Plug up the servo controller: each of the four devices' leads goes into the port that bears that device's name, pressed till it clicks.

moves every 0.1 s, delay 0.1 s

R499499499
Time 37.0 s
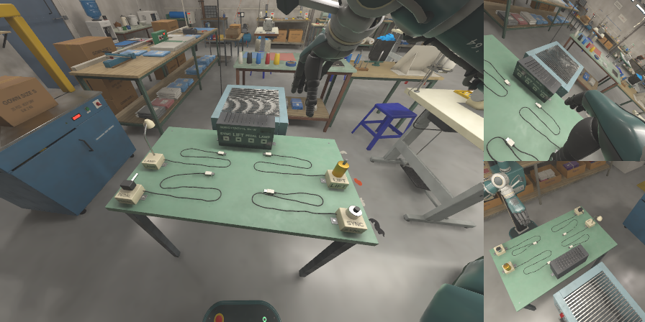C546 R537539346500600501501499600096t515488623i521606624m504606625r487607622l472604602e603527286

Rm500498500
Ri498500500m500481499r500489501l500498501
Ri496500500m500456485r500458494l502476507
Ri495500500m502445462r502437467l506446496
Rm502459456r503449447l507439468
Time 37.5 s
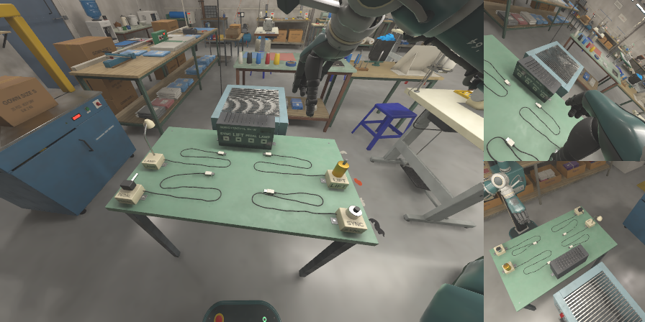C546 R537539346500600501501499600086t515488623i518605624m504572617r487577620l473589608e603527286

Ri498500500m502483469r502477457l505462455
Rl501489465
Rm500499494r500500496l500500486
Rm500500496r500500498l501500497
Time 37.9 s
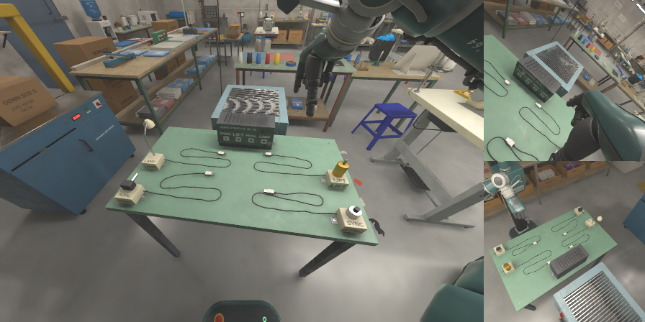C546 R537539346500600501501499600072t515488623i516605624m506544578r490539571l478538564e603527286

Rm500500497r500500498l501500498 B502503500
Rr500500498 B506511500
Rr500500498l500500498 B513523500
Rr500500498 B520535500
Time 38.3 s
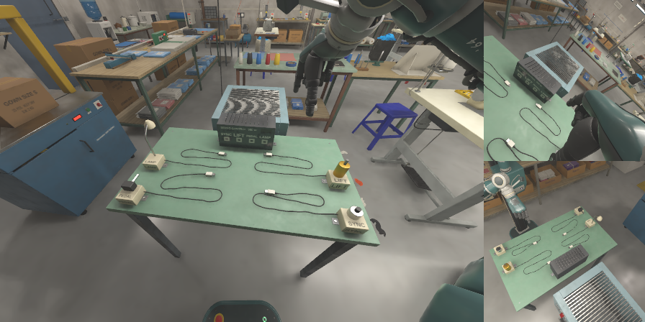C545 R537539346499600501501499600072t515488623i515605624m506544575r490539569l479538562e603527286

Rl500500499 B526546500
Rr500501499l500501499 B529553499
Rr500501499 B532557499
B533558499
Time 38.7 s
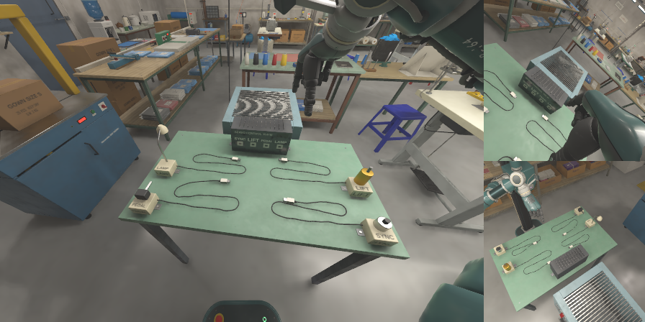C546 R536539346500600501501499600072t515488623i515605624m506544575r490540567l479539560e603527286

B532558500
B530555500
B527549500
B523540499
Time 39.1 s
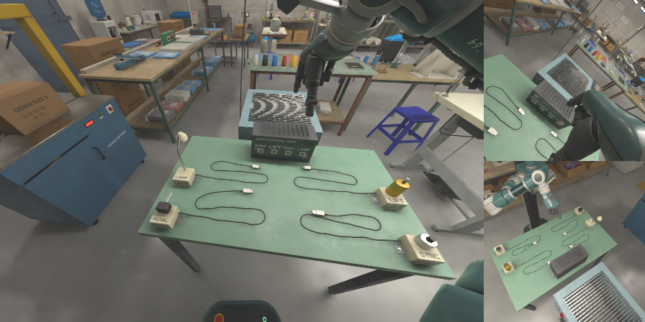C546 R537539346500600501501499600072t515488623i515605624m506544575r490540566l479539560e607527284

R501500498 B517530499
B511519499
hold
hold
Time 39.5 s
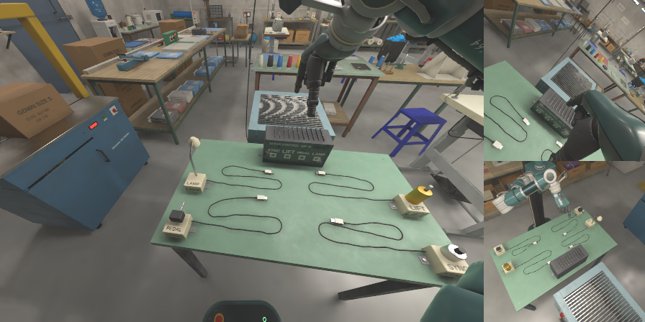C546 R538539345500600501501499600072t515488623i515605624m506544575r490540566l479539560e605527285

hold
hold
hold
hold
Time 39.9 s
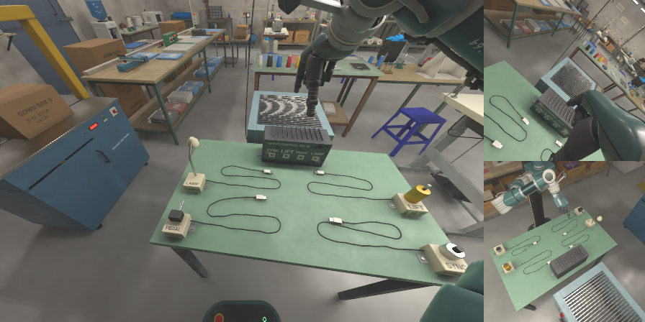C546 R537539346500600501501499600072t515488623i515605624m506544575r490540566l479539560e603527286

hold
hold
hold
R499497499
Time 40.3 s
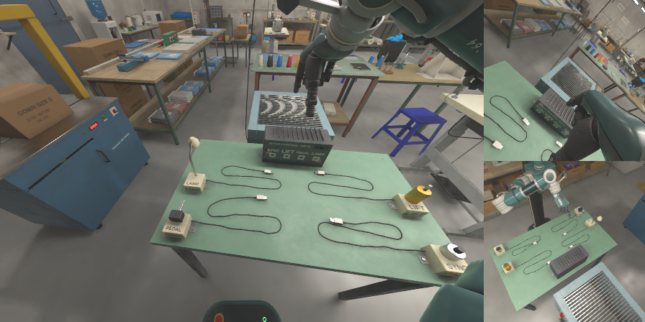C546 R537539346500600501501499600072t515488623i515605624m506544575r490540566l479539560e604527286

R498492499e501493500
R498484499e501485500
R498477498e501478499
R499473498e500477499
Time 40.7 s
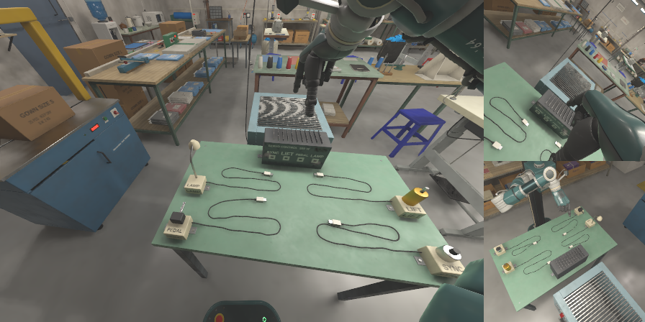C546 R537539346500600501501499600072t515488623i515605624m506544575r490540566l479539560e603527286

R499473499e500477500
R499474499e500478500
R499477499e501479500
R499476499e501478499
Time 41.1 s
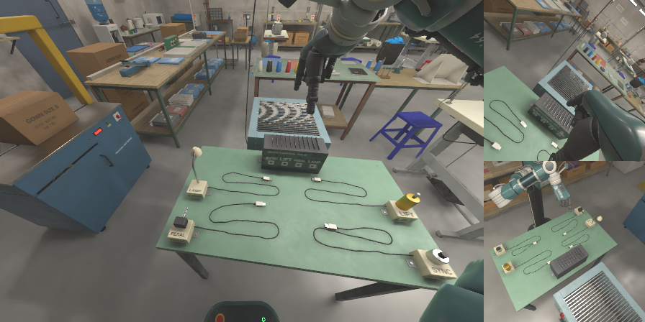C546 R537537346500600501501499600072t515488623i515605624m506544575r490540566l479539560e603527286

R498478499e501479499
R498480499e501481499
R498481499e501482500
R499479499e501481500
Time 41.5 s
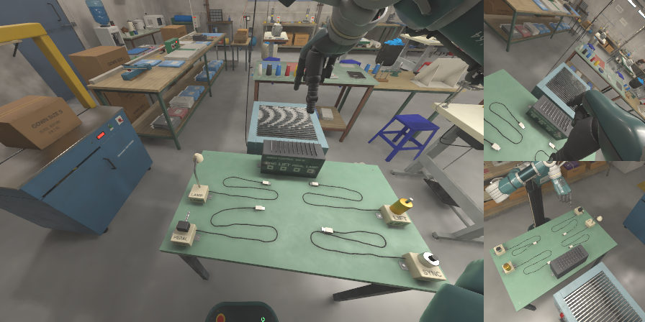C546 R537537346500600501501499600072t515488623i515605624m506544575r490540566l479539560e603527286

R499480498e502481499
R499486498e503484498
hold
hold
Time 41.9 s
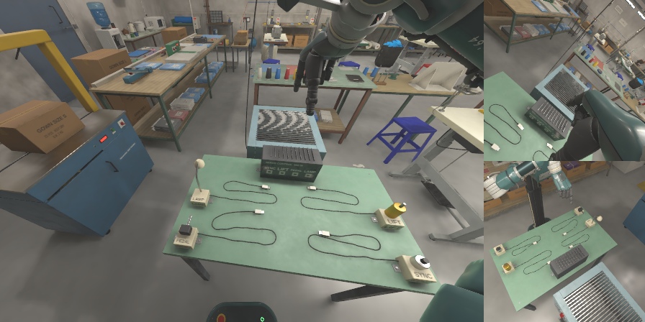C546 R537539346500600501501499600072t515488623i515605624m506544575r490540566l479539560e603527286

hold
hold
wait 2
R497500498500500501500
R493502498499500504500
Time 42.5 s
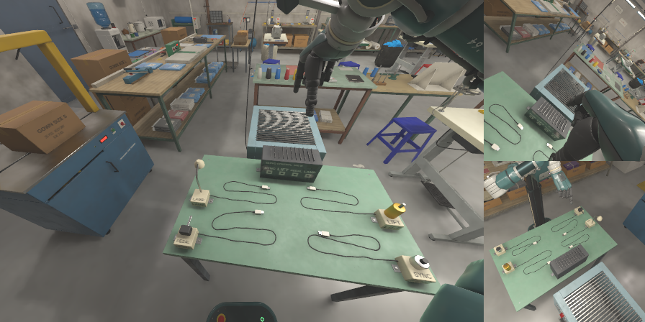C546 R537539346500600501501499600072t515488623i515605624m506544575r490540566l479539560e603527286

R488505498497499508500
R482507497495499512500
R477509495492500517500
R472509492490500522500
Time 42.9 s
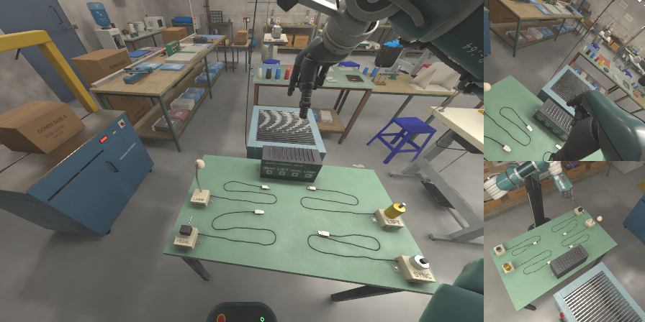C546 R533541345490599497500503600072t515488623i515605624m506544575r490540566l479539560e604529287

R468508490488501526500
R465505488485502529500
R463501487481503533500
R463495487477505537500
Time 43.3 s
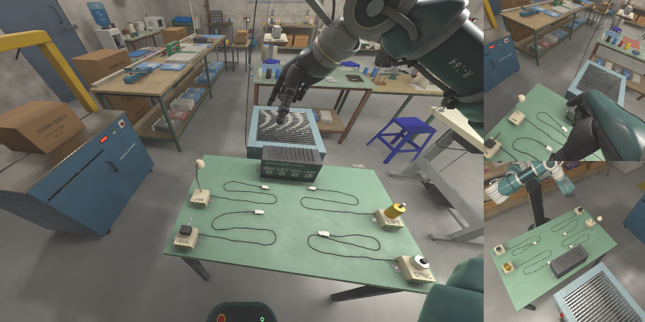C546 R519544341456588482497519598072t515488623i515606624m506544575r490540566l479539560e605535288

R466487487473507540500
R471479490469509542500
R479471495464510544500e506535497
R488466502459511546500
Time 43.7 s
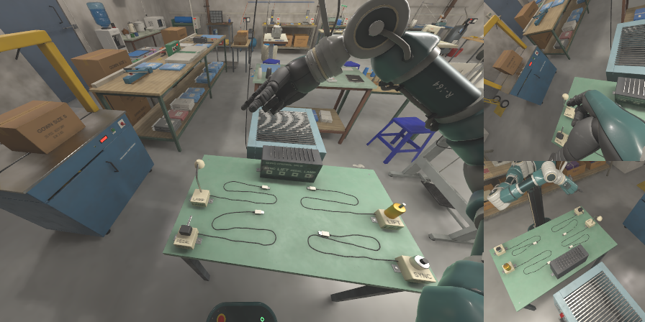C546 R504538336417542464487548587072t515488623i515606624m506544575r490540566l479539560e606546288

R500463511454512547500
R513463522449512547500e506537489
R528467533446512548500e505536488
R541477543443511549500e506536484
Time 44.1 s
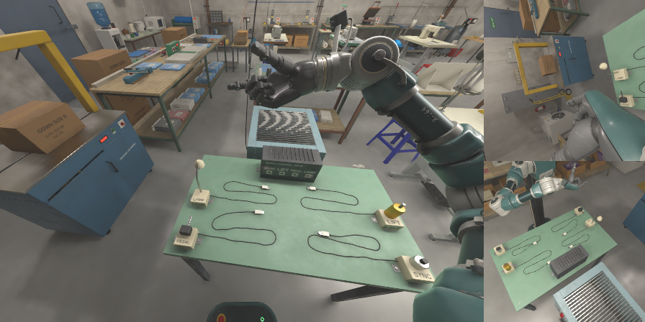C546 R503521341410462478456574551072t515488623i515606624m506544575r490540566l479539560e608560286

R553490551441511549500e506536481
R563506556439510550500
R570526557439509551500
R573545554440509552500
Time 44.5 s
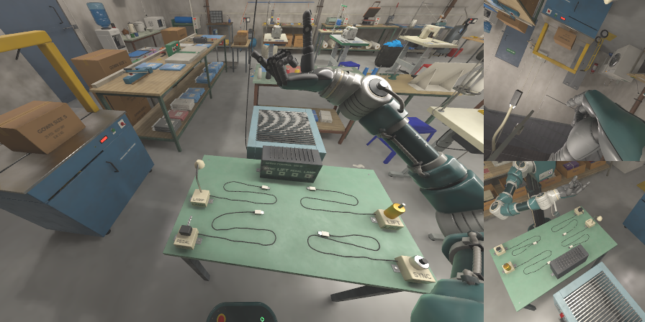C546 R530516366465421551409542503072t515488623i515606624m506544575r490540566l479539560e611576276

R573562547441509552500
R570577537442509552500
R565588524444511551500
R558594510447512550500
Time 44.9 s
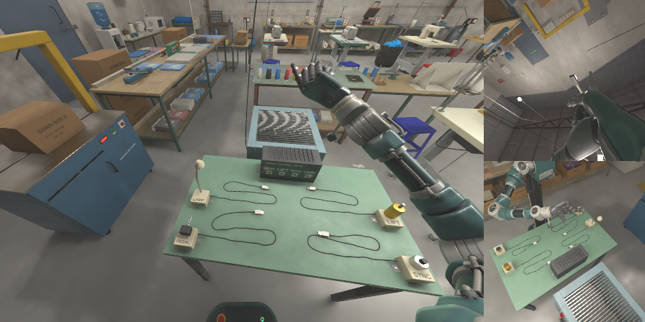C546 R558539385511470595402479505072t515488623i515606624m506544575r490540566l479539560e613583268

R550596497450514548500
R543593486453516545500e503513474
R536586476457517542500e503510475
R530577469460517539500e503507476
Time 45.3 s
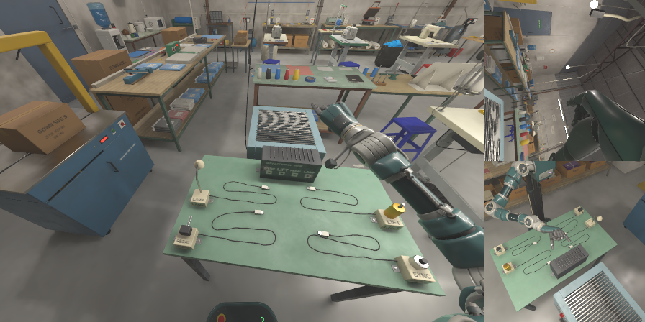C546 R582586384519557580444439557072t515488623i515606624m506544575r490540566l479539560e615589255

R525565466464518537500e503505478
R520551466468517535500e502505481
R517537468473517533500e501505483
R514523473479515530500e499506485
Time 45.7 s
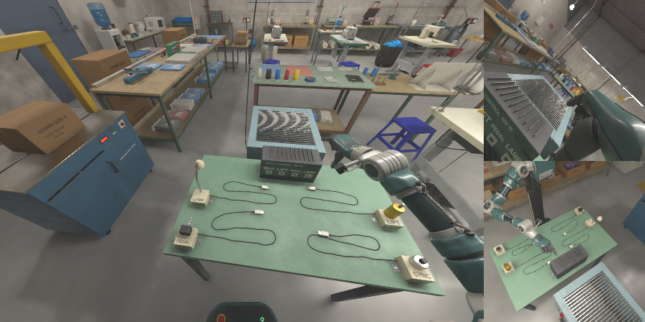C546 R590610371497589546486454588072t515488623i515606624m506544575r490540566l479539560e615591248

R511513478484513525500e498507488
R509507483488511521500e498506491
R508504486490509518500e499505492
R506502488493507514500e499503494
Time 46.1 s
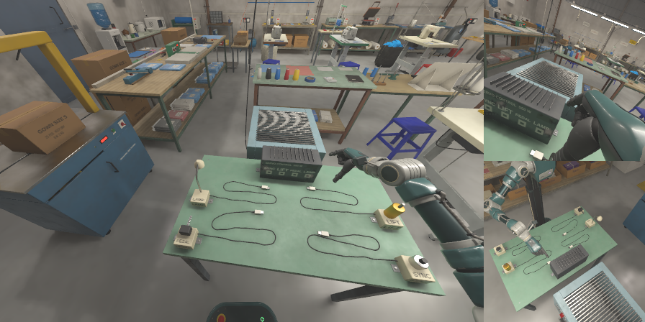C546 R594618361469591527517477596072t515488623i515606624m506544575r490540566l479539560e615593243

R504501491495505510500e499503495
R502500494496504507500e499502497
R501500496
hold
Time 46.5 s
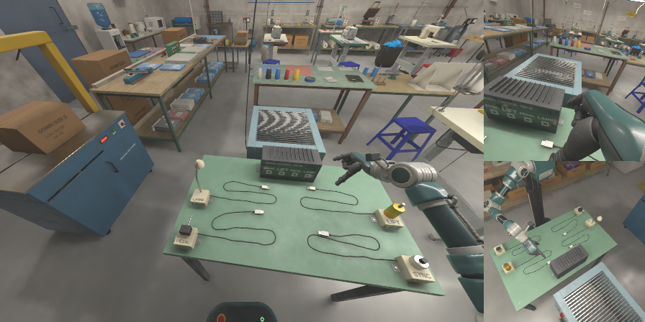C545 R596618357456586523528489595072t515488623i515606624m506544575r490540566l479539560e614595241

R499499499500500500500
hold
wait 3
R498498498
hold
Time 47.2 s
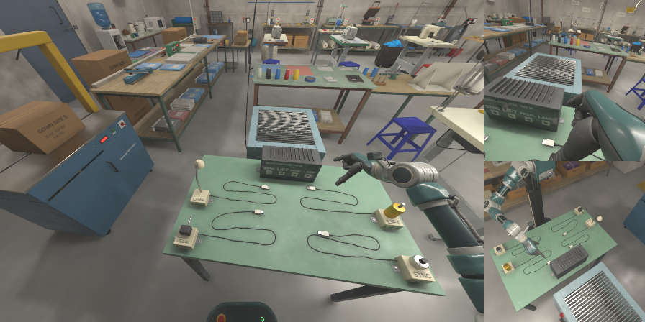C546 R596618357455586523529490595072t515488623i515606624m506544575r490540566l479539560e614595240

hold
hold
R500507501t500504501i500496501
R500515504t500510501i500491501
R500523507t500511501i500488501
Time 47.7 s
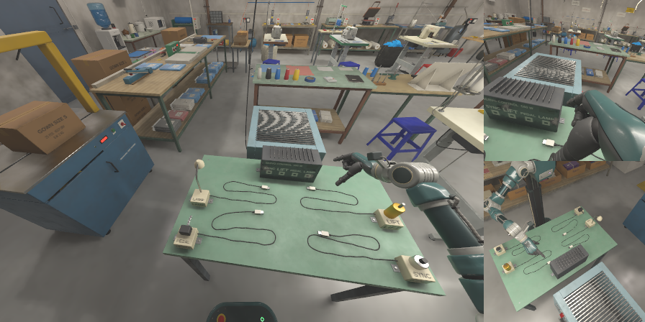C545 R596619357455586523529490595071t515489623i515604624m506544575r490540566l479539560e614595240

R501527509t500513500i500487500
R501532509t500512500i500487500
R501534510t500513500i500487500
R502535510t500514500i500487500
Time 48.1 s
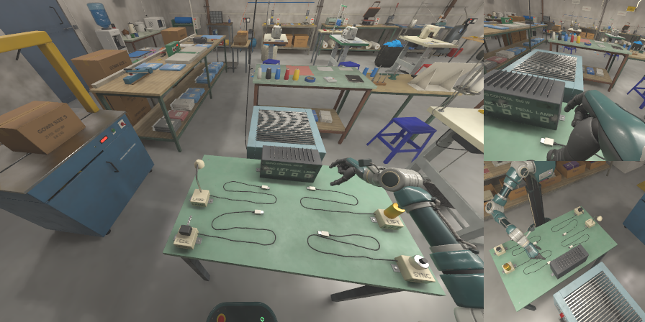C546 R597630360454586523529490595047t515504624i516588625m506544575r490540566l479539560e611600243

R502534510t500512500i500487500
R501530509501501499500t500510500i500490500
R501526508t500508500i500496500
R501521506t500502500i500497500
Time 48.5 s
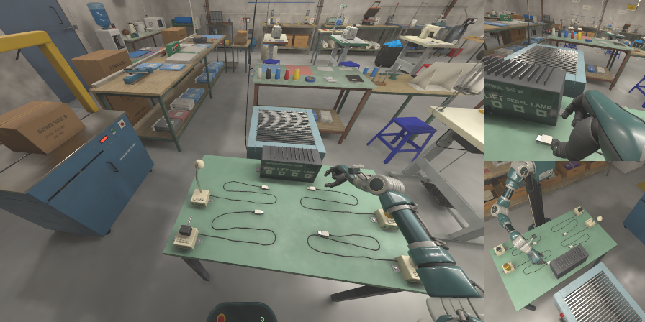C546 R598644364455586523529490595024t515519624i516572625m506544575r490540566l479539560e606606247

R500516504t500503500i499498500
R500508502t500505499i500493499m500500499r500500499l500500499
Rt500501500i500499500r500500499l501500500
Rt500506499i500494499l500500499
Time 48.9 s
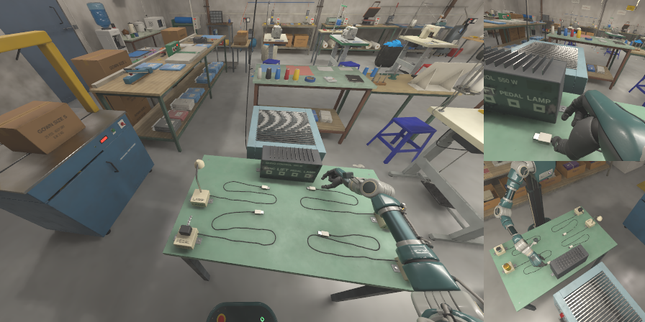C546 R598651367455586523529490595017t515524624i515569625m506544574r490540566l479539560e603609250

Rt500499500i500503500m500500501r500500501l500500501
R498500499500500500500
R493506500499500501500
R488513501498500501500i499501501
R485519502497500501500r500500499
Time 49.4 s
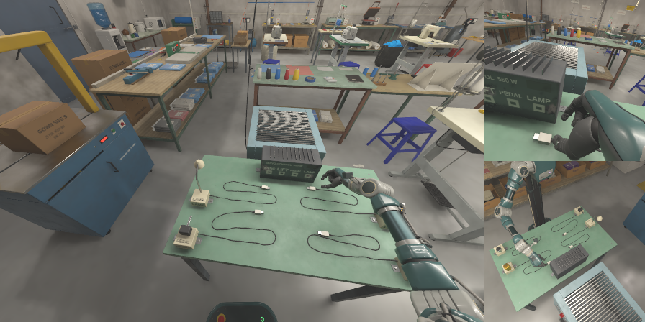C546 R598652367455586523529490595016t515525624i516569625m506544575r490540567l478539560e602609251

R484521502497500501500l500500499
R489519501
R493516500499500500500t500502501i500496500
R498514499t500504501i500493500
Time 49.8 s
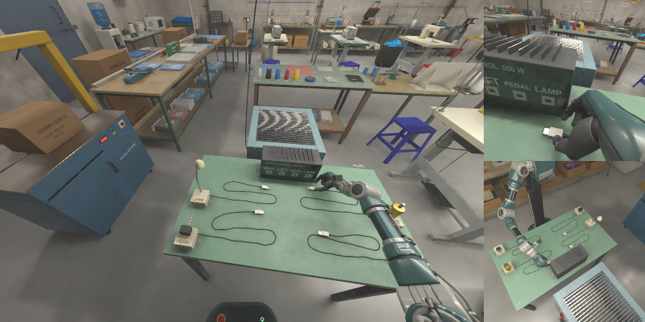C546 R592660368453586520529494595017t515525624i515570626m506544575r490540566l478539559e599612253

R498511499t500504500
R499506499t500506500i501493500
Rt500505500i501493500
Rt500505500i501493500
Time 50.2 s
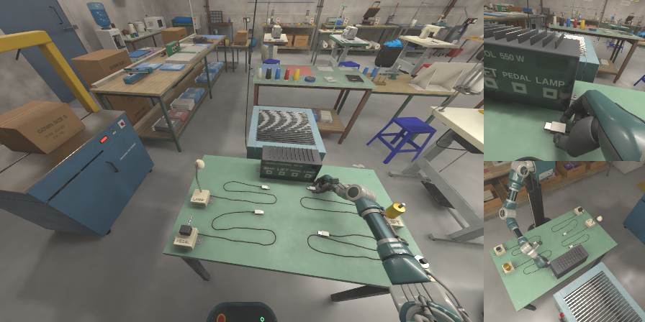C546 R592665368453586519529494595009t515529625i515563626m506544575r490540566l478539559e597614254

Rt500504499i501495499
Rt500511496i501489495m500500497r500501498l501500499
Rt501518494i503482493r500500497l501500497
R499500499t500514495i502487495m500500497r500500497
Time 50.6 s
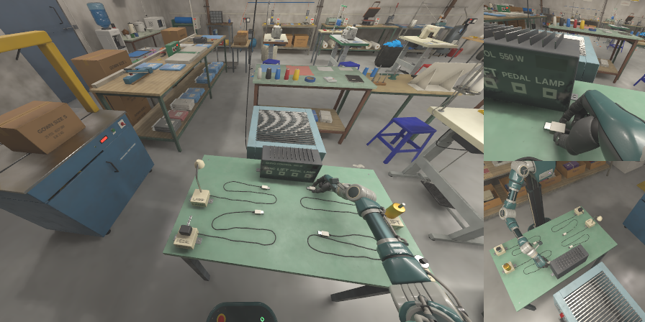C546 R592665368453586519529495595006t516530625i516559626m506544574r490540565l478539559e597614254

Rt500509498i501492498m500500497r500500497l501500497
R499498498m500500497r500500497
R498488495500501500500m500500497r500500497l501501498
R495479491500502500500m500500497r500500497l500500498
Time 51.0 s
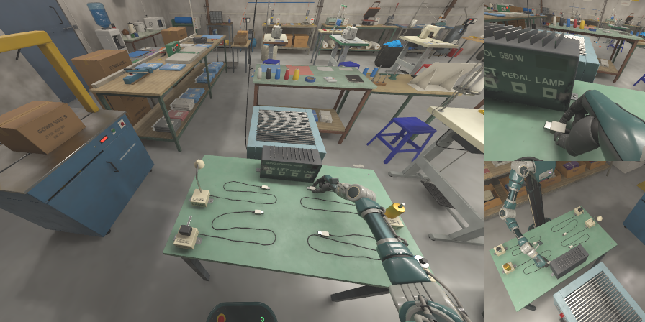C546 R592665368453586519529495595006t516531624i516559626m506544570r490540561l479539556e597614254

R490477491500508500500
R483482493500514500500m500500497r500501498l500500498
R480487497500518500500t501510497i502491497m500500497r500501498
R479491500500519500500t501512496i502489496m500500497l500501498
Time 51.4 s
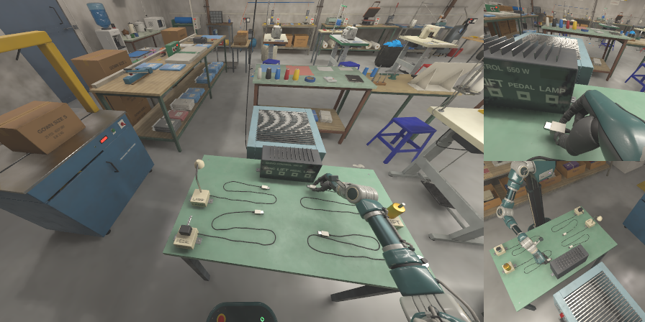C546 R589658365456587524539495592006t515531625i516559626m506544567r490540559l479540553e598614248

R479494501500520500500t501514496i502487495m500500497r500501499
R479494501500520500500t501515495i502485494m500501498l500501499
R480494500500520500500t501517495i503483494r499501499l500501499
R480494500500520500500t501519494i503482493r499501499
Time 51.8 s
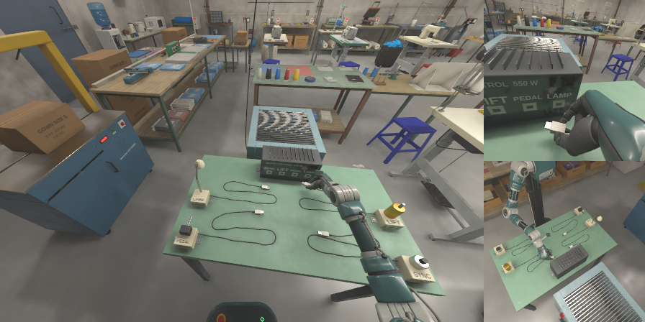C546 R581655366464586535563495577006t516531624i516559625m506545563r490541557l478541551e587623247

R480494501500520499500r499501499
R479494501500521499500r500501499
R479494501500521500500t502518494
R478494501500520500500e461509514
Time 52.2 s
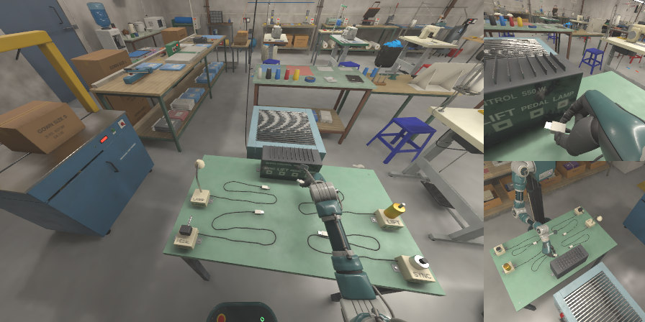C546 R574652367476586544582494556006t515532624i516559626m506545563r490542556l478542551e570632250

R478494501500520500500e474503516
R478494501500520499500e486498519
R480495501500520499500t502516495i503485494r500501500e493495522
R479495502500520500500t502514496i503487495e494494526
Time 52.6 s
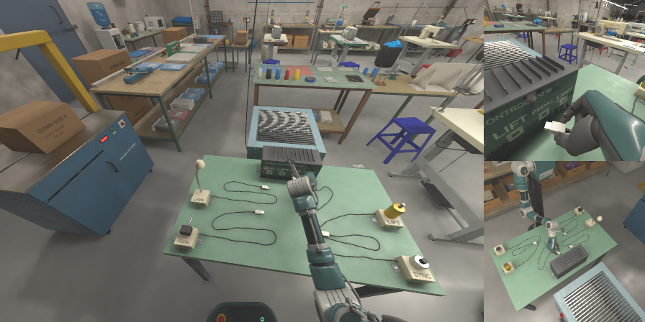C546 R567650368489586550595494531006t515531624i516559626m506545563r490543556l478542551e559634256

R479495502499520500500t501508498i501492498e494492529
R479494501499520500500t501510497i501490497e493490530
R480493501500520500500t501512497i501488496e488490530
R480494501500520500500t501514496i502485495e478491527
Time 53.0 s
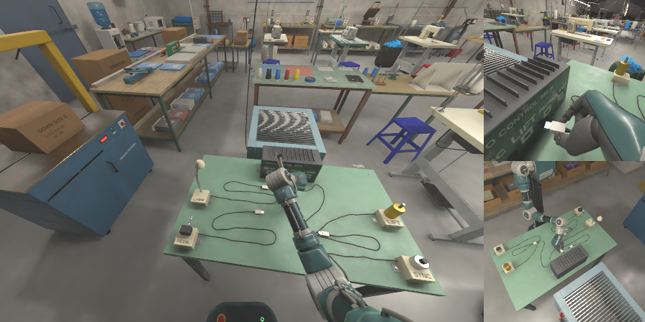C546 R559648369504586551600494503006t515531624i516560626m506545563r490543556l478542551e556631266

R481497503500519500500t502512497i502487496e471492525
R482501504499517500500t501508498i501491497
R488508505500511500500
R495513505500506500500
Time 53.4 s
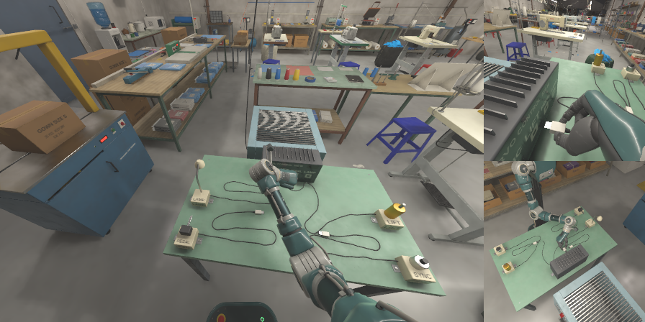C546 R552647370517586548597494476006t516531624i516559626m506545563r490543556l478542551e546627276

R499512503i501492497
hold
hold
hold
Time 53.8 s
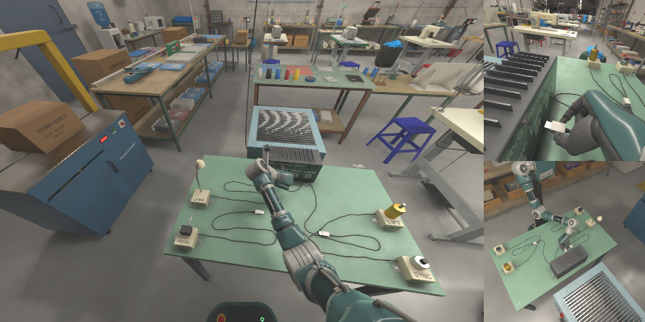C546 R551651372520586547596494471006t516531625i516560625m506545563r490543556l478542551e543626278

R500502502499497501500
R501505505499495502500
R502505506499496502500
R501503506500498501500
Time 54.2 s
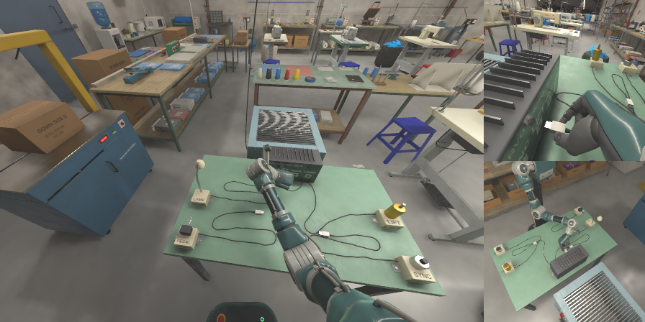C546 R552652373516587547597495475006t516531625i516560625m506545563r490543556l478542551e544626279

R500500506
R499499505
hold
hold
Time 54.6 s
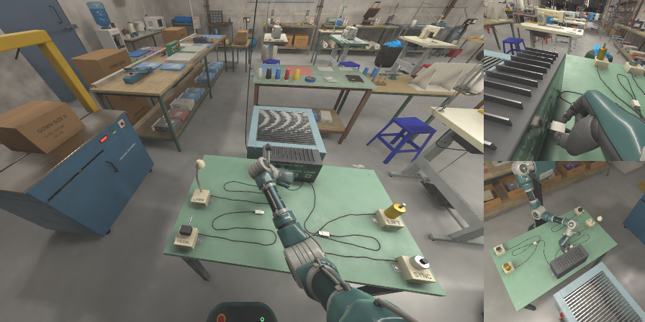C546 R552653375515587547597496476006t516531624i516560625m506545563r490543556l478542551e544625280

hold
R500500501t501514496i502487496m500500501r500500501l500500501
R500500503t502519493i503482493
R499499504i503481493
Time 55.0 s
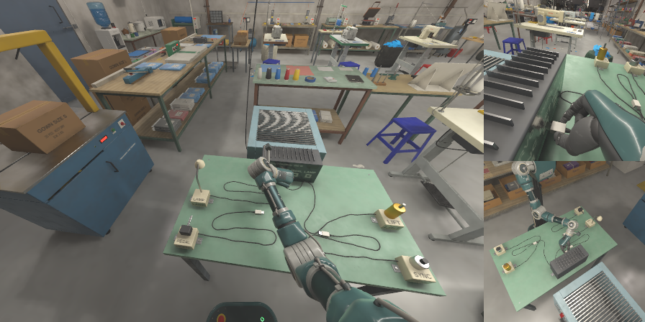C546 R552653376515587547597496476006t515531624i516560625m506545563r490543556l478542551e544625280

R498499504t504522491i504477490m500500499r500500499
R499499505t504526490i505473488
R499498506t505529488i505469485l501500499
R497497507t505531486i503465481
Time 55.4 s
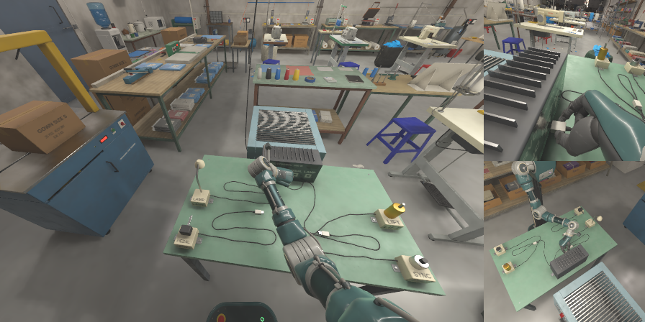C545 R552653377516587546597495476004t515534623i520560626m506545563r490543556l478542551e543624282

R497498507t508535483i507462478
R497499507t509536481i509460477
R497499508
R497498509
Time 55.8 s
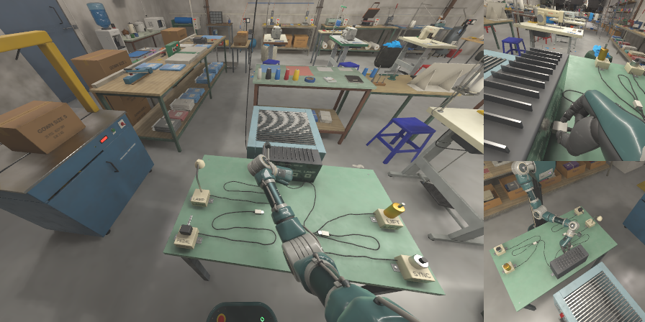C545 R552653379516587546597495476003t513535623i515560626m506545562r490543556l478542551e543623284

R498498510
Rt508534482i509459476
hold
R499499503
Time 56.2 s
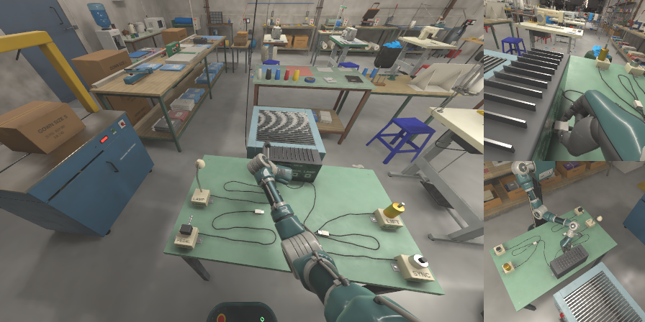C545 R552653380516588546597495475002t511537622i515562626m506545562r490543556l478542551e542623285

R500500498
R500500498
hold
hold
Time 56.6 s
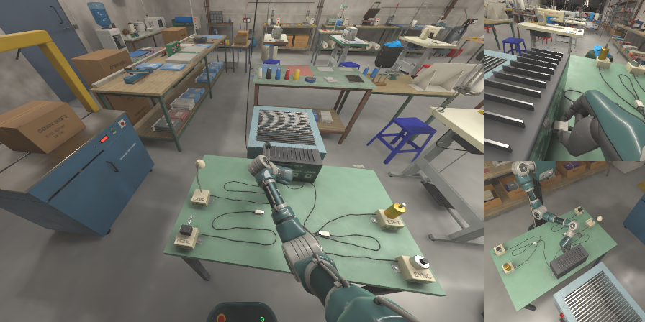C546 R552653379516587547597496476002t512536622i515562626m506545562r490543556l478542551e543624283

R499499498t506529487i507464482
R498499497t505520492i505473489
R498499497t501507498i501491498
Rt500500499i500501500
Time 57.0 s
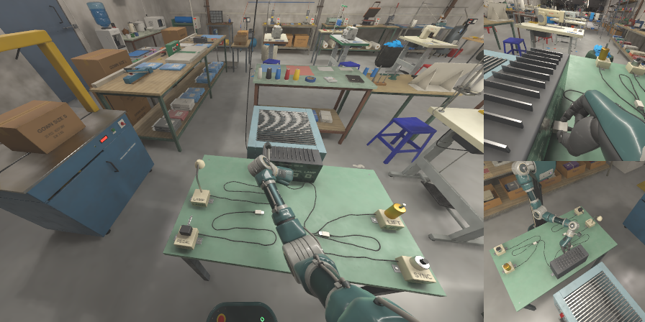C546 R552653378515587547597496476003t512535623i515561626m506545562r490543556l478542551e543624282

Ri500502500
Rt500499499i500502499
Ri500502500
Rt500496500i500503499m500500502r500499501l500499501
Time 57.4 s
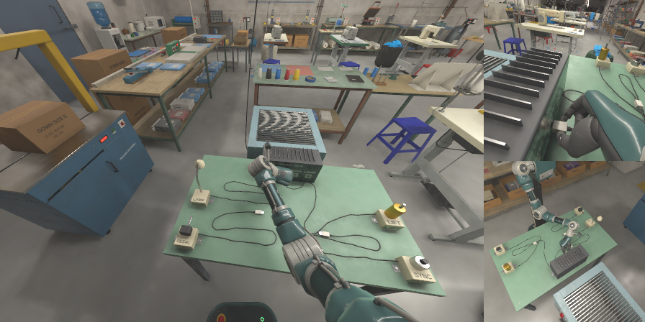C546 R552653377515587547597496476007t512533622i515565626m506545562r490543556l478542551e543624281

Rt501495502r500499502
R500499498t502495502i499501500m500499507r500498506l500499504
R500500494500497501500m500497506r500499504l500499504
R500501489501495502500t502499500i500499500m500499507r500497504l501499506
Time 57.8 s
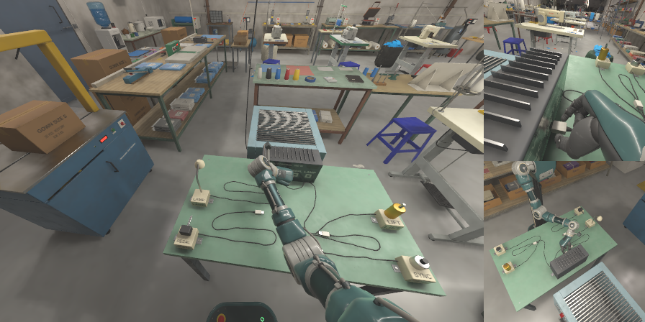C546 R552653377514587547597496477013t514528624i515568626m507543568r490541560l478540554e544625280

R500501486502493503500t501500500m500500505r500498503e514509483
R500501487502494503500r500499503l501499504
R500500492r500500502l500500502
Rm500500501r500500502
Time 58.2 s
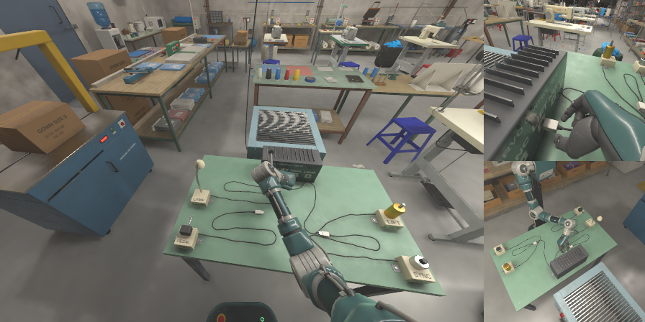C546 R552654373508586550599500485012t514528624i515567625m507543573r490539564l479539559e548628275

Rr500501501
R499500499t501502500i500498500r500501502
Rt500504500i500495500
Rt500504500
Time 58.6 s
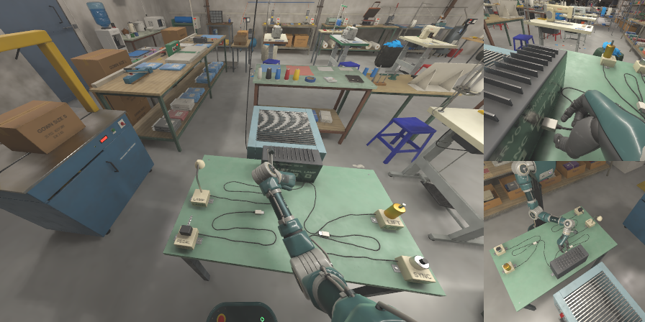C546 R552654372508587550599500485011t515529624i515566625m507543574r490540566l479539559e548628274

Rt500503500i500495500
Rt500503500i500495500
Rt500503500
Rt500503500
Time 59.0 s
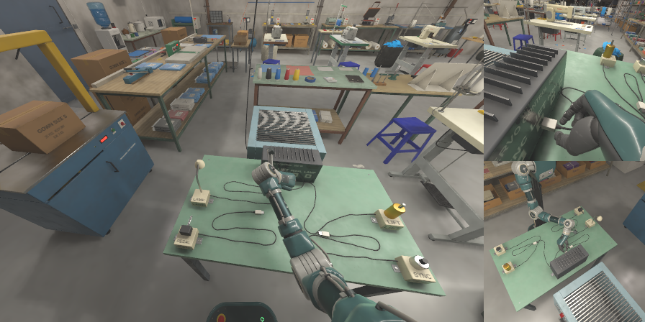C546 R552654372508587550599500485004t515533624i516559626m507543574r490540566l479539559e548628274

Ri500497499
Rt501507498i502491497m500500499r500500498l500500499
R499499500t500499500i500499500m500500501r499500500l501500500
R499499501t501505499i501496499m500500499r500500499l500500499
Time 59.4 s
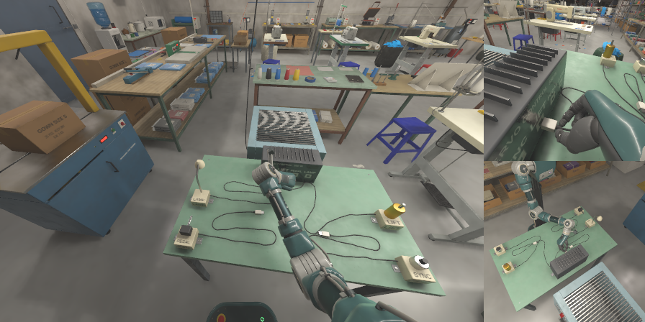C546 R552654372508587550599500485000t515537624i517555624m507543573r490540565l479539559e548628274

R499499503t501509497i501491497m500500497r500500497l500500497
R499499504t501511497i502489496l501500497
R499499505t501509497i501491496m500500497r500500497
R499499506t502507498i501493497m500500497r500500497l501501498
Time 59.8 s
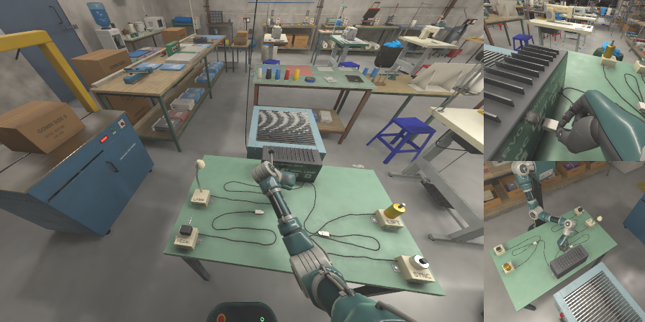C545 R552654374508587549599500484000t513538623i516554625m507543571r490540562l479539556e548628276

R498499508t502505499i501494498m500500497l500500498
R498498509t503504499m500500497r500500497l500500498
R498498510501499500500m500500497r500500497l500500498
R498498511t503503499i501494498m500500497r500501498
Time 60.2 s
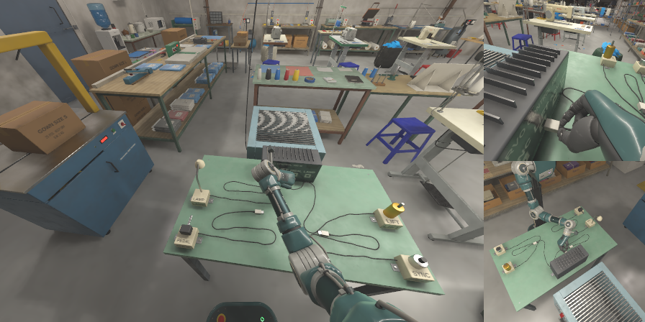C545 R552654375508587549599500484000t512539623i516556625m507544567r490540560l479540554e547627278

Rt503502500i501495499m500501498l500501499
Rt503501500r499502500
R500500502m500500501
R500500498i501496499r500501501l500500501
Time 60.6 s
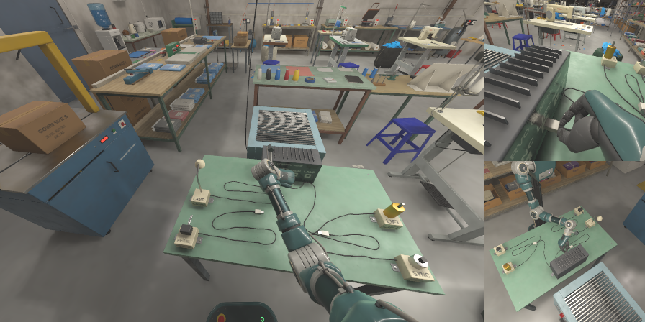C545 R552653376508587548599500484000t513539623i516556625m507544565r490541558l479541553e547627279

R500501497t502500500i500497499m500500502r500500502l500500502
Rm500500503r500499502l500499502
Rt501500500i500499500m499500503r500499503l501499502
Rm499500503l501499502
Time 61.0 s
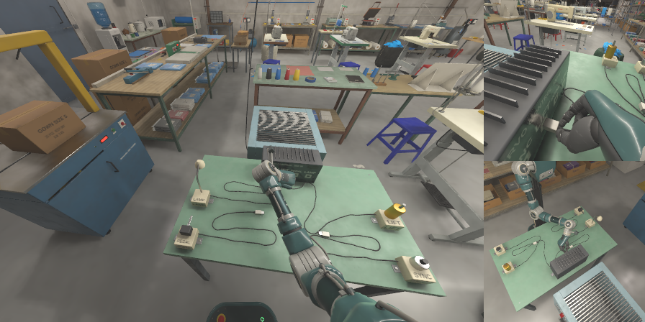C546 R552654374508587549599500485000t514537624i516555625m507544568r490541560l478540555e547628276

Rt501500500r500500502
R499499499t501497500i500503500m500500502r500500502l500500502
R499499498t501492501i499510501m500500502r500500502
Rt501489500i499514500m500500502r500500502l500500502
Rt500491500i499512500m500500502r500500502l500500502
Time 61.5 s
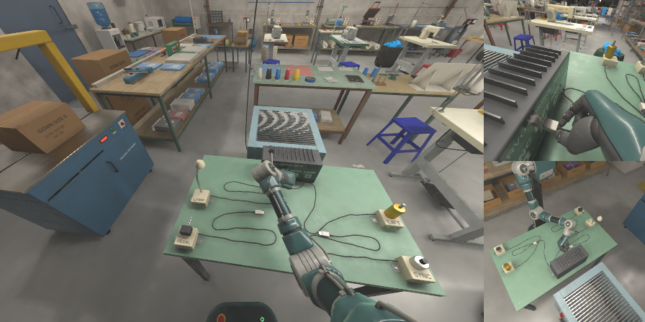C546 R552653374507587549599500485002t515534624i516558625m506544571r490541563l479539557e547628276

Rm500500502
Rr500499501
R499498498
R498488494
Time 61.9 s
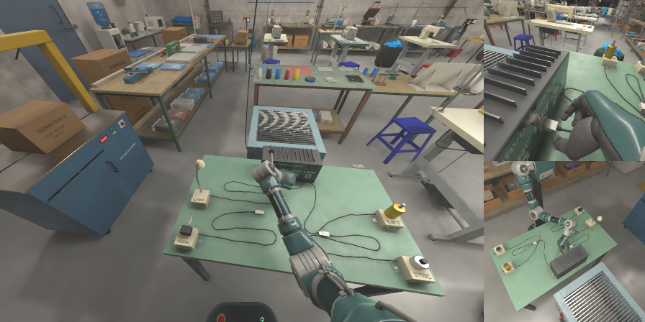C546 R552653374507587549599500485017t515525624i515569625m506544574r490541565l478539559e547628275

R497479489499499499500
R494477489497495495500
R491484491494491491500
R490492496492488488500
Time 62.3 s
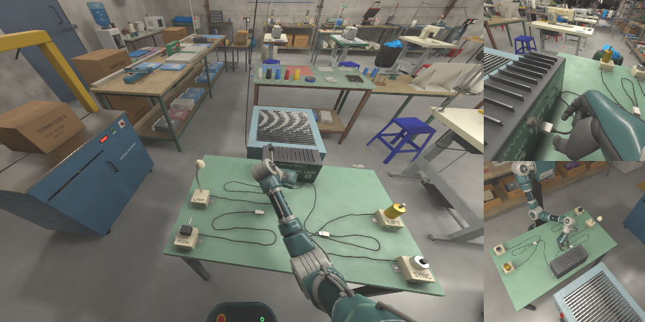C546 R551647371508587548599498488017t515525624i515570625m506544574r490540566l478539559e548628274

R490497499492486488500e510496505
R490501500492486488500
R490502499492487488500
R490502500491487488500
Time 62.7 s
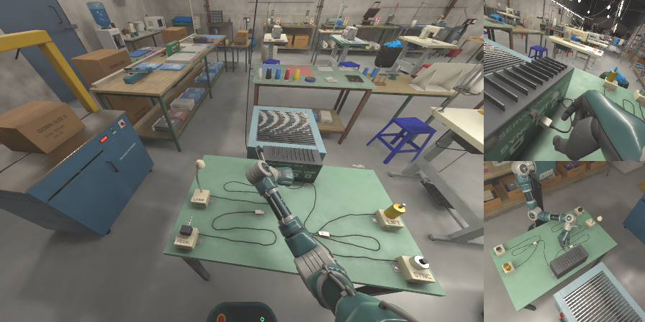C546 R548646370515590540598481507017t515525624i515570625m506544574r490540566l478539559e552627276

R489501500491486488500
R490501500490486488500
R490502500489487489500
R491501500489487489500
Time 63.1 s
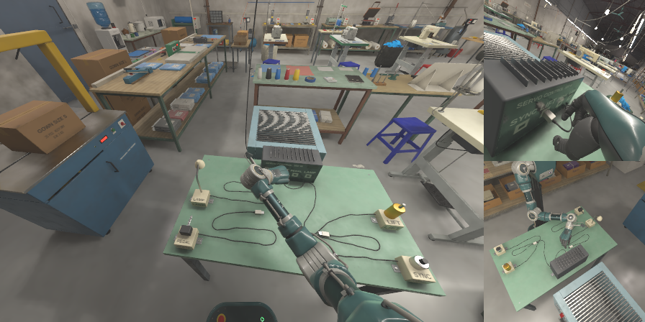C546 R544646370523592531590467529017t515525624i515570625m506544574r490540566l478539559e554626277

R490501500489487490500
R491501500488488490500
R491502500487488490500
R491502500486488491500
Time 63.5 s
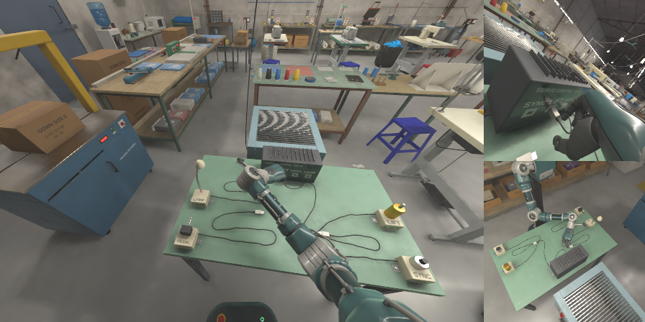C546 R541647370532592521578462550017t515525624i515570625m506544574r490540566l478539559e554624280

R491501501486488491500
R491501501486489491500
R491501500486489491500e500492512
R491502500485489492500
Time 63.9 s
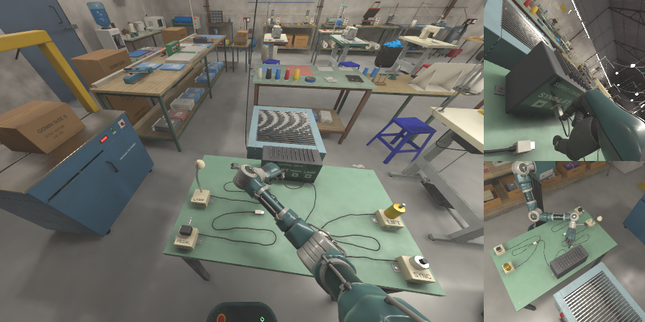C546 R538648370542590508563464569017t515525624i515570625m506544574r490540566l478539559e554622283

R492501500485489492500
R492502500485490492500
R491502500485490492500
R492502500485490492500
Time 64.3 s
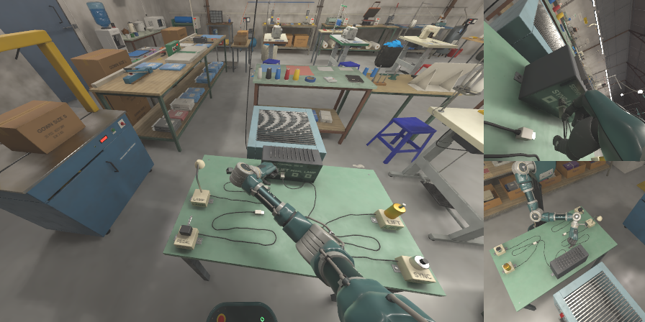C546 R535649370552585496548475584017t515525624i515570625m506544574r490540566l478539559e553619288

R492501500485490492500
R492502500485490492500
R492502500486490493500
R493502499489492494500
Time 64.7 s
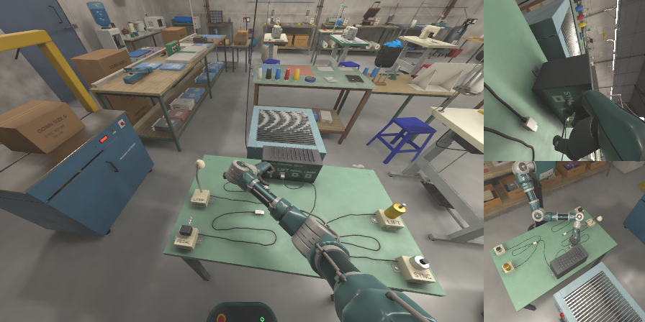C546 R533649370562577486533490594017t515525624i515570625m506544574r490540566l478539559e551616291

R495500499492494495500
R497500499495497497500
hold
hold
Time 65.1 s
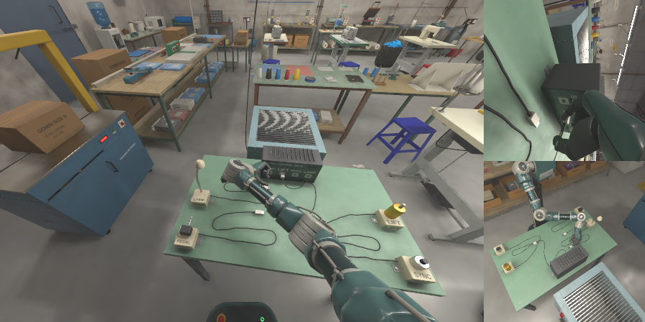C546 R531650370569571483524500597017t515525624i515570625m506544574r490540566l478539559e549614293

hold
R496508501
R494516502500499500500
R492523502
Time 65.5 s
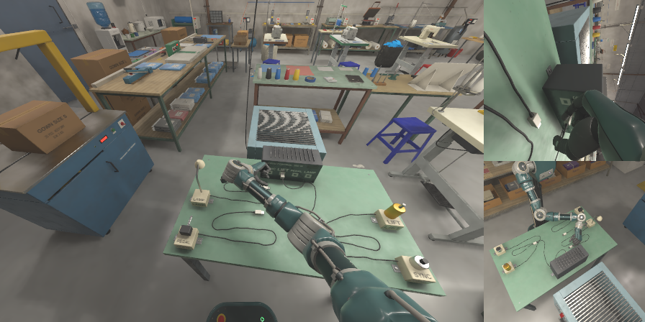C546 R530652371569571482524501597017t515525624i515570625m506544574r490540566l478539559e548614294

R493524502501499501500
R495522501
R497518500t500502500i500498500
R499514499t500504500i500495500
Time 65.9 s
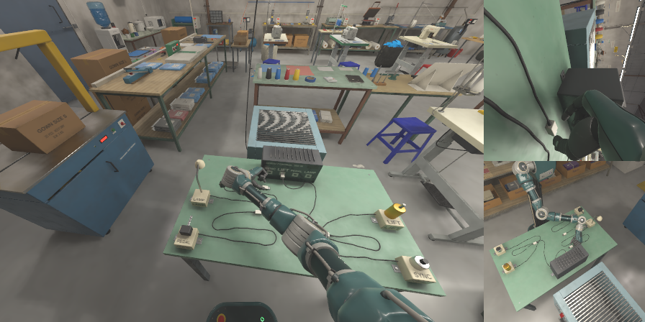C546 R528661372568571483523500597017t515525624i515570625m506544574r490540566l478539559e544616293

R499511499
R499506499t500504500i500495500
Ri500495500
Rt500503500i500495500
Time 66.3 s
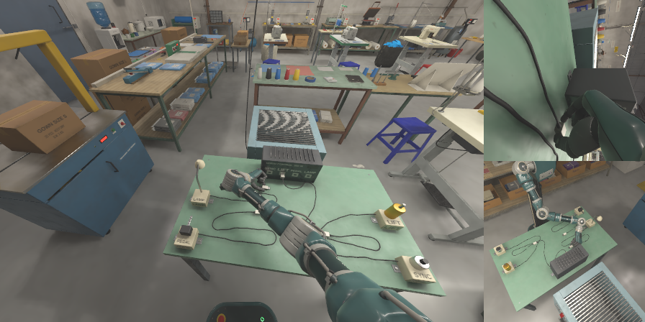C546 R528665372568571484523500597009t515529624i515563626m506544574r490540566l478539559e542616292

Rt500503500i500495500
Rt500503500i500494500
Ri501495498
Rt501510497i502489496m500499498r500501498l501500498
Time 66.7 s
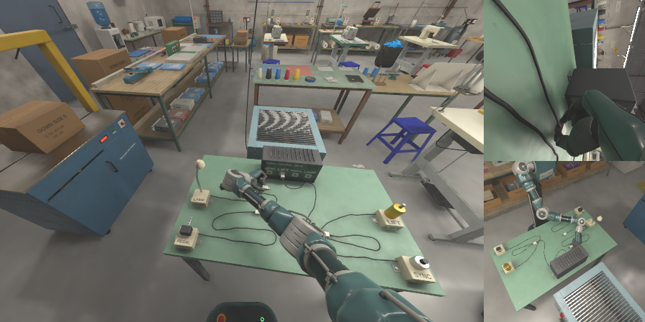C546 R528665372568571484523500597007t515530624i515560626m506544574r490540566l478539559e543616292

Rt502518494i503484493m500500497r500500497
R499499499t502519494i503484494r500500497l501500497
R499491497t502519494i503483494m500500497r500500497
R500479494499499500500m500500497r500500497l500500498e511497502
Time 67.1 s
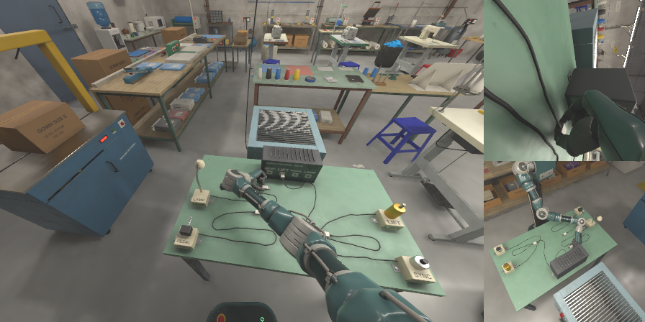C546 R528665372568571484523500597005t515531624i517559625m506544571r490540563l479540557e543616292

R505474492497494501500m500500497r500500497l500500498
R511475490494489503500t502518494i502482493m500500497r500500497l500500498
R516479488491486505500
R518481488490484506500m500500497r500501498l500501498
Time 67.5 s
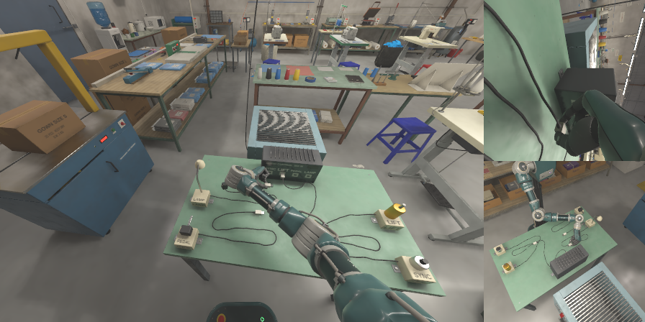C546 R532655368567573487510508599005t515532624i516559625m506544567r491540559l479540554e555617290

R518483489490483506500
R518484489491483505500
R518485489491484505500m500501498r499501498l500501498
R518485489491483506500
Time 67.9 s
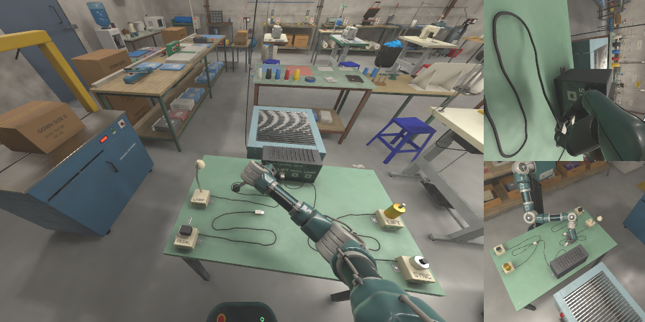C546 R538649364564576493488519597005t515532624i516559625m506544565r491541558l479541552e567616286

R519485490491483506500
R520486490492482505500m500500499r500502499
R520488491494482505500
R520489492496481505500
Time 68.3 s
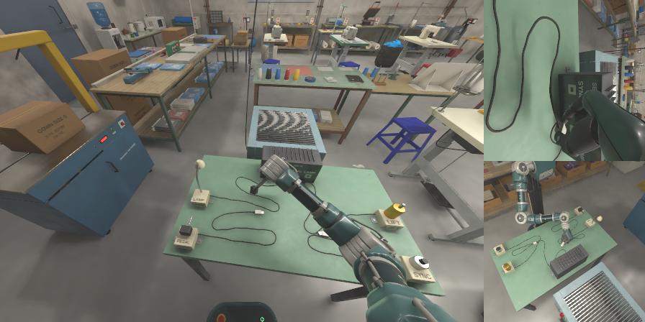C546 R546644361559581499463528588005t515532624i516559625m506545563r490542556l478541551e580612282

R522491493497481504500
R523493494499481504500
R523496496501481504500
R522498498503481504500
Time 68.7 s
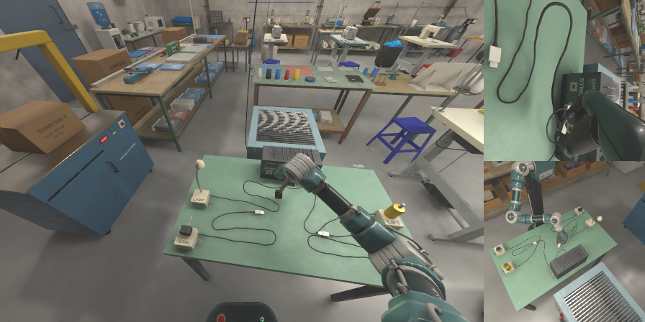C546 R555641359553584512439528574005t515532624i516559625m506545563r490543556l478541551e593607274

R522501499505481503500
R522502500507482503500
R522504501508482504500
R522506502509483504500
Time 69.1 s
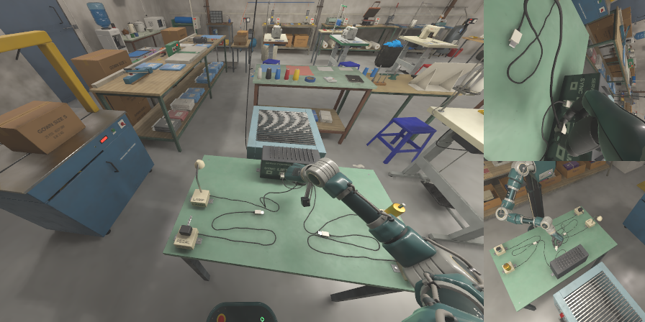C546 R565642360542584534418519555005t515532624i516559625m506545563r490543556l478541551e607599262

R522506503511483503500
R521506503511483503500
R521507503511483503500
R522508504511484503500
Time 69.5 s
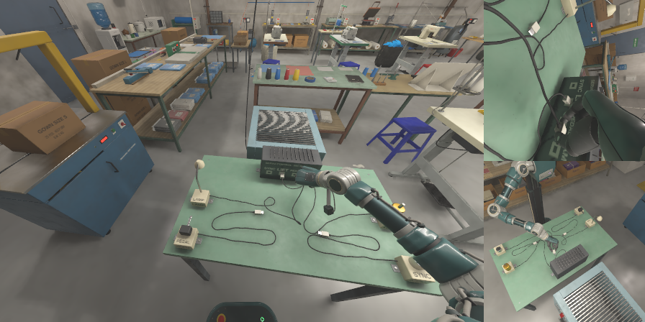C546 R573644363527579554407508535005t515532624i516559625m506545563r490543556l478541551e613592255

R522509505511484503500
R520510506510485503500
R514513507508489502500
R507517506505494501500
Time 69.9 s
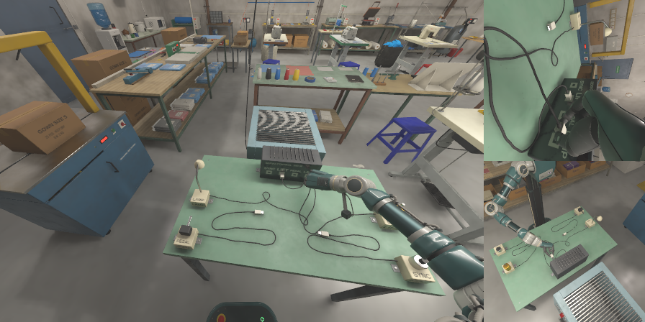C546 R581648365514573567402501518005t515532624i516559625m506545563r490543556l478541551e614592253

R501514504
hold
hold
R499499499
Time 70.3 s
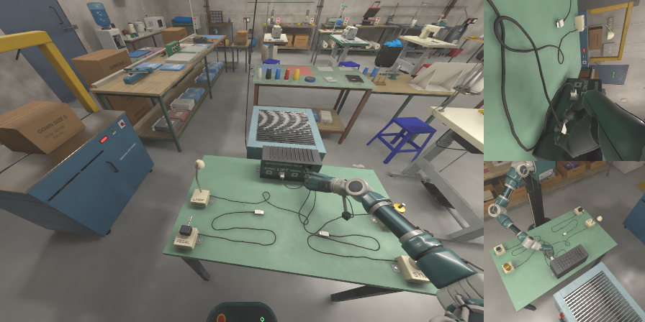C546 R582653367511571570401500515005t515532624i516559625m506545563r490543556l478541551e611597253

hold
R499501503e498501505
R500503508500500501500e496503509
R501503509e494505510
R500501507e495505507
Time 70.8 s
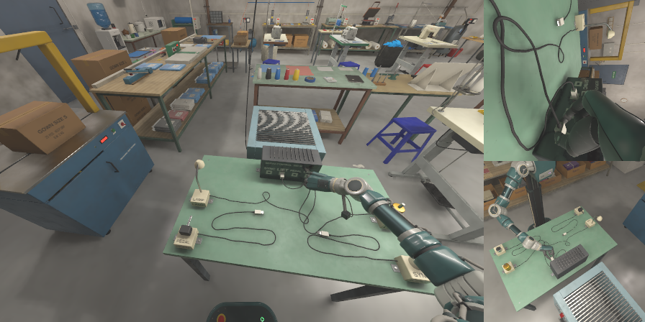C546 R582653369511571570401500515005t515532624i516559625m506545563r490543556l478541551e610597255

R500498504
R499498503
R499499502500501500500
R499499501
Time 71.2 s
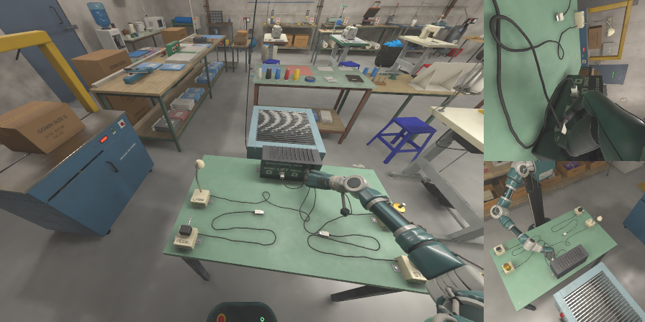C546 R583654371510571570401500515005t515532624i516559625m506545563r490543556l478541551e609598257

hold
hold
R500500502
R501500503t504528488i505473487r500500501l500500501
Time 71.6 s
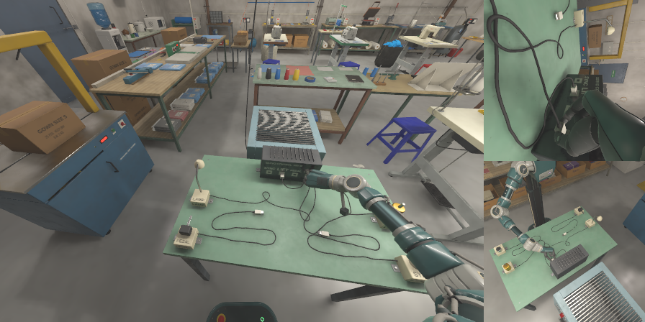C546 R583654371511571570401499516005t515532624i516559625m506545563r490543556l478541551e609598257

R502499504t506538481i508464479
R502498505t506538480i508463478
R503498506t505538480i508462477
R503498506r500500499l500500499
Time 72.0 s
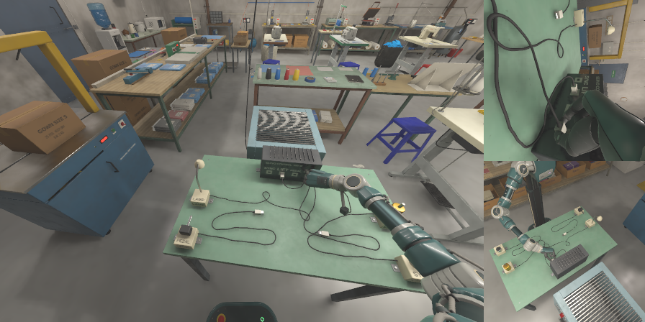C545 R583654373511571569401499516004t516533624i516559625m506545563r490543557l478541552e608599259

R504497506
R504498508
R505498509
R505498510
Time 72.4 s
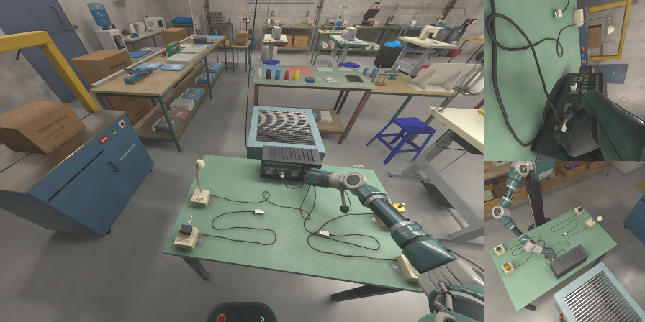C545 R584654374510572569401499515003t517534623i516560626m506545563r490543556l478541551e608599261

R506497511501501499500
R506498510
hold
R505497508
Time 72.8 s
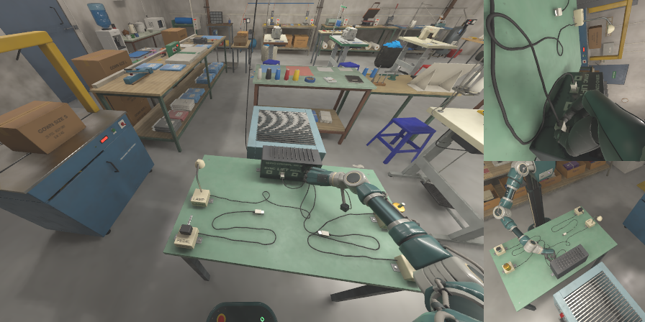C545 R584654375510572569401499514003t517535623i516561626m506545563r490543556l478541551e607600262

R501498504
R498499500
R498500499
hold
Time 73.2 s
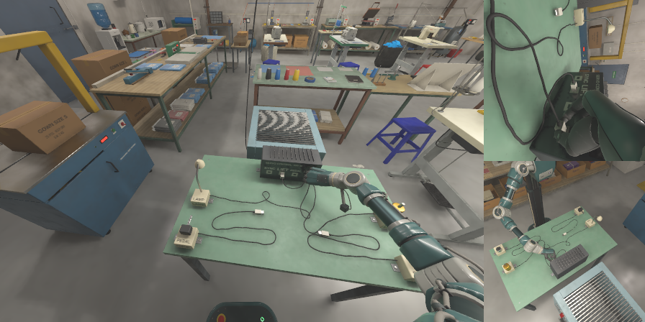C545 R584654375510572569401500515003t516534623i516560625m506545563r490543556l478541551e607600261

hold
R499499499t505534483i508463479
R499499498t503524490i505473488
Rt501509497i502490497
R499499499t500500499i500501500
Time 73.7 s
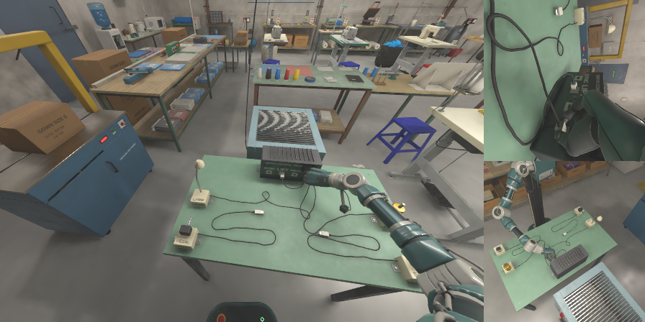C546 R583654374511571569401500516004t516534623i516560625m506545563r490543556l478541551e607599260

Rt500499500
Rt500499500i499502500
Rt500499500i499502500
Rt500495500i499505500m500500502r500499502l500499501
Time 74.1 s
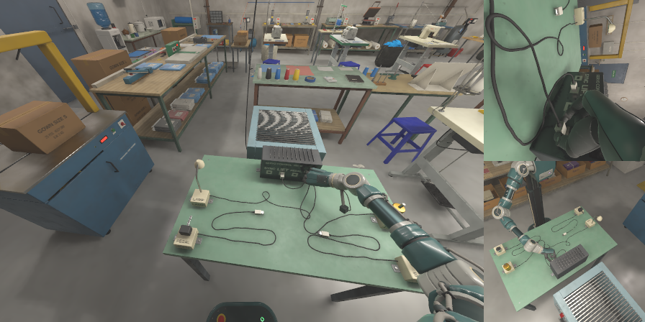C546 R583654374511571569401500516008t515531624i515563626m506545563r490543556l478541551e607599259

Rt500492500i500507499m500501504r500497503
Rt500494501i500505500m500500505r500498506l500499504
Rm500498508r500499504l501499503
R499496497m500498506r500500503l501499506
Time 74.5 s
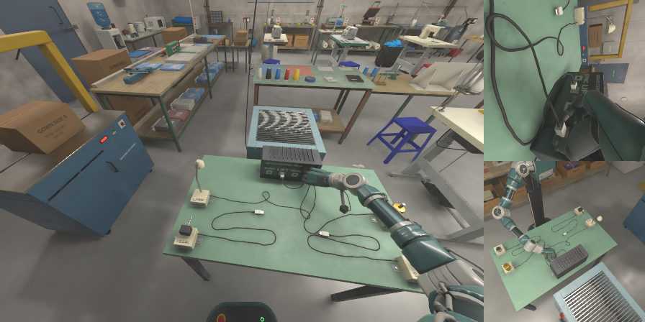C546 R583654374511571569401500516018t515524624i515569625m506545567r490540560l478540553e607599259

R498488490m500500502r500500502
R495482484500502499500m500500502r500500502
R487483480501506495500m500500502r500500502l501500502
R480489480501510492500r500500502
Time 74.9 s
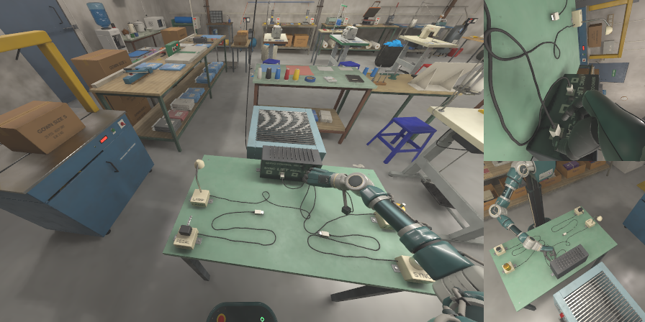C546 R582649370513571569402501518018t515524624i515570626m507544572r490540563l478539558e610596256

R477494484501511492500m500500502r500500502
R477498489502510493500r500500502
R478501491502510493500
R476501490503512491500
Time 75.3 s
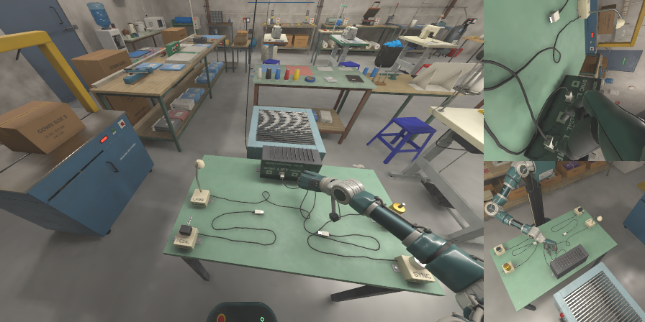C546 R575647364531567568406511532018t515524625i515570626m507543574r490540566l479539559e614591253

R475501489503515489500
R473502489503517488500
R474501490503517489500
R473502489504517490500
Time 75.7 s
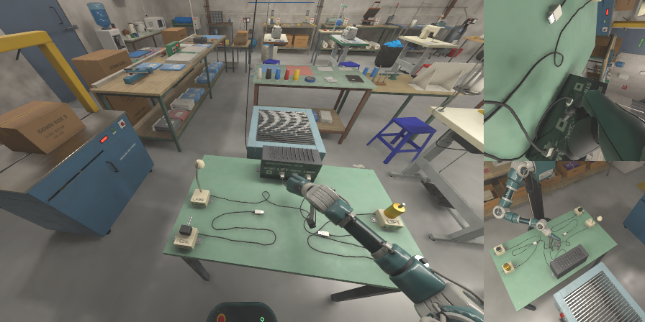C546 R565648360553559561417523551018t515524625i515570626m507543575r490540566l479539559e605607250

R472502488504518491500
R470502488503519492500
R469502488503519494500
R469503488503519496500
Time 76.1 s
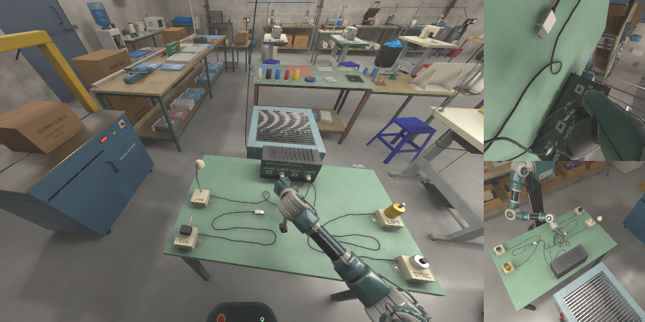C546 R555648355573549547435528571018t515524625i515570626m507543575r490540566l479539559e587623251

R470502488503519499500
R470501488504519501500
R471501488504519503500
R471501488505518506500
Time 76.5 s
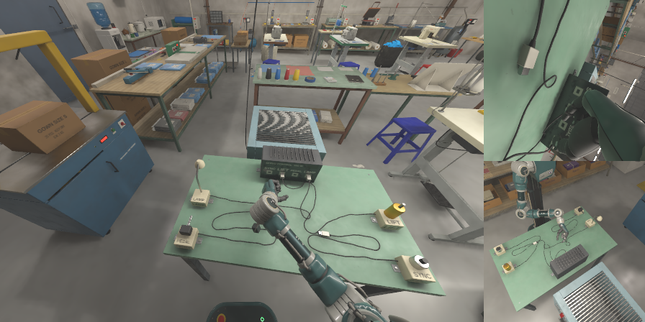C546 R544649350583547528457524587018t515524625i515570626m507543575r490540566l479539559e567632253

R473500489505517507500e468505506
R475500489505517508500e477501510
R476500490505516509500e481499512
R476501490505516510500e477501507
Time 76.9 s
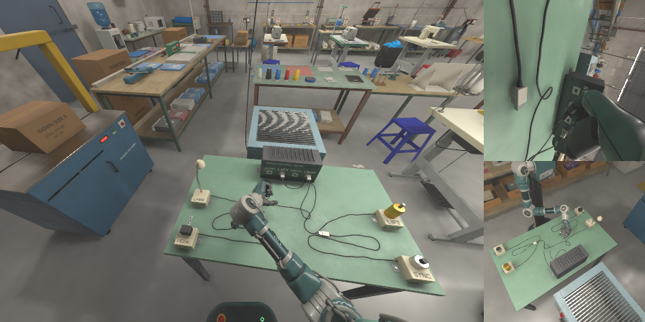C546 R534649345583555512477514596018t515524625i515570626m507543575r490540566l479539559e553635255

R476500489506516510500
R477499489506516510500
R479500490505514509500
R482500492504512507500
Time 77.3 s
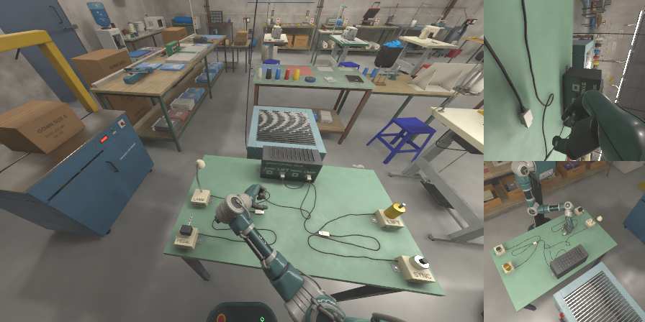C546 R523650340574567498500503600018t515524625i515570626m507543575r490540566l479539559e540636257

R486500493503509505500
R492500496502505503500
hold
hold
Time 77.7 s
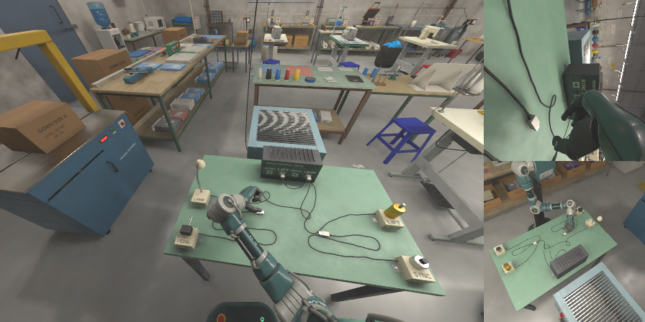C546 R520650339570571494509500600018t515524625i515570626m507543575r490540566l479539559e536636256

hold
R499499499
R499500499
R497507499
R495516499e505499503
R493522498e509499507
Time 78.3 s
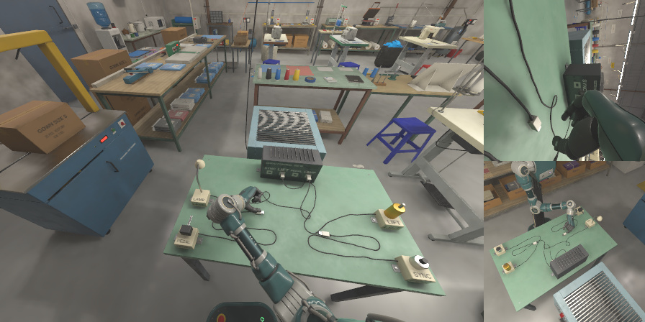C546 R519654339570571494508500600018t515524625i515570626m507543575r490540566l479539559e536636256

R495524499e507499505
R496522499
R497517499t500503500i500496500
R498513499t500505500i500494500
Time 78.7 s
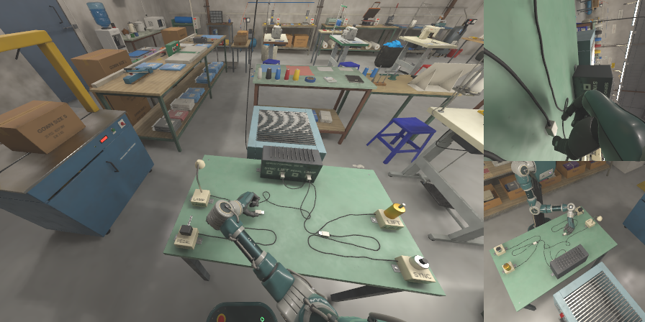C546 R517662339571571494508500600018t515524625i515570626m507543575r490540566l479539559e538635257

R499511499t500505500i500493500
Rt500505500i501493500
R499502499t500504500i501493500
Rt500504500i501493500
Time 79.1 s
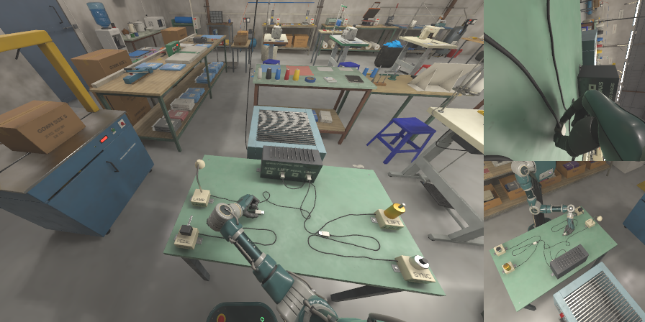C546 R517665339571571494508500600008t515530625i516562626m507543575r490540566l479539559e538636256

Rt500503499i500495498
Rt501510497i502489496m500500497r500500498l500500499
Rt502518494i503483493r500500497l500500497
Rt502520493i503483493m500500497
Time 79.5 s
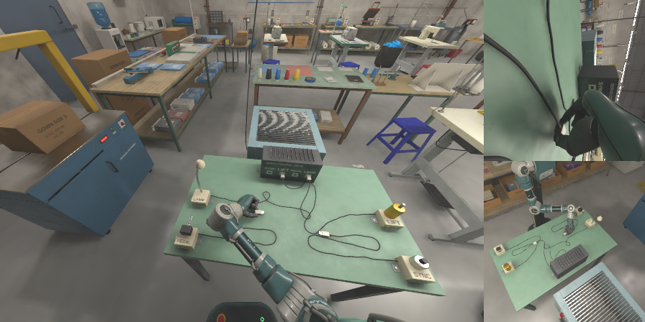C546 R517665339570571494508500600006t515530624i516559626m507543573r490540565l479539559e538636256

Ri503482493m500500497r500500497l501500497
R500498499499500500500m500500497r500500497l501501498
R501488500i503481493m500500497l501501498
R502478501498498501500m500500497r500500497l500500498
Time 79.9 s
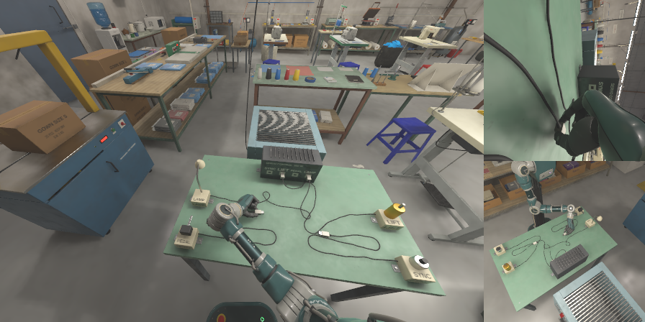C546 R517665339570571494508501600004t515532624i517559626m507544569r490540561l479540555e538636256

R508477504496493503500
R514484507493488504500t502518494m500500497r500501497l500500498
R518490509491485505500
R519493510490484505500t503518494m500500497l500501498e529497507
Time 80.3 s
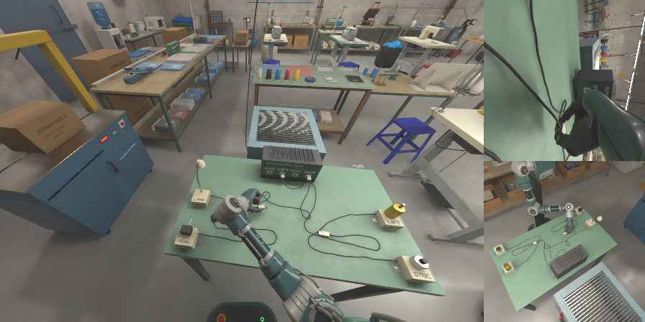C546 R521657341568573497497508600004t515532624i518559626m507544566r491541558l479540553e542635257

R519494510490483506500m500501498r499501499e534494511
R519494510490483506500e533493511
R519494511490483506500
R519495510491483505500m500501499r500501499l500501499
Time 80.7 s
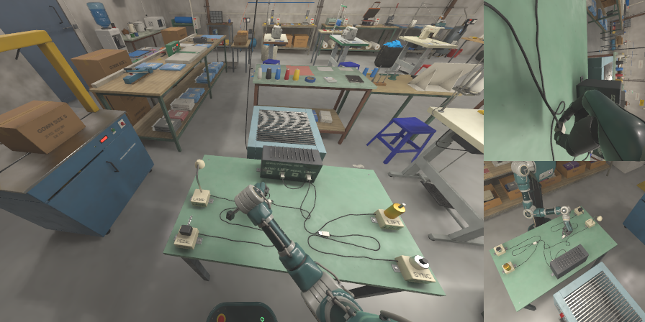C546 R529655345562579501472521594005t516532624i518559626m507544564r490542557l479541551e554633260

R520494511492483505500
R521494511493482505500
R522494511496481505500
R522495511498480505500
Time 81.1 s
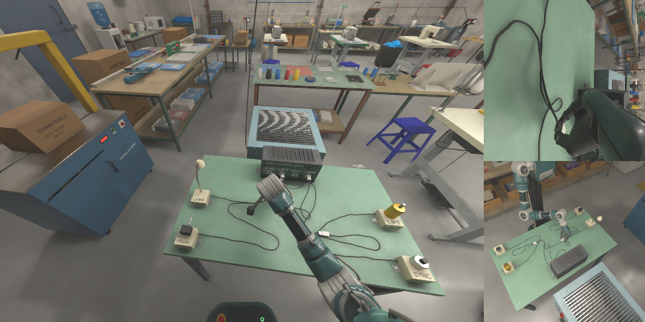C546 R537653350555583507448528581005t516532624i518559626m507545563r490542556l478542551e565630263

R522494511500480504500
R523494511502481504500
R522495510505481504500t504518494r500501500
R522495509507482503500
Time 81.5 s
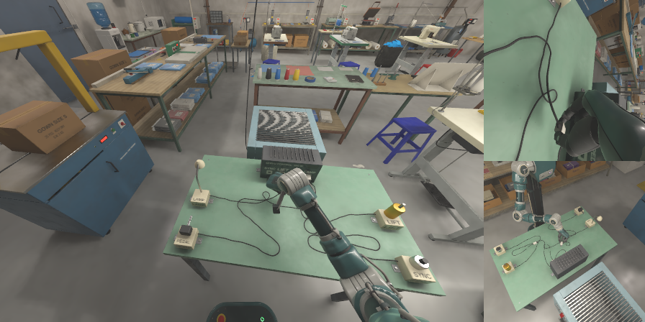C546 R546651356546586522427523564005t516532624i518559626m507545563r490542556l478542551e577625263

R521495508509482503500
R520496508510483503500
R520497508511483503500
R520497509511483503500
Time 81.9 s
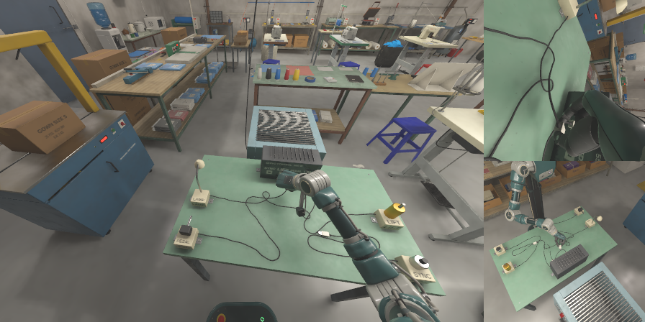C546 R554650360535583543412513546005t517532624i518559626m507545563r490543556l478542550e589619258

R520496509512483503500
R520497509512484503500
R519499509511485503500
R517502509510486503500
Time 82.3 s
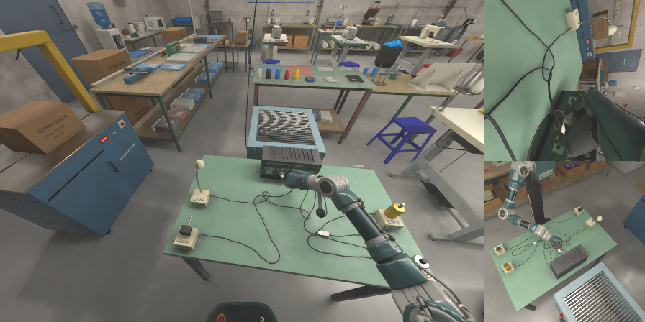C546 R562648365520576562403504525005t517532624i518559626m507545563r490543556l478542550e598613254

R511508509507490502500
R506514508504495501500
R501511504
R499504501
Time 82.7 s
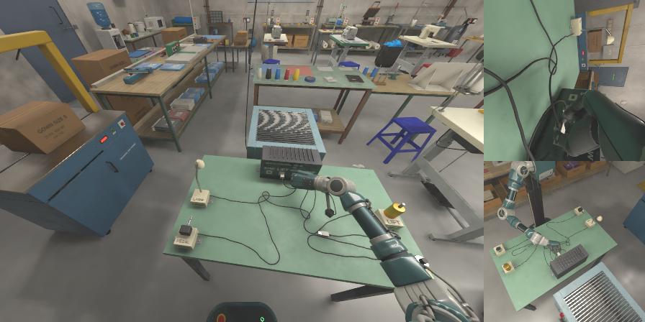C546 R566652369510571570401500514005t517532624i518559626m507545563r490543556l478542550e599612254

hold
hold
R500500504502499500500
R501501508503498501500
R501501508502498502500
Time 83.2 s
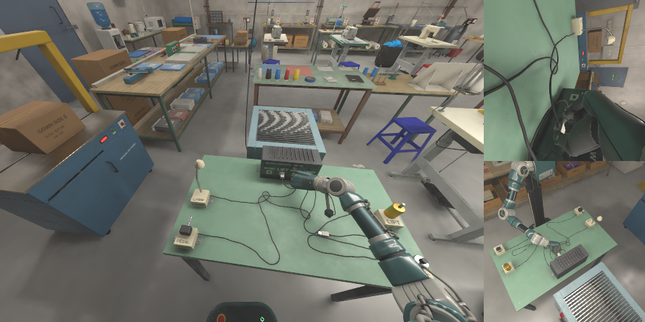C546 R567653370509570571401500513005t517532624i518559626m507545563r490543556l478542550e598613255

R500501506
R500500504
R500499504
hold
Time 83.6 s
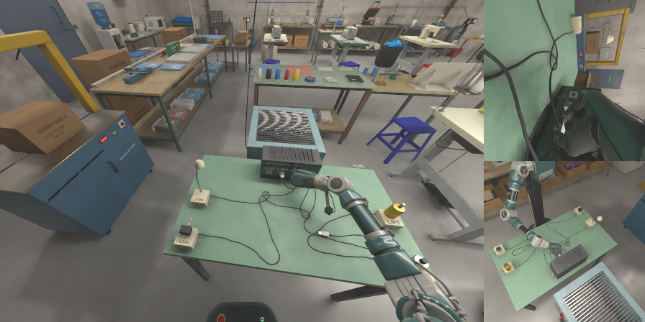C546 R567654373507569572401498512005t517532624i518559626m507545563r490543556l478542550e596613258

hold
hold
R500499502t504528489i504471485m500499501l500500501
R500499503t505538481i507462476
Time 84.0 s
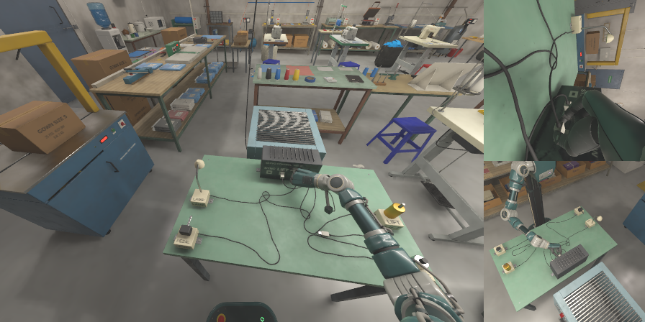C546 R567653374507569572401498511005t518532624i518559626m507545563r490543556l478542550e596613258

R501499505i507461476
R503498506t505539480
R504498507t504539480m500501499
R504498508
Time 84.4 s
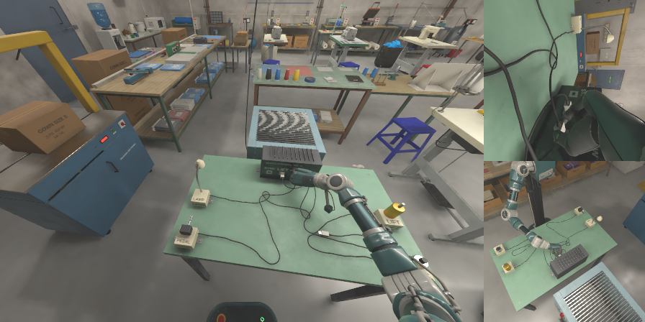C545 R568654375506570572401498511003t518533624i516559625m507544564r490543556l478542551e596613260

R504498508
R504497508
R505497509t503537481
R505497511
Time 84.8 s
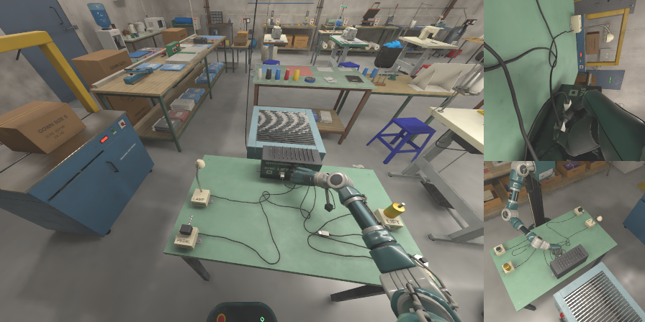C545 R568654376506570571401498511004t518534623i516560626m507545563r490543556l478542551e596613261

R506497512
R506497513
R506497510
R505497508
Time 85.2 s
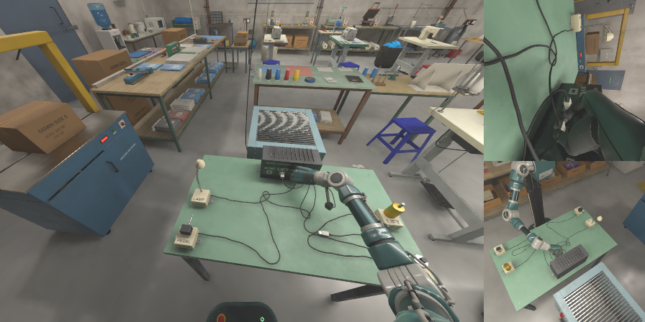C545 R569654378506570571401498510003t519535623i516560626m507545563r490543556l478542551e595613263

R501498504
R498499500
R498499500
hold
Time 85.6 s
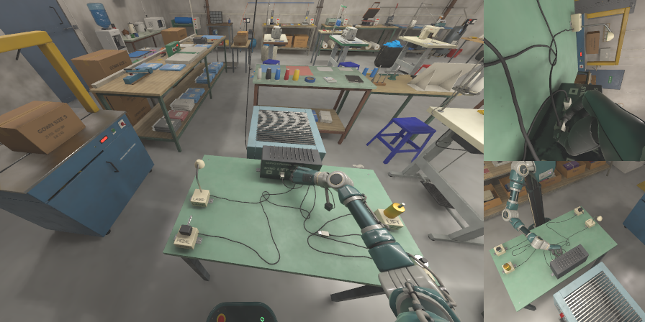C545 R568654377506569572401498511003t518535623i516560626m507545563r490543556l478542551e595613261

hold
R499499499t502531485i507464481l500500499
R499499498t501523491i504474489
Rt500508498i501491498l501500500
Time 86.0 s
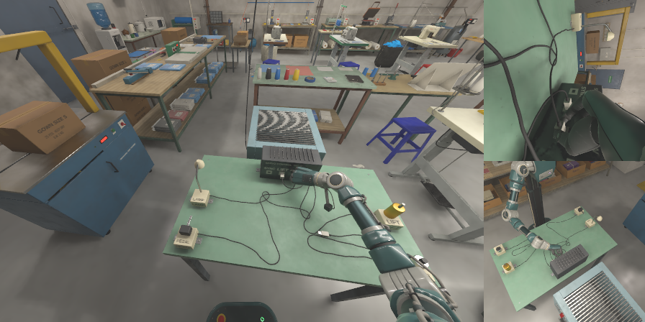C546 R568654376507569572401498511004t517534624i516560626m507545563r490543556l478542551e595613261

R500499499t501500500i500501500l500500501
Rt500500499i499501500
Rt501499499i500502499
Rt500498499i499502499
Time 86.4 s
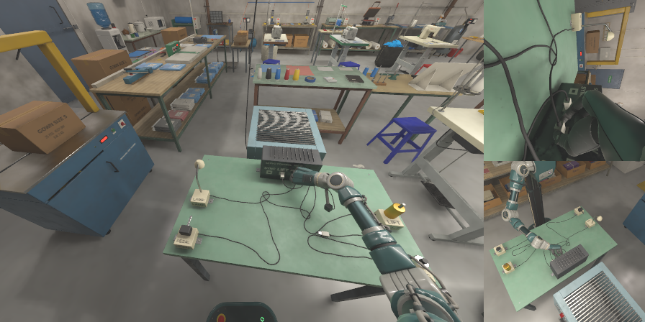C546 R568654376507569572401498511007t518532624i516563626m507545563r490543556l478542551e595613260

Rt500495500i499505499m500500502r500499501l501500501
Rt498493501i499507500r500500503l500500501
Ri500505500m500499505r500498506l501498504
R498497497i500502500m500498508r500499503l501497504
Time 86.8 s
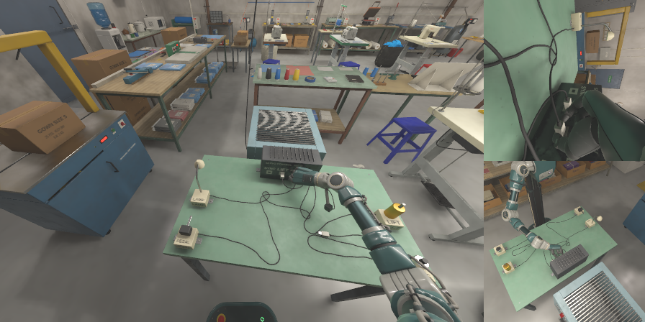C546 R568654376507569572401498512016t517526624i515569625m507545564r490543558l478542552e595613260

R498489490t499499500m500498508r500497504l501498505
R499482482499501501500m500500502r500499505l501499504
R501482476497505504500m499500502l500501503
R504487474494510508500m499500502r500500502l500500502
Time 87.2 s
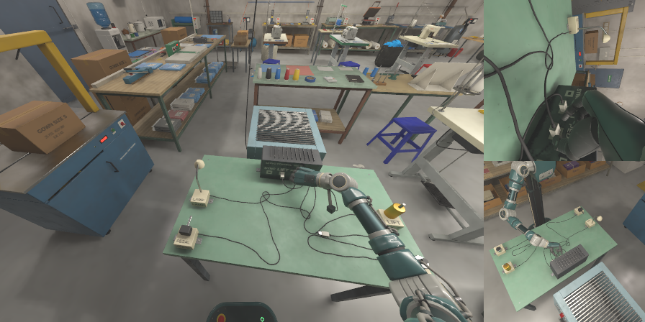C546 R568649371507570571401497513017t516525624i515570625m507543571r490540564l479539558e598612257

R506493477492512510500m500500502r500500501
R507497479491513511500m500501502
R507500481490514511500
R508501481490514511500m500500501
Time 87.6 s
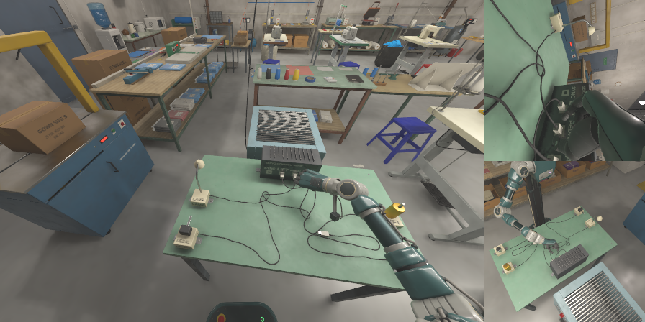C546 R571647362508578562406485531017t516525624i515570625m506544574r490540566l478539560e603610248

R507501481491514511500
R508500481491514511500
R508500480491513511500
R508501481491513512500e502498482
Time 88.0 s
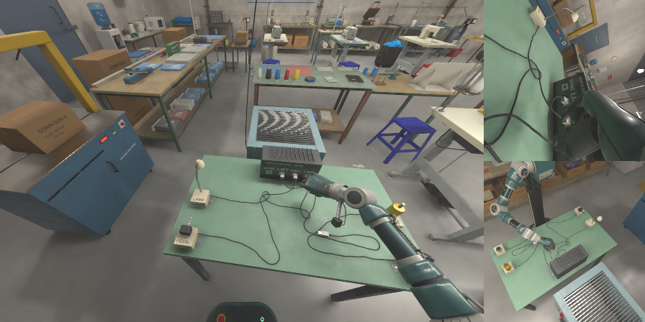C546 R575648353505588548419476553017t516525624i515570625m506543574r490540566l478539560e606607239

R508501481491514512500e501499482
R508501481490514511500
R509501481490514511500
R509501481491514511500
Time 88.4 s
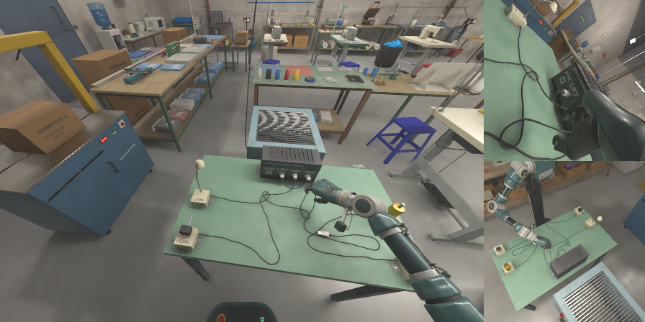C545 R578649346499593537434472569017t516525624i515570625m506543574r490540566l478539560e606607233

R509501481491514511500
R509501481491513511500
R509501481491513511500
R509502481490514511500
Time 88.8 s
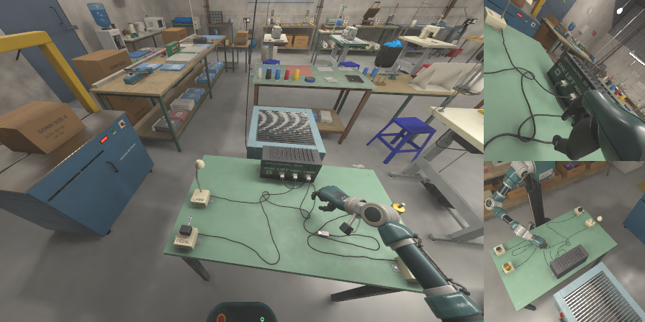C545 R581650338490596527453472584017t516525624i515570625m506543574r490540566l478539560e607605226

R509502481490514511500
R509502481491514511500
R508502480491513511500
R509502480490513511500
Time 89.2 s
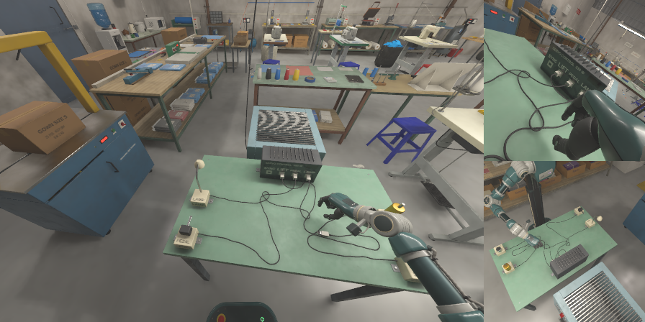C545 R585651330478596517475477594017t516525624i515570625m506543574r490540566l478539560e606604219

R509502481490514511500e495500484
R509502481491514511500
R509502480491514511500
R509502480490513511500
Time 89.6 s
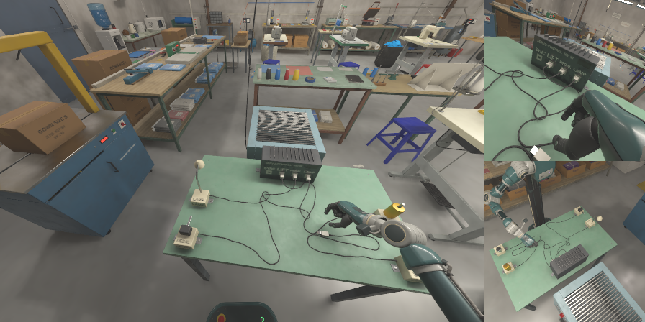C545 R589652322465593511497488599017t516525624i515570625m506543574r490540566l478539560e604604212

R509502481491513510500
R508502483492512509500
R506502485493510508500
R505501489494507506500
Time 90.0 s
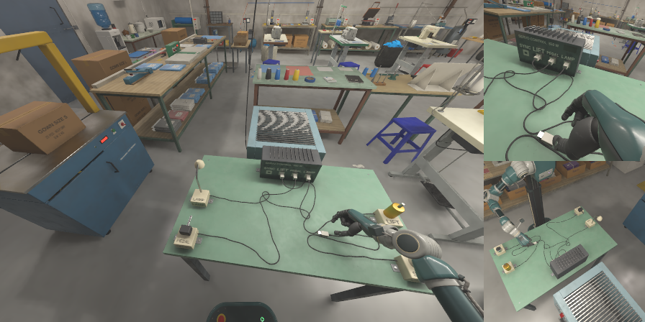C545 R592652314454588507516500599017t516525624i515570625m506543574r490540566l478539560e602603206

R502501494497504504500
hold
R499500500
hold
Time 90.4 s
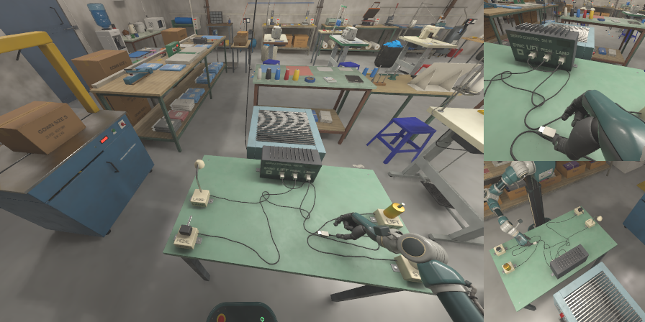C545 R593653312450586506521505598017t516525624i515570625m506543574r490540566l478539560e602603204

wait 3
R499500500
hold
hold
R498501500
R492509502
R486518504500501499500
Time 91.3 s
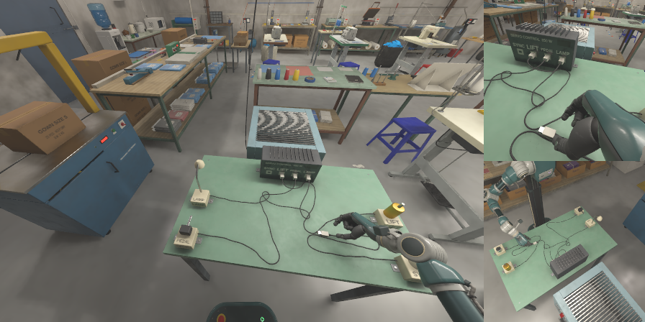C545 R593653312450586506521505598017t516525624i515570625m506543574r490540566l478539560e602603204

R486523504
R489523502t500501500i500498500
R494521501500501500500t499504500i500495500
R497516500
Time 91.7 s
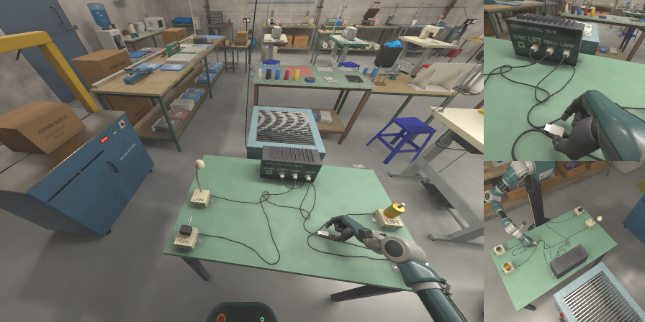C545 R588663314450587506522505598016t516525624i515569625m506543574r490540566l478539560e599607206

R500509500i500495500
Rt500503500i500495500
Rt500503500i500495500
Rt500503500i500495500
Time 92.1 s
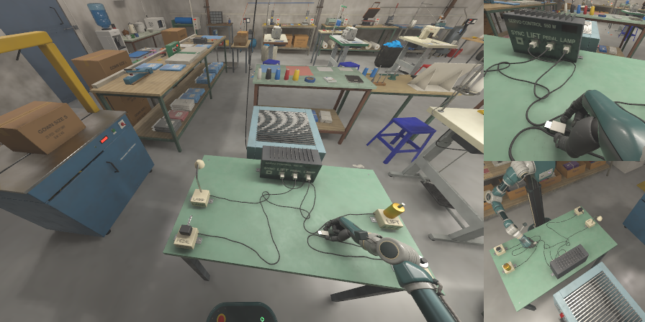C545 R588666314450586507522505597009t515529624i515563626m506543574r490540566l478539560e598609207

Rt500503500i500495500
Ri500496499
Rt501511497i502488496m500500498r500500498l500501498
Rt501518494i503481493m500500497r500500497l501500497
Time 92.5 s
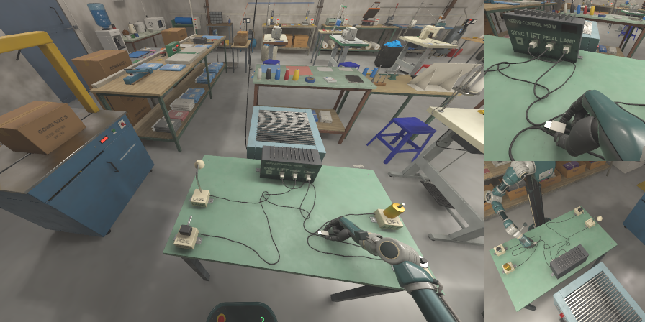C545 R588666314450586507522505597006t515530624i515560626m506543574r490540566l478539560e598609206

R498498499t501513497i502487496m500500497l501501497
R498488500t501509498i502491497m500500497r500500497l501501497
R496478503499502500500m500500497r500500497
R489477511497508499500m500500497r500500497l500500498
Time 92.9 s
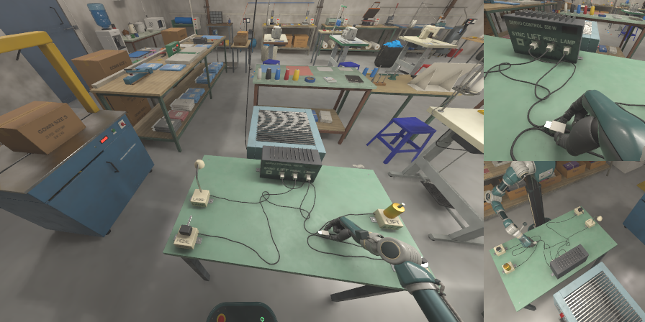C545 R588663314450586507522505597005t515531624i516559626m506544570r490540562l479540556e598608206

R480483518495514499500m500500497r500500497l500500498
R475489523494518498500
R475492525494519498500t501511497i501489497m500500497r500501497l500501498
R475493525494520498500t501513496i501487496m500500497l500501498
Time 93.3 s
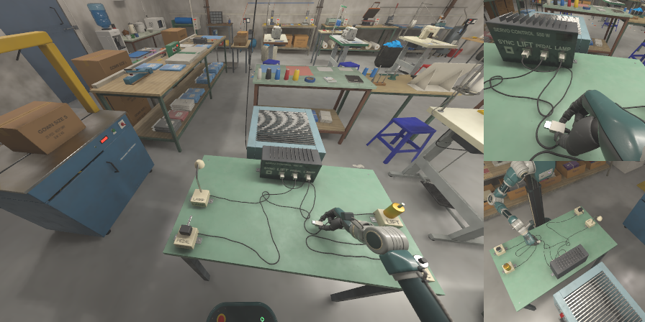C545 R580657322454588510542511590006t515531624i516559625m507544567r491540559l479540553e597611210

R476494525494520498500t501515496i502485495m500500497
R475494525494520498500t502517495i503483494m500501498r499501499l500501499
R475493525495520498500t502518494i503481493m500501498
R475493525496520498500t502519494i503481492r499501499
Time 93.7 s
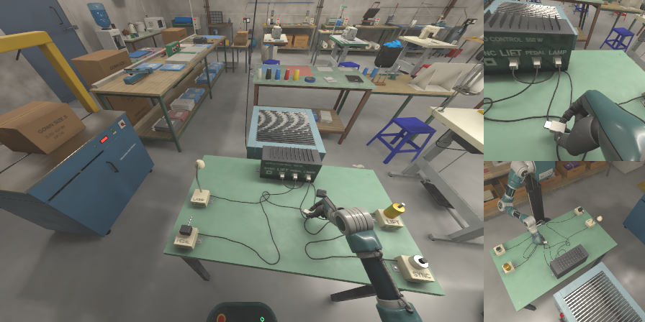C545 R571655332459590515565517574005t515532624i516559626m507544564r490541557l478542552e587623223

R475493525497520498500t502516495i503483494r500501499l500500499
R474494525499520498500t502518494i504482493
R474494525500520498500t501512496i502487495r500501499
R474494524501520498500t501508498i500491497
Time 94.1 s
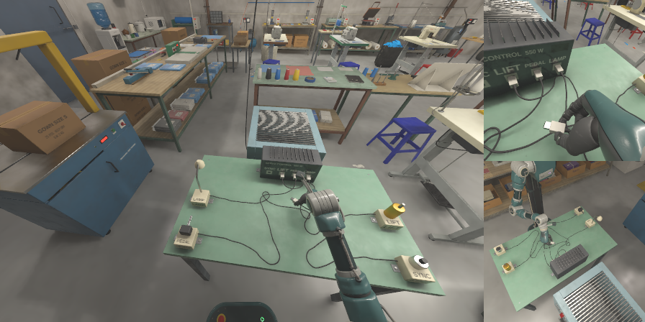C546 R561652343466591523584518552005t515532624i518559626m507545563r490542556l478542551e574631239

R474493524502520497500
R473494523503520497500t502509498e468503533
R473494523504520497500e479497534
R474495523505519497500e488492535
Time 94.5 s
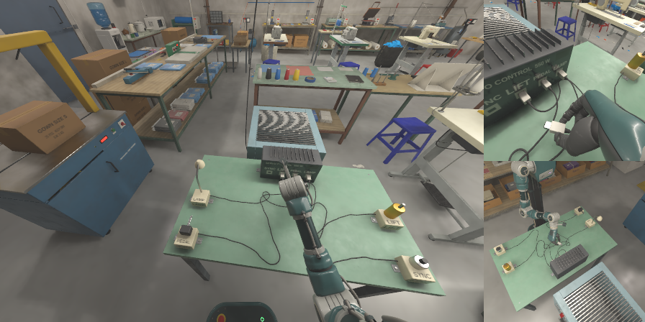C546 R552650354478591534595513527006t515531625i516559626m507545563r490543556l478542550e559634253

R475494523506519497500e484491535
R475494523506519497500e473492532
R474494523506519497500e464492531
R475496523506518496500e463489529
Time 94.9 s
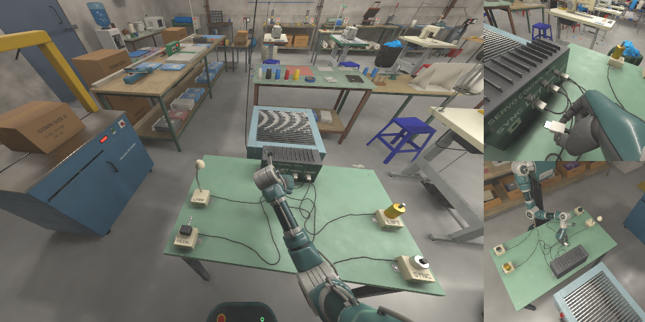C546 R542647364493589545600508501006t515531625i516559626m507545563r490543556l478542550e551631267

R478500522506517497500e467488526
R486508517504511498500
R493515511502505499500
R499512505t501511497i502490497
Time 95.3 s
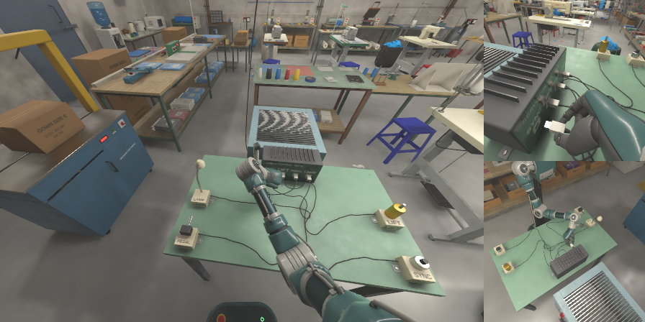C546 R536649372506586551598504482006t515531625i516559626m507545563r490543556l478542550e539627277

Rt500510497i501491497
hold
Rt501509498
hold
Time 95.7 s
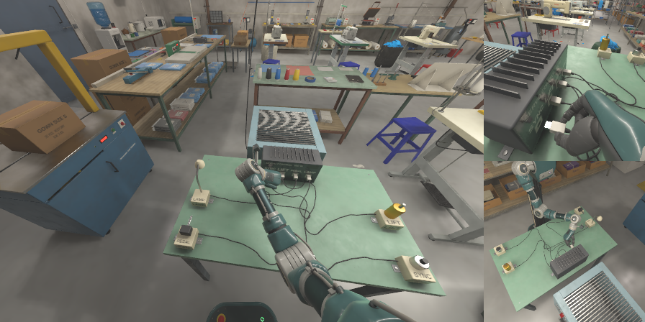C546 R536651374506586551598504481006t514531624i516559626m507545563r490543556l478542550e538627278

hold
R499499499500501500500
R499499498
hold
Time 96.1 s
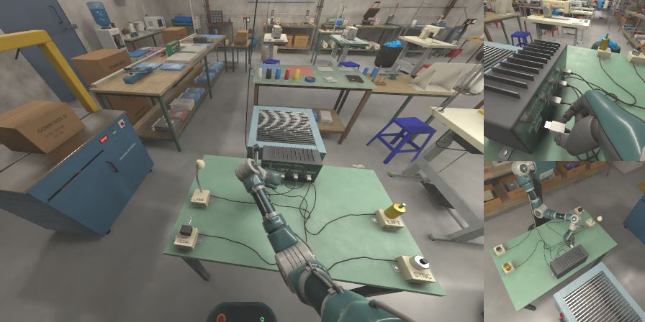C546 R536651373506586551598504481006t515531625i516559626m507545563r490543556l478542550e538627278

hold
hold
R500504504
R501507509500501500500
R501506509
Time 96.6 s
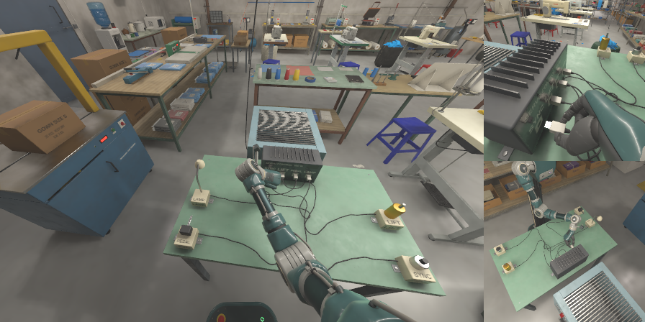C546 R536652374506586551598504480006t515531625i516559626m507545563r490543556l478542550e538626278

R500501507
R500499504
R500498503
R499499502
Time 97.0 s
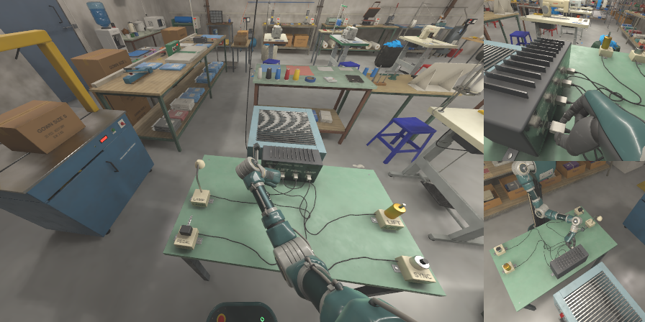C546 R537653377507586551598504480006t514531625i516559626m507545563r490543556l478542550e537625281

R499499501
R499499500500500500500
Rt501511497i502488496
Rt502516495i503484494m500500501r500500501l501500501
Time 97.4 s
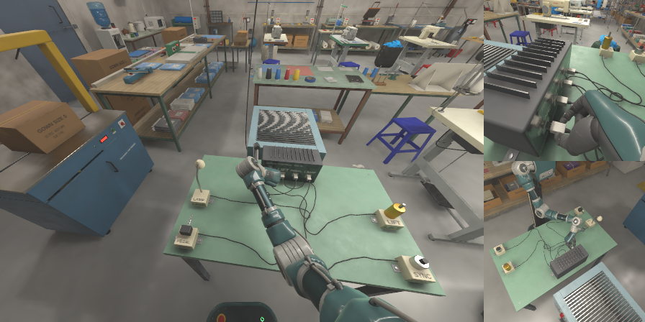C546 R537653378507586551598505480006t514531625i516559626m507545563r490543556l478542550e537624281

R499500501t503526490i505475488
R499500503t503524491i504476489
R499500505t504525490i505475488e503495507
R498499505t505529488i505471485m500500499e505494508
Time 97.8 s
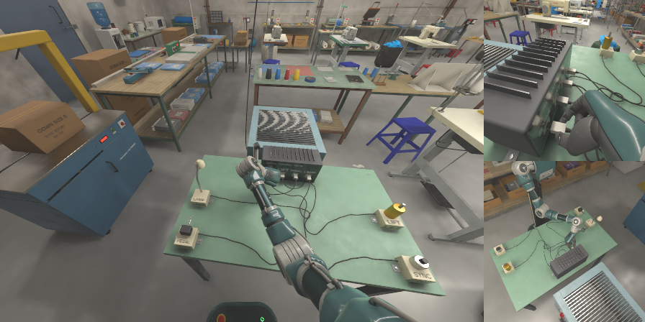C546 R537653379507586551598504479004t513533624i517559626m507545564r490543557l479542551e537624282

R498499506t506531486i505466482r500501499e505494509
R498499505t507535483i508463479e504495508
R498498507t508538481i509460476e503495508
R497499508
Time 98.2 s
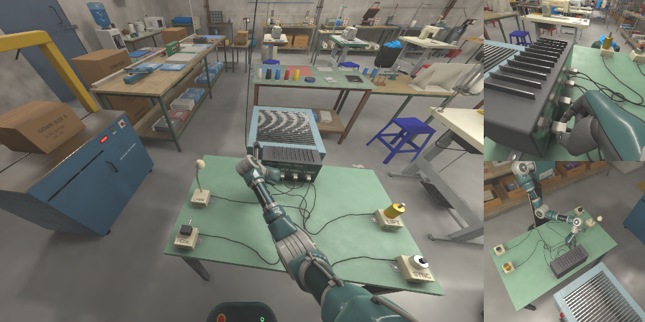C545 R537653380507586550598504479003t512534624i516560625m507545563r490543556l479542551e538623285

R497499508
R497499509t510536482i509459475
R497499511
R497499512t509535481i509459476
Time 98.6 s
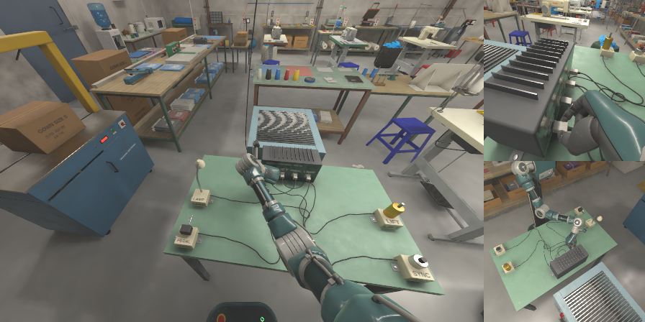C545 R536653382507586550598504479002t511536623i515562626m507545563r490543556l479542551e538621287

hold
hold
R500500503
R502501497
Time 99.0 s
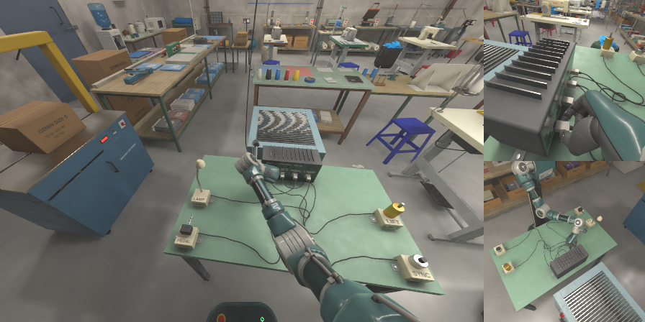C545 R536653383507586550598504479001t508539621i515564626m507545563r490543556l479542551e538621288

R502501497
hold
hold
R499500500t509531484i508460479l500500499
R498500500t506522491i505471488
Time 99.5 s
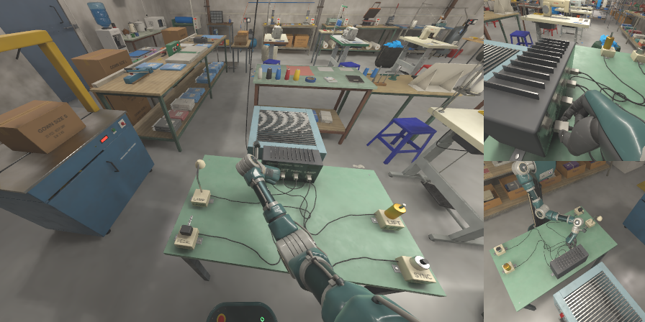C546 R537653381507586551598505479001t509537622i515563626m507545562r490543556l479542551e539622285

Rt502508498i501490498l500500501
Rt501500500i500501500l500500501
Rt500499500i499502500
R499500499t501499499i500502499
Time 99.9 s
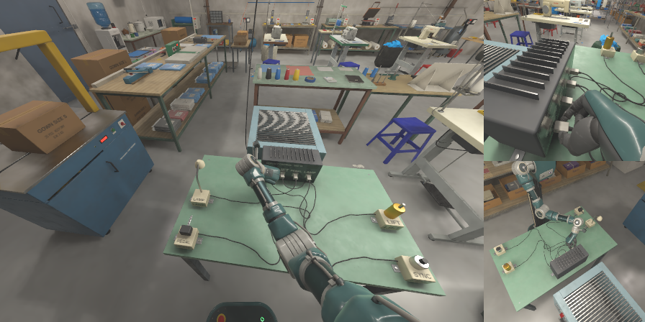C546 R536653381507586551598505479004t509535623i515564626m507545562r490543556l478542551e539622285

Rt501498499i500502499
Rt502495500i500503499m500500502r500499501l501500501
Rt504493502m500499506r500499502l500500501
R499499498t504495502i500500501m500500507r500498506l501497504
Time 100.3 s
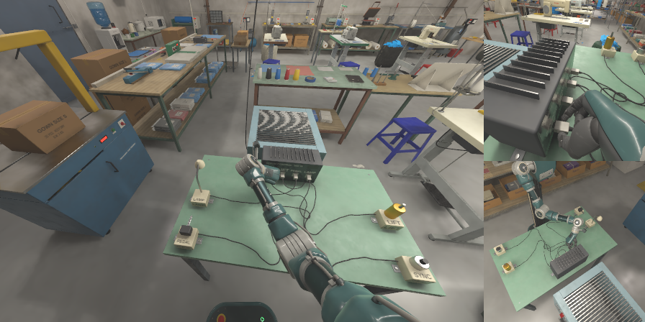C546 R536653381507586551598505480009t510532622i515567625m507545564r490543557l478542552e539622285

R499500493499498499500i500499500m500500506r500499504l500499503
R499501487499497497500t502499501i500498500m500500502r500498506l501498505
R499501484499496497500m499500502r500499505l500499504
R499500486499496497500m499500502r500499503l501499504
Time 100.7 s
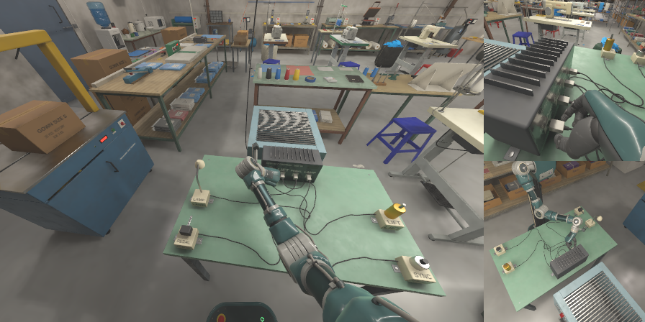C546 R536653377507586550599502483013t514527624i515567625m507544570r490540564l479539558e540624281

Rt501500500r500500502
R499500497m500500502
R499500499m500500502
Rt500505500i500495500m500500502
Rm500500502
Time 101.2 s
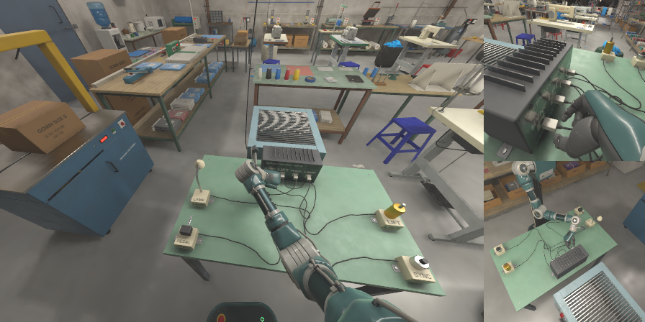C546 R536654375507587550599500485013t515527624i515567626m506544573r490540566l479539560e541625280

Rt500505500i500494500
Rt500504500i500494500
Rt500501500i500498500
Rt500506498i501493498m500500499r500500499l500500499
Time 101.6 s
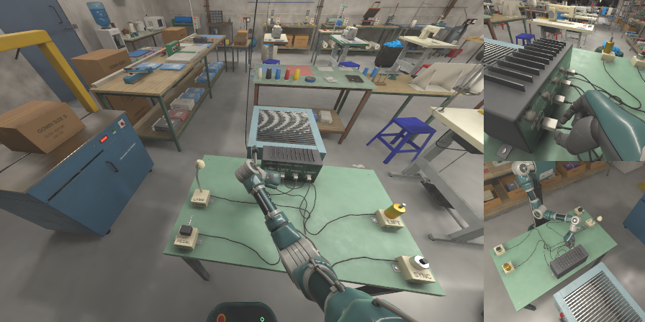C546 R536654375507587550599500485004t515533624i515560626m506544574r490540566l479539560e541625280

Rt500502500i500499500m500500499r499500500l499500500
Rt501504499i501495499l500500499
Rt501508498i502490497m500500498r500500498l500501498
R499499501t502514495i503484494m500500497r500500497l501501497
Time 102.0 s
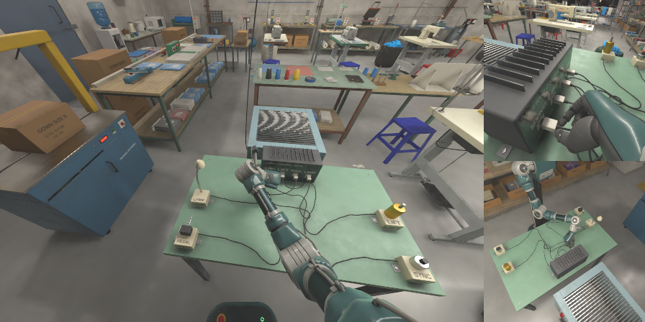C546 R536654375507587549599500485000t515536624i516557625m506544574r490540566l478539559e541625280

R500499502t501511497i502488496m500500497
R499499504t501507498i501492497m500500497r500500497l501501498
R499499506t501505499i501494498m500500497r500500497l501500498
R499499507t501503499i500495498m500500497l500500498
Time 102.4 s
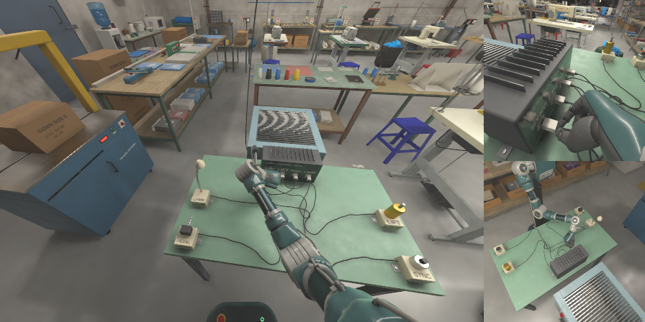C546 R536654376507587549599500485000t514538624i517554625m506544570r490540562l479540556e541625281

R499499508t502502500i500497499m500500497r500501498l500500498
R499498509t502501500m500500499
R499498510t502500500i500498499m500500501r500501500l500500501
R499498512m500500502r500500502
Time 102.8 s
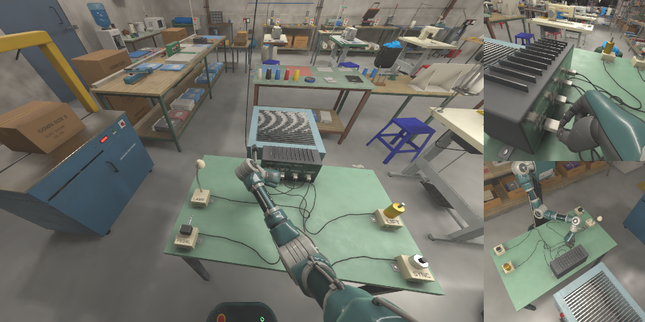C545 R536654377508587549599500485000t513538624i516556625m506544567r490541560l479540554e540624283

Ri500498500m500500503r500500503l501499503
R499499509t502499500
R500500506t502501500i500496499
R500500500t502500500i500497499
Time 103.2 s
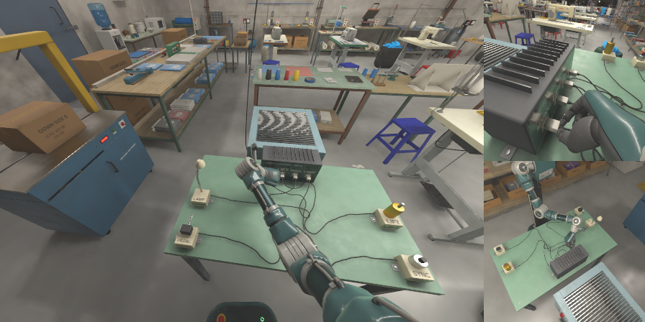C545 R536653379508587548599500484000t513538623i516556626m506544570r490541562l479539556e540624284

R501501498
Ri500499500m500500501r500500501
R500500499t501500500l500500501
Rm500500501
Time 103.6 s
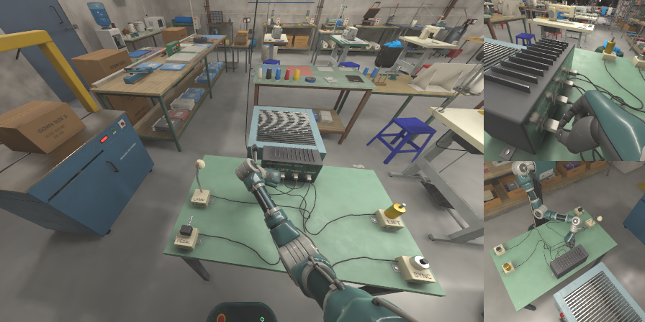C546 R536654377507587549599500485000t514536624i516555625m506544570r490541563l479539557e541625281

Rm500500501
hold
R499499499m500500499l500500499
R498499499t500499500i500502500m500500499
Rt500498500i500503500
Rt500497500i500503500
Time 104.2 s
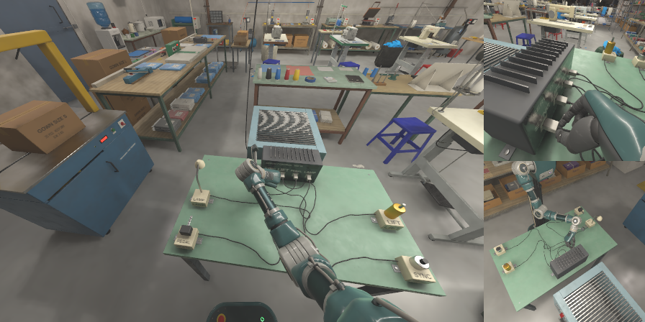C546 R536654377507587549599500485000t514535624i516556625m506544571r490541564l478539557e541625281

Rt500497500i500504500
Rt500492500i498512500m500500501r500500501l500500501
Rt500491501i498515500m500500502l500500502
Ri499510500r500500502
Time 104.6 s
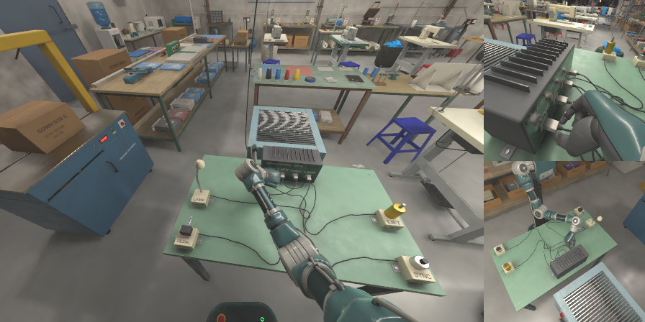C546 R536654377507587549599500485009t514529624i515564625m506544571r490541564l478539557e541625281

Rt501497500i500503500m500500502
Rt501499500r500499501l501500501
R499494496
R498485492t500499500
R497475486t500494500i500505500e506501498
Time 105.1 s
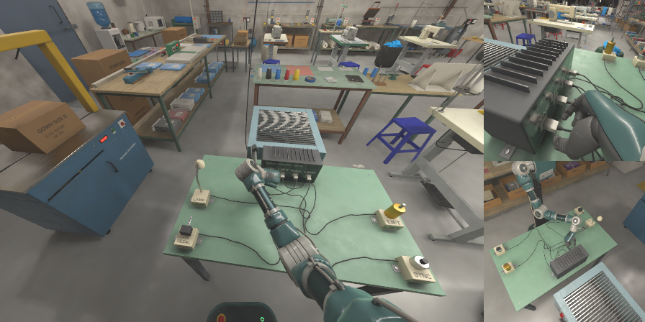C546 R536653376507587549599500485018t515524625i515570625m506544574r490540566l479539559e541625281

R497469479t500488500i500511500
R496466473t500484500i500516500
R495464468t500482500i500517500
R494465467t500482500i500517500e492507488
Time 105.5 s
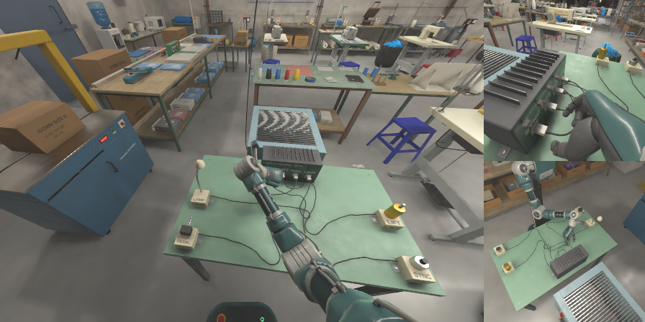C546 R535641369507587550599500485033t515514625i515581625m506544574r490540566l479539559e543626278

R494467468t500482499i500517499e474510481
R495473473t500486498i500514498e465509480
R496479478e469505484
R498487487t500496499e480502490
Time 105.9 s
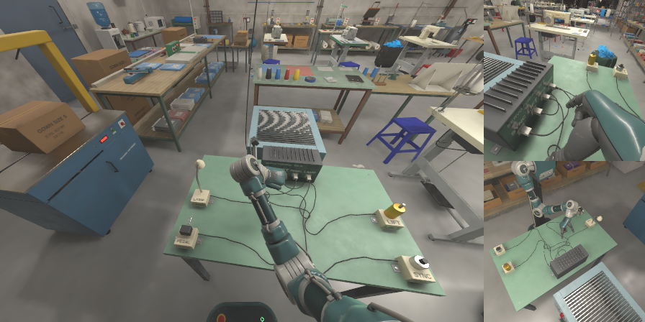C546 R533628357507587550599501485067t515492624i515603624m506544574r490540566l479539559e535630272

R499494494
hold
hold
hold
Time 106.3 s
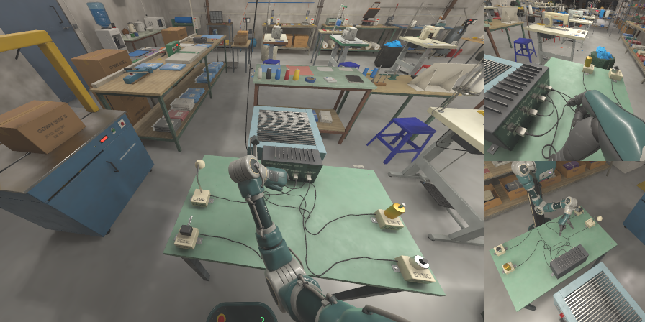C546 R533625353507587549599501485073t515487623i515606624m506544574r490540566l479539559e530630269

hold
hold
hold
hold
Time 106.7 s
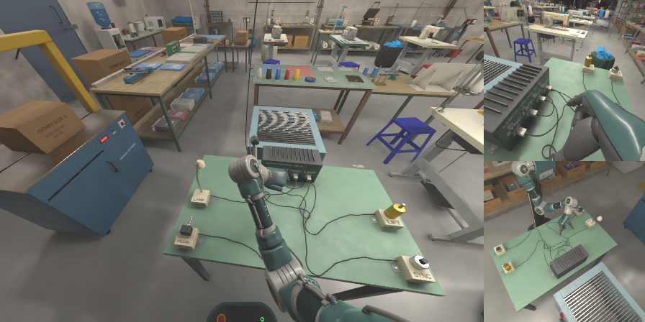C546 R533625353507587549599500485072t515488623i515606624m506544574r490540566l479539559e530630269

hold
hold
hold
hold
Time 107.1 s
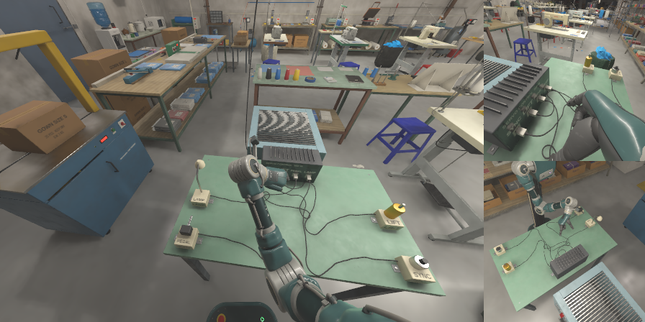C546 R533625353507587549599500485072t515488623i515606624m506544574r490540566l479539559e530630269

done
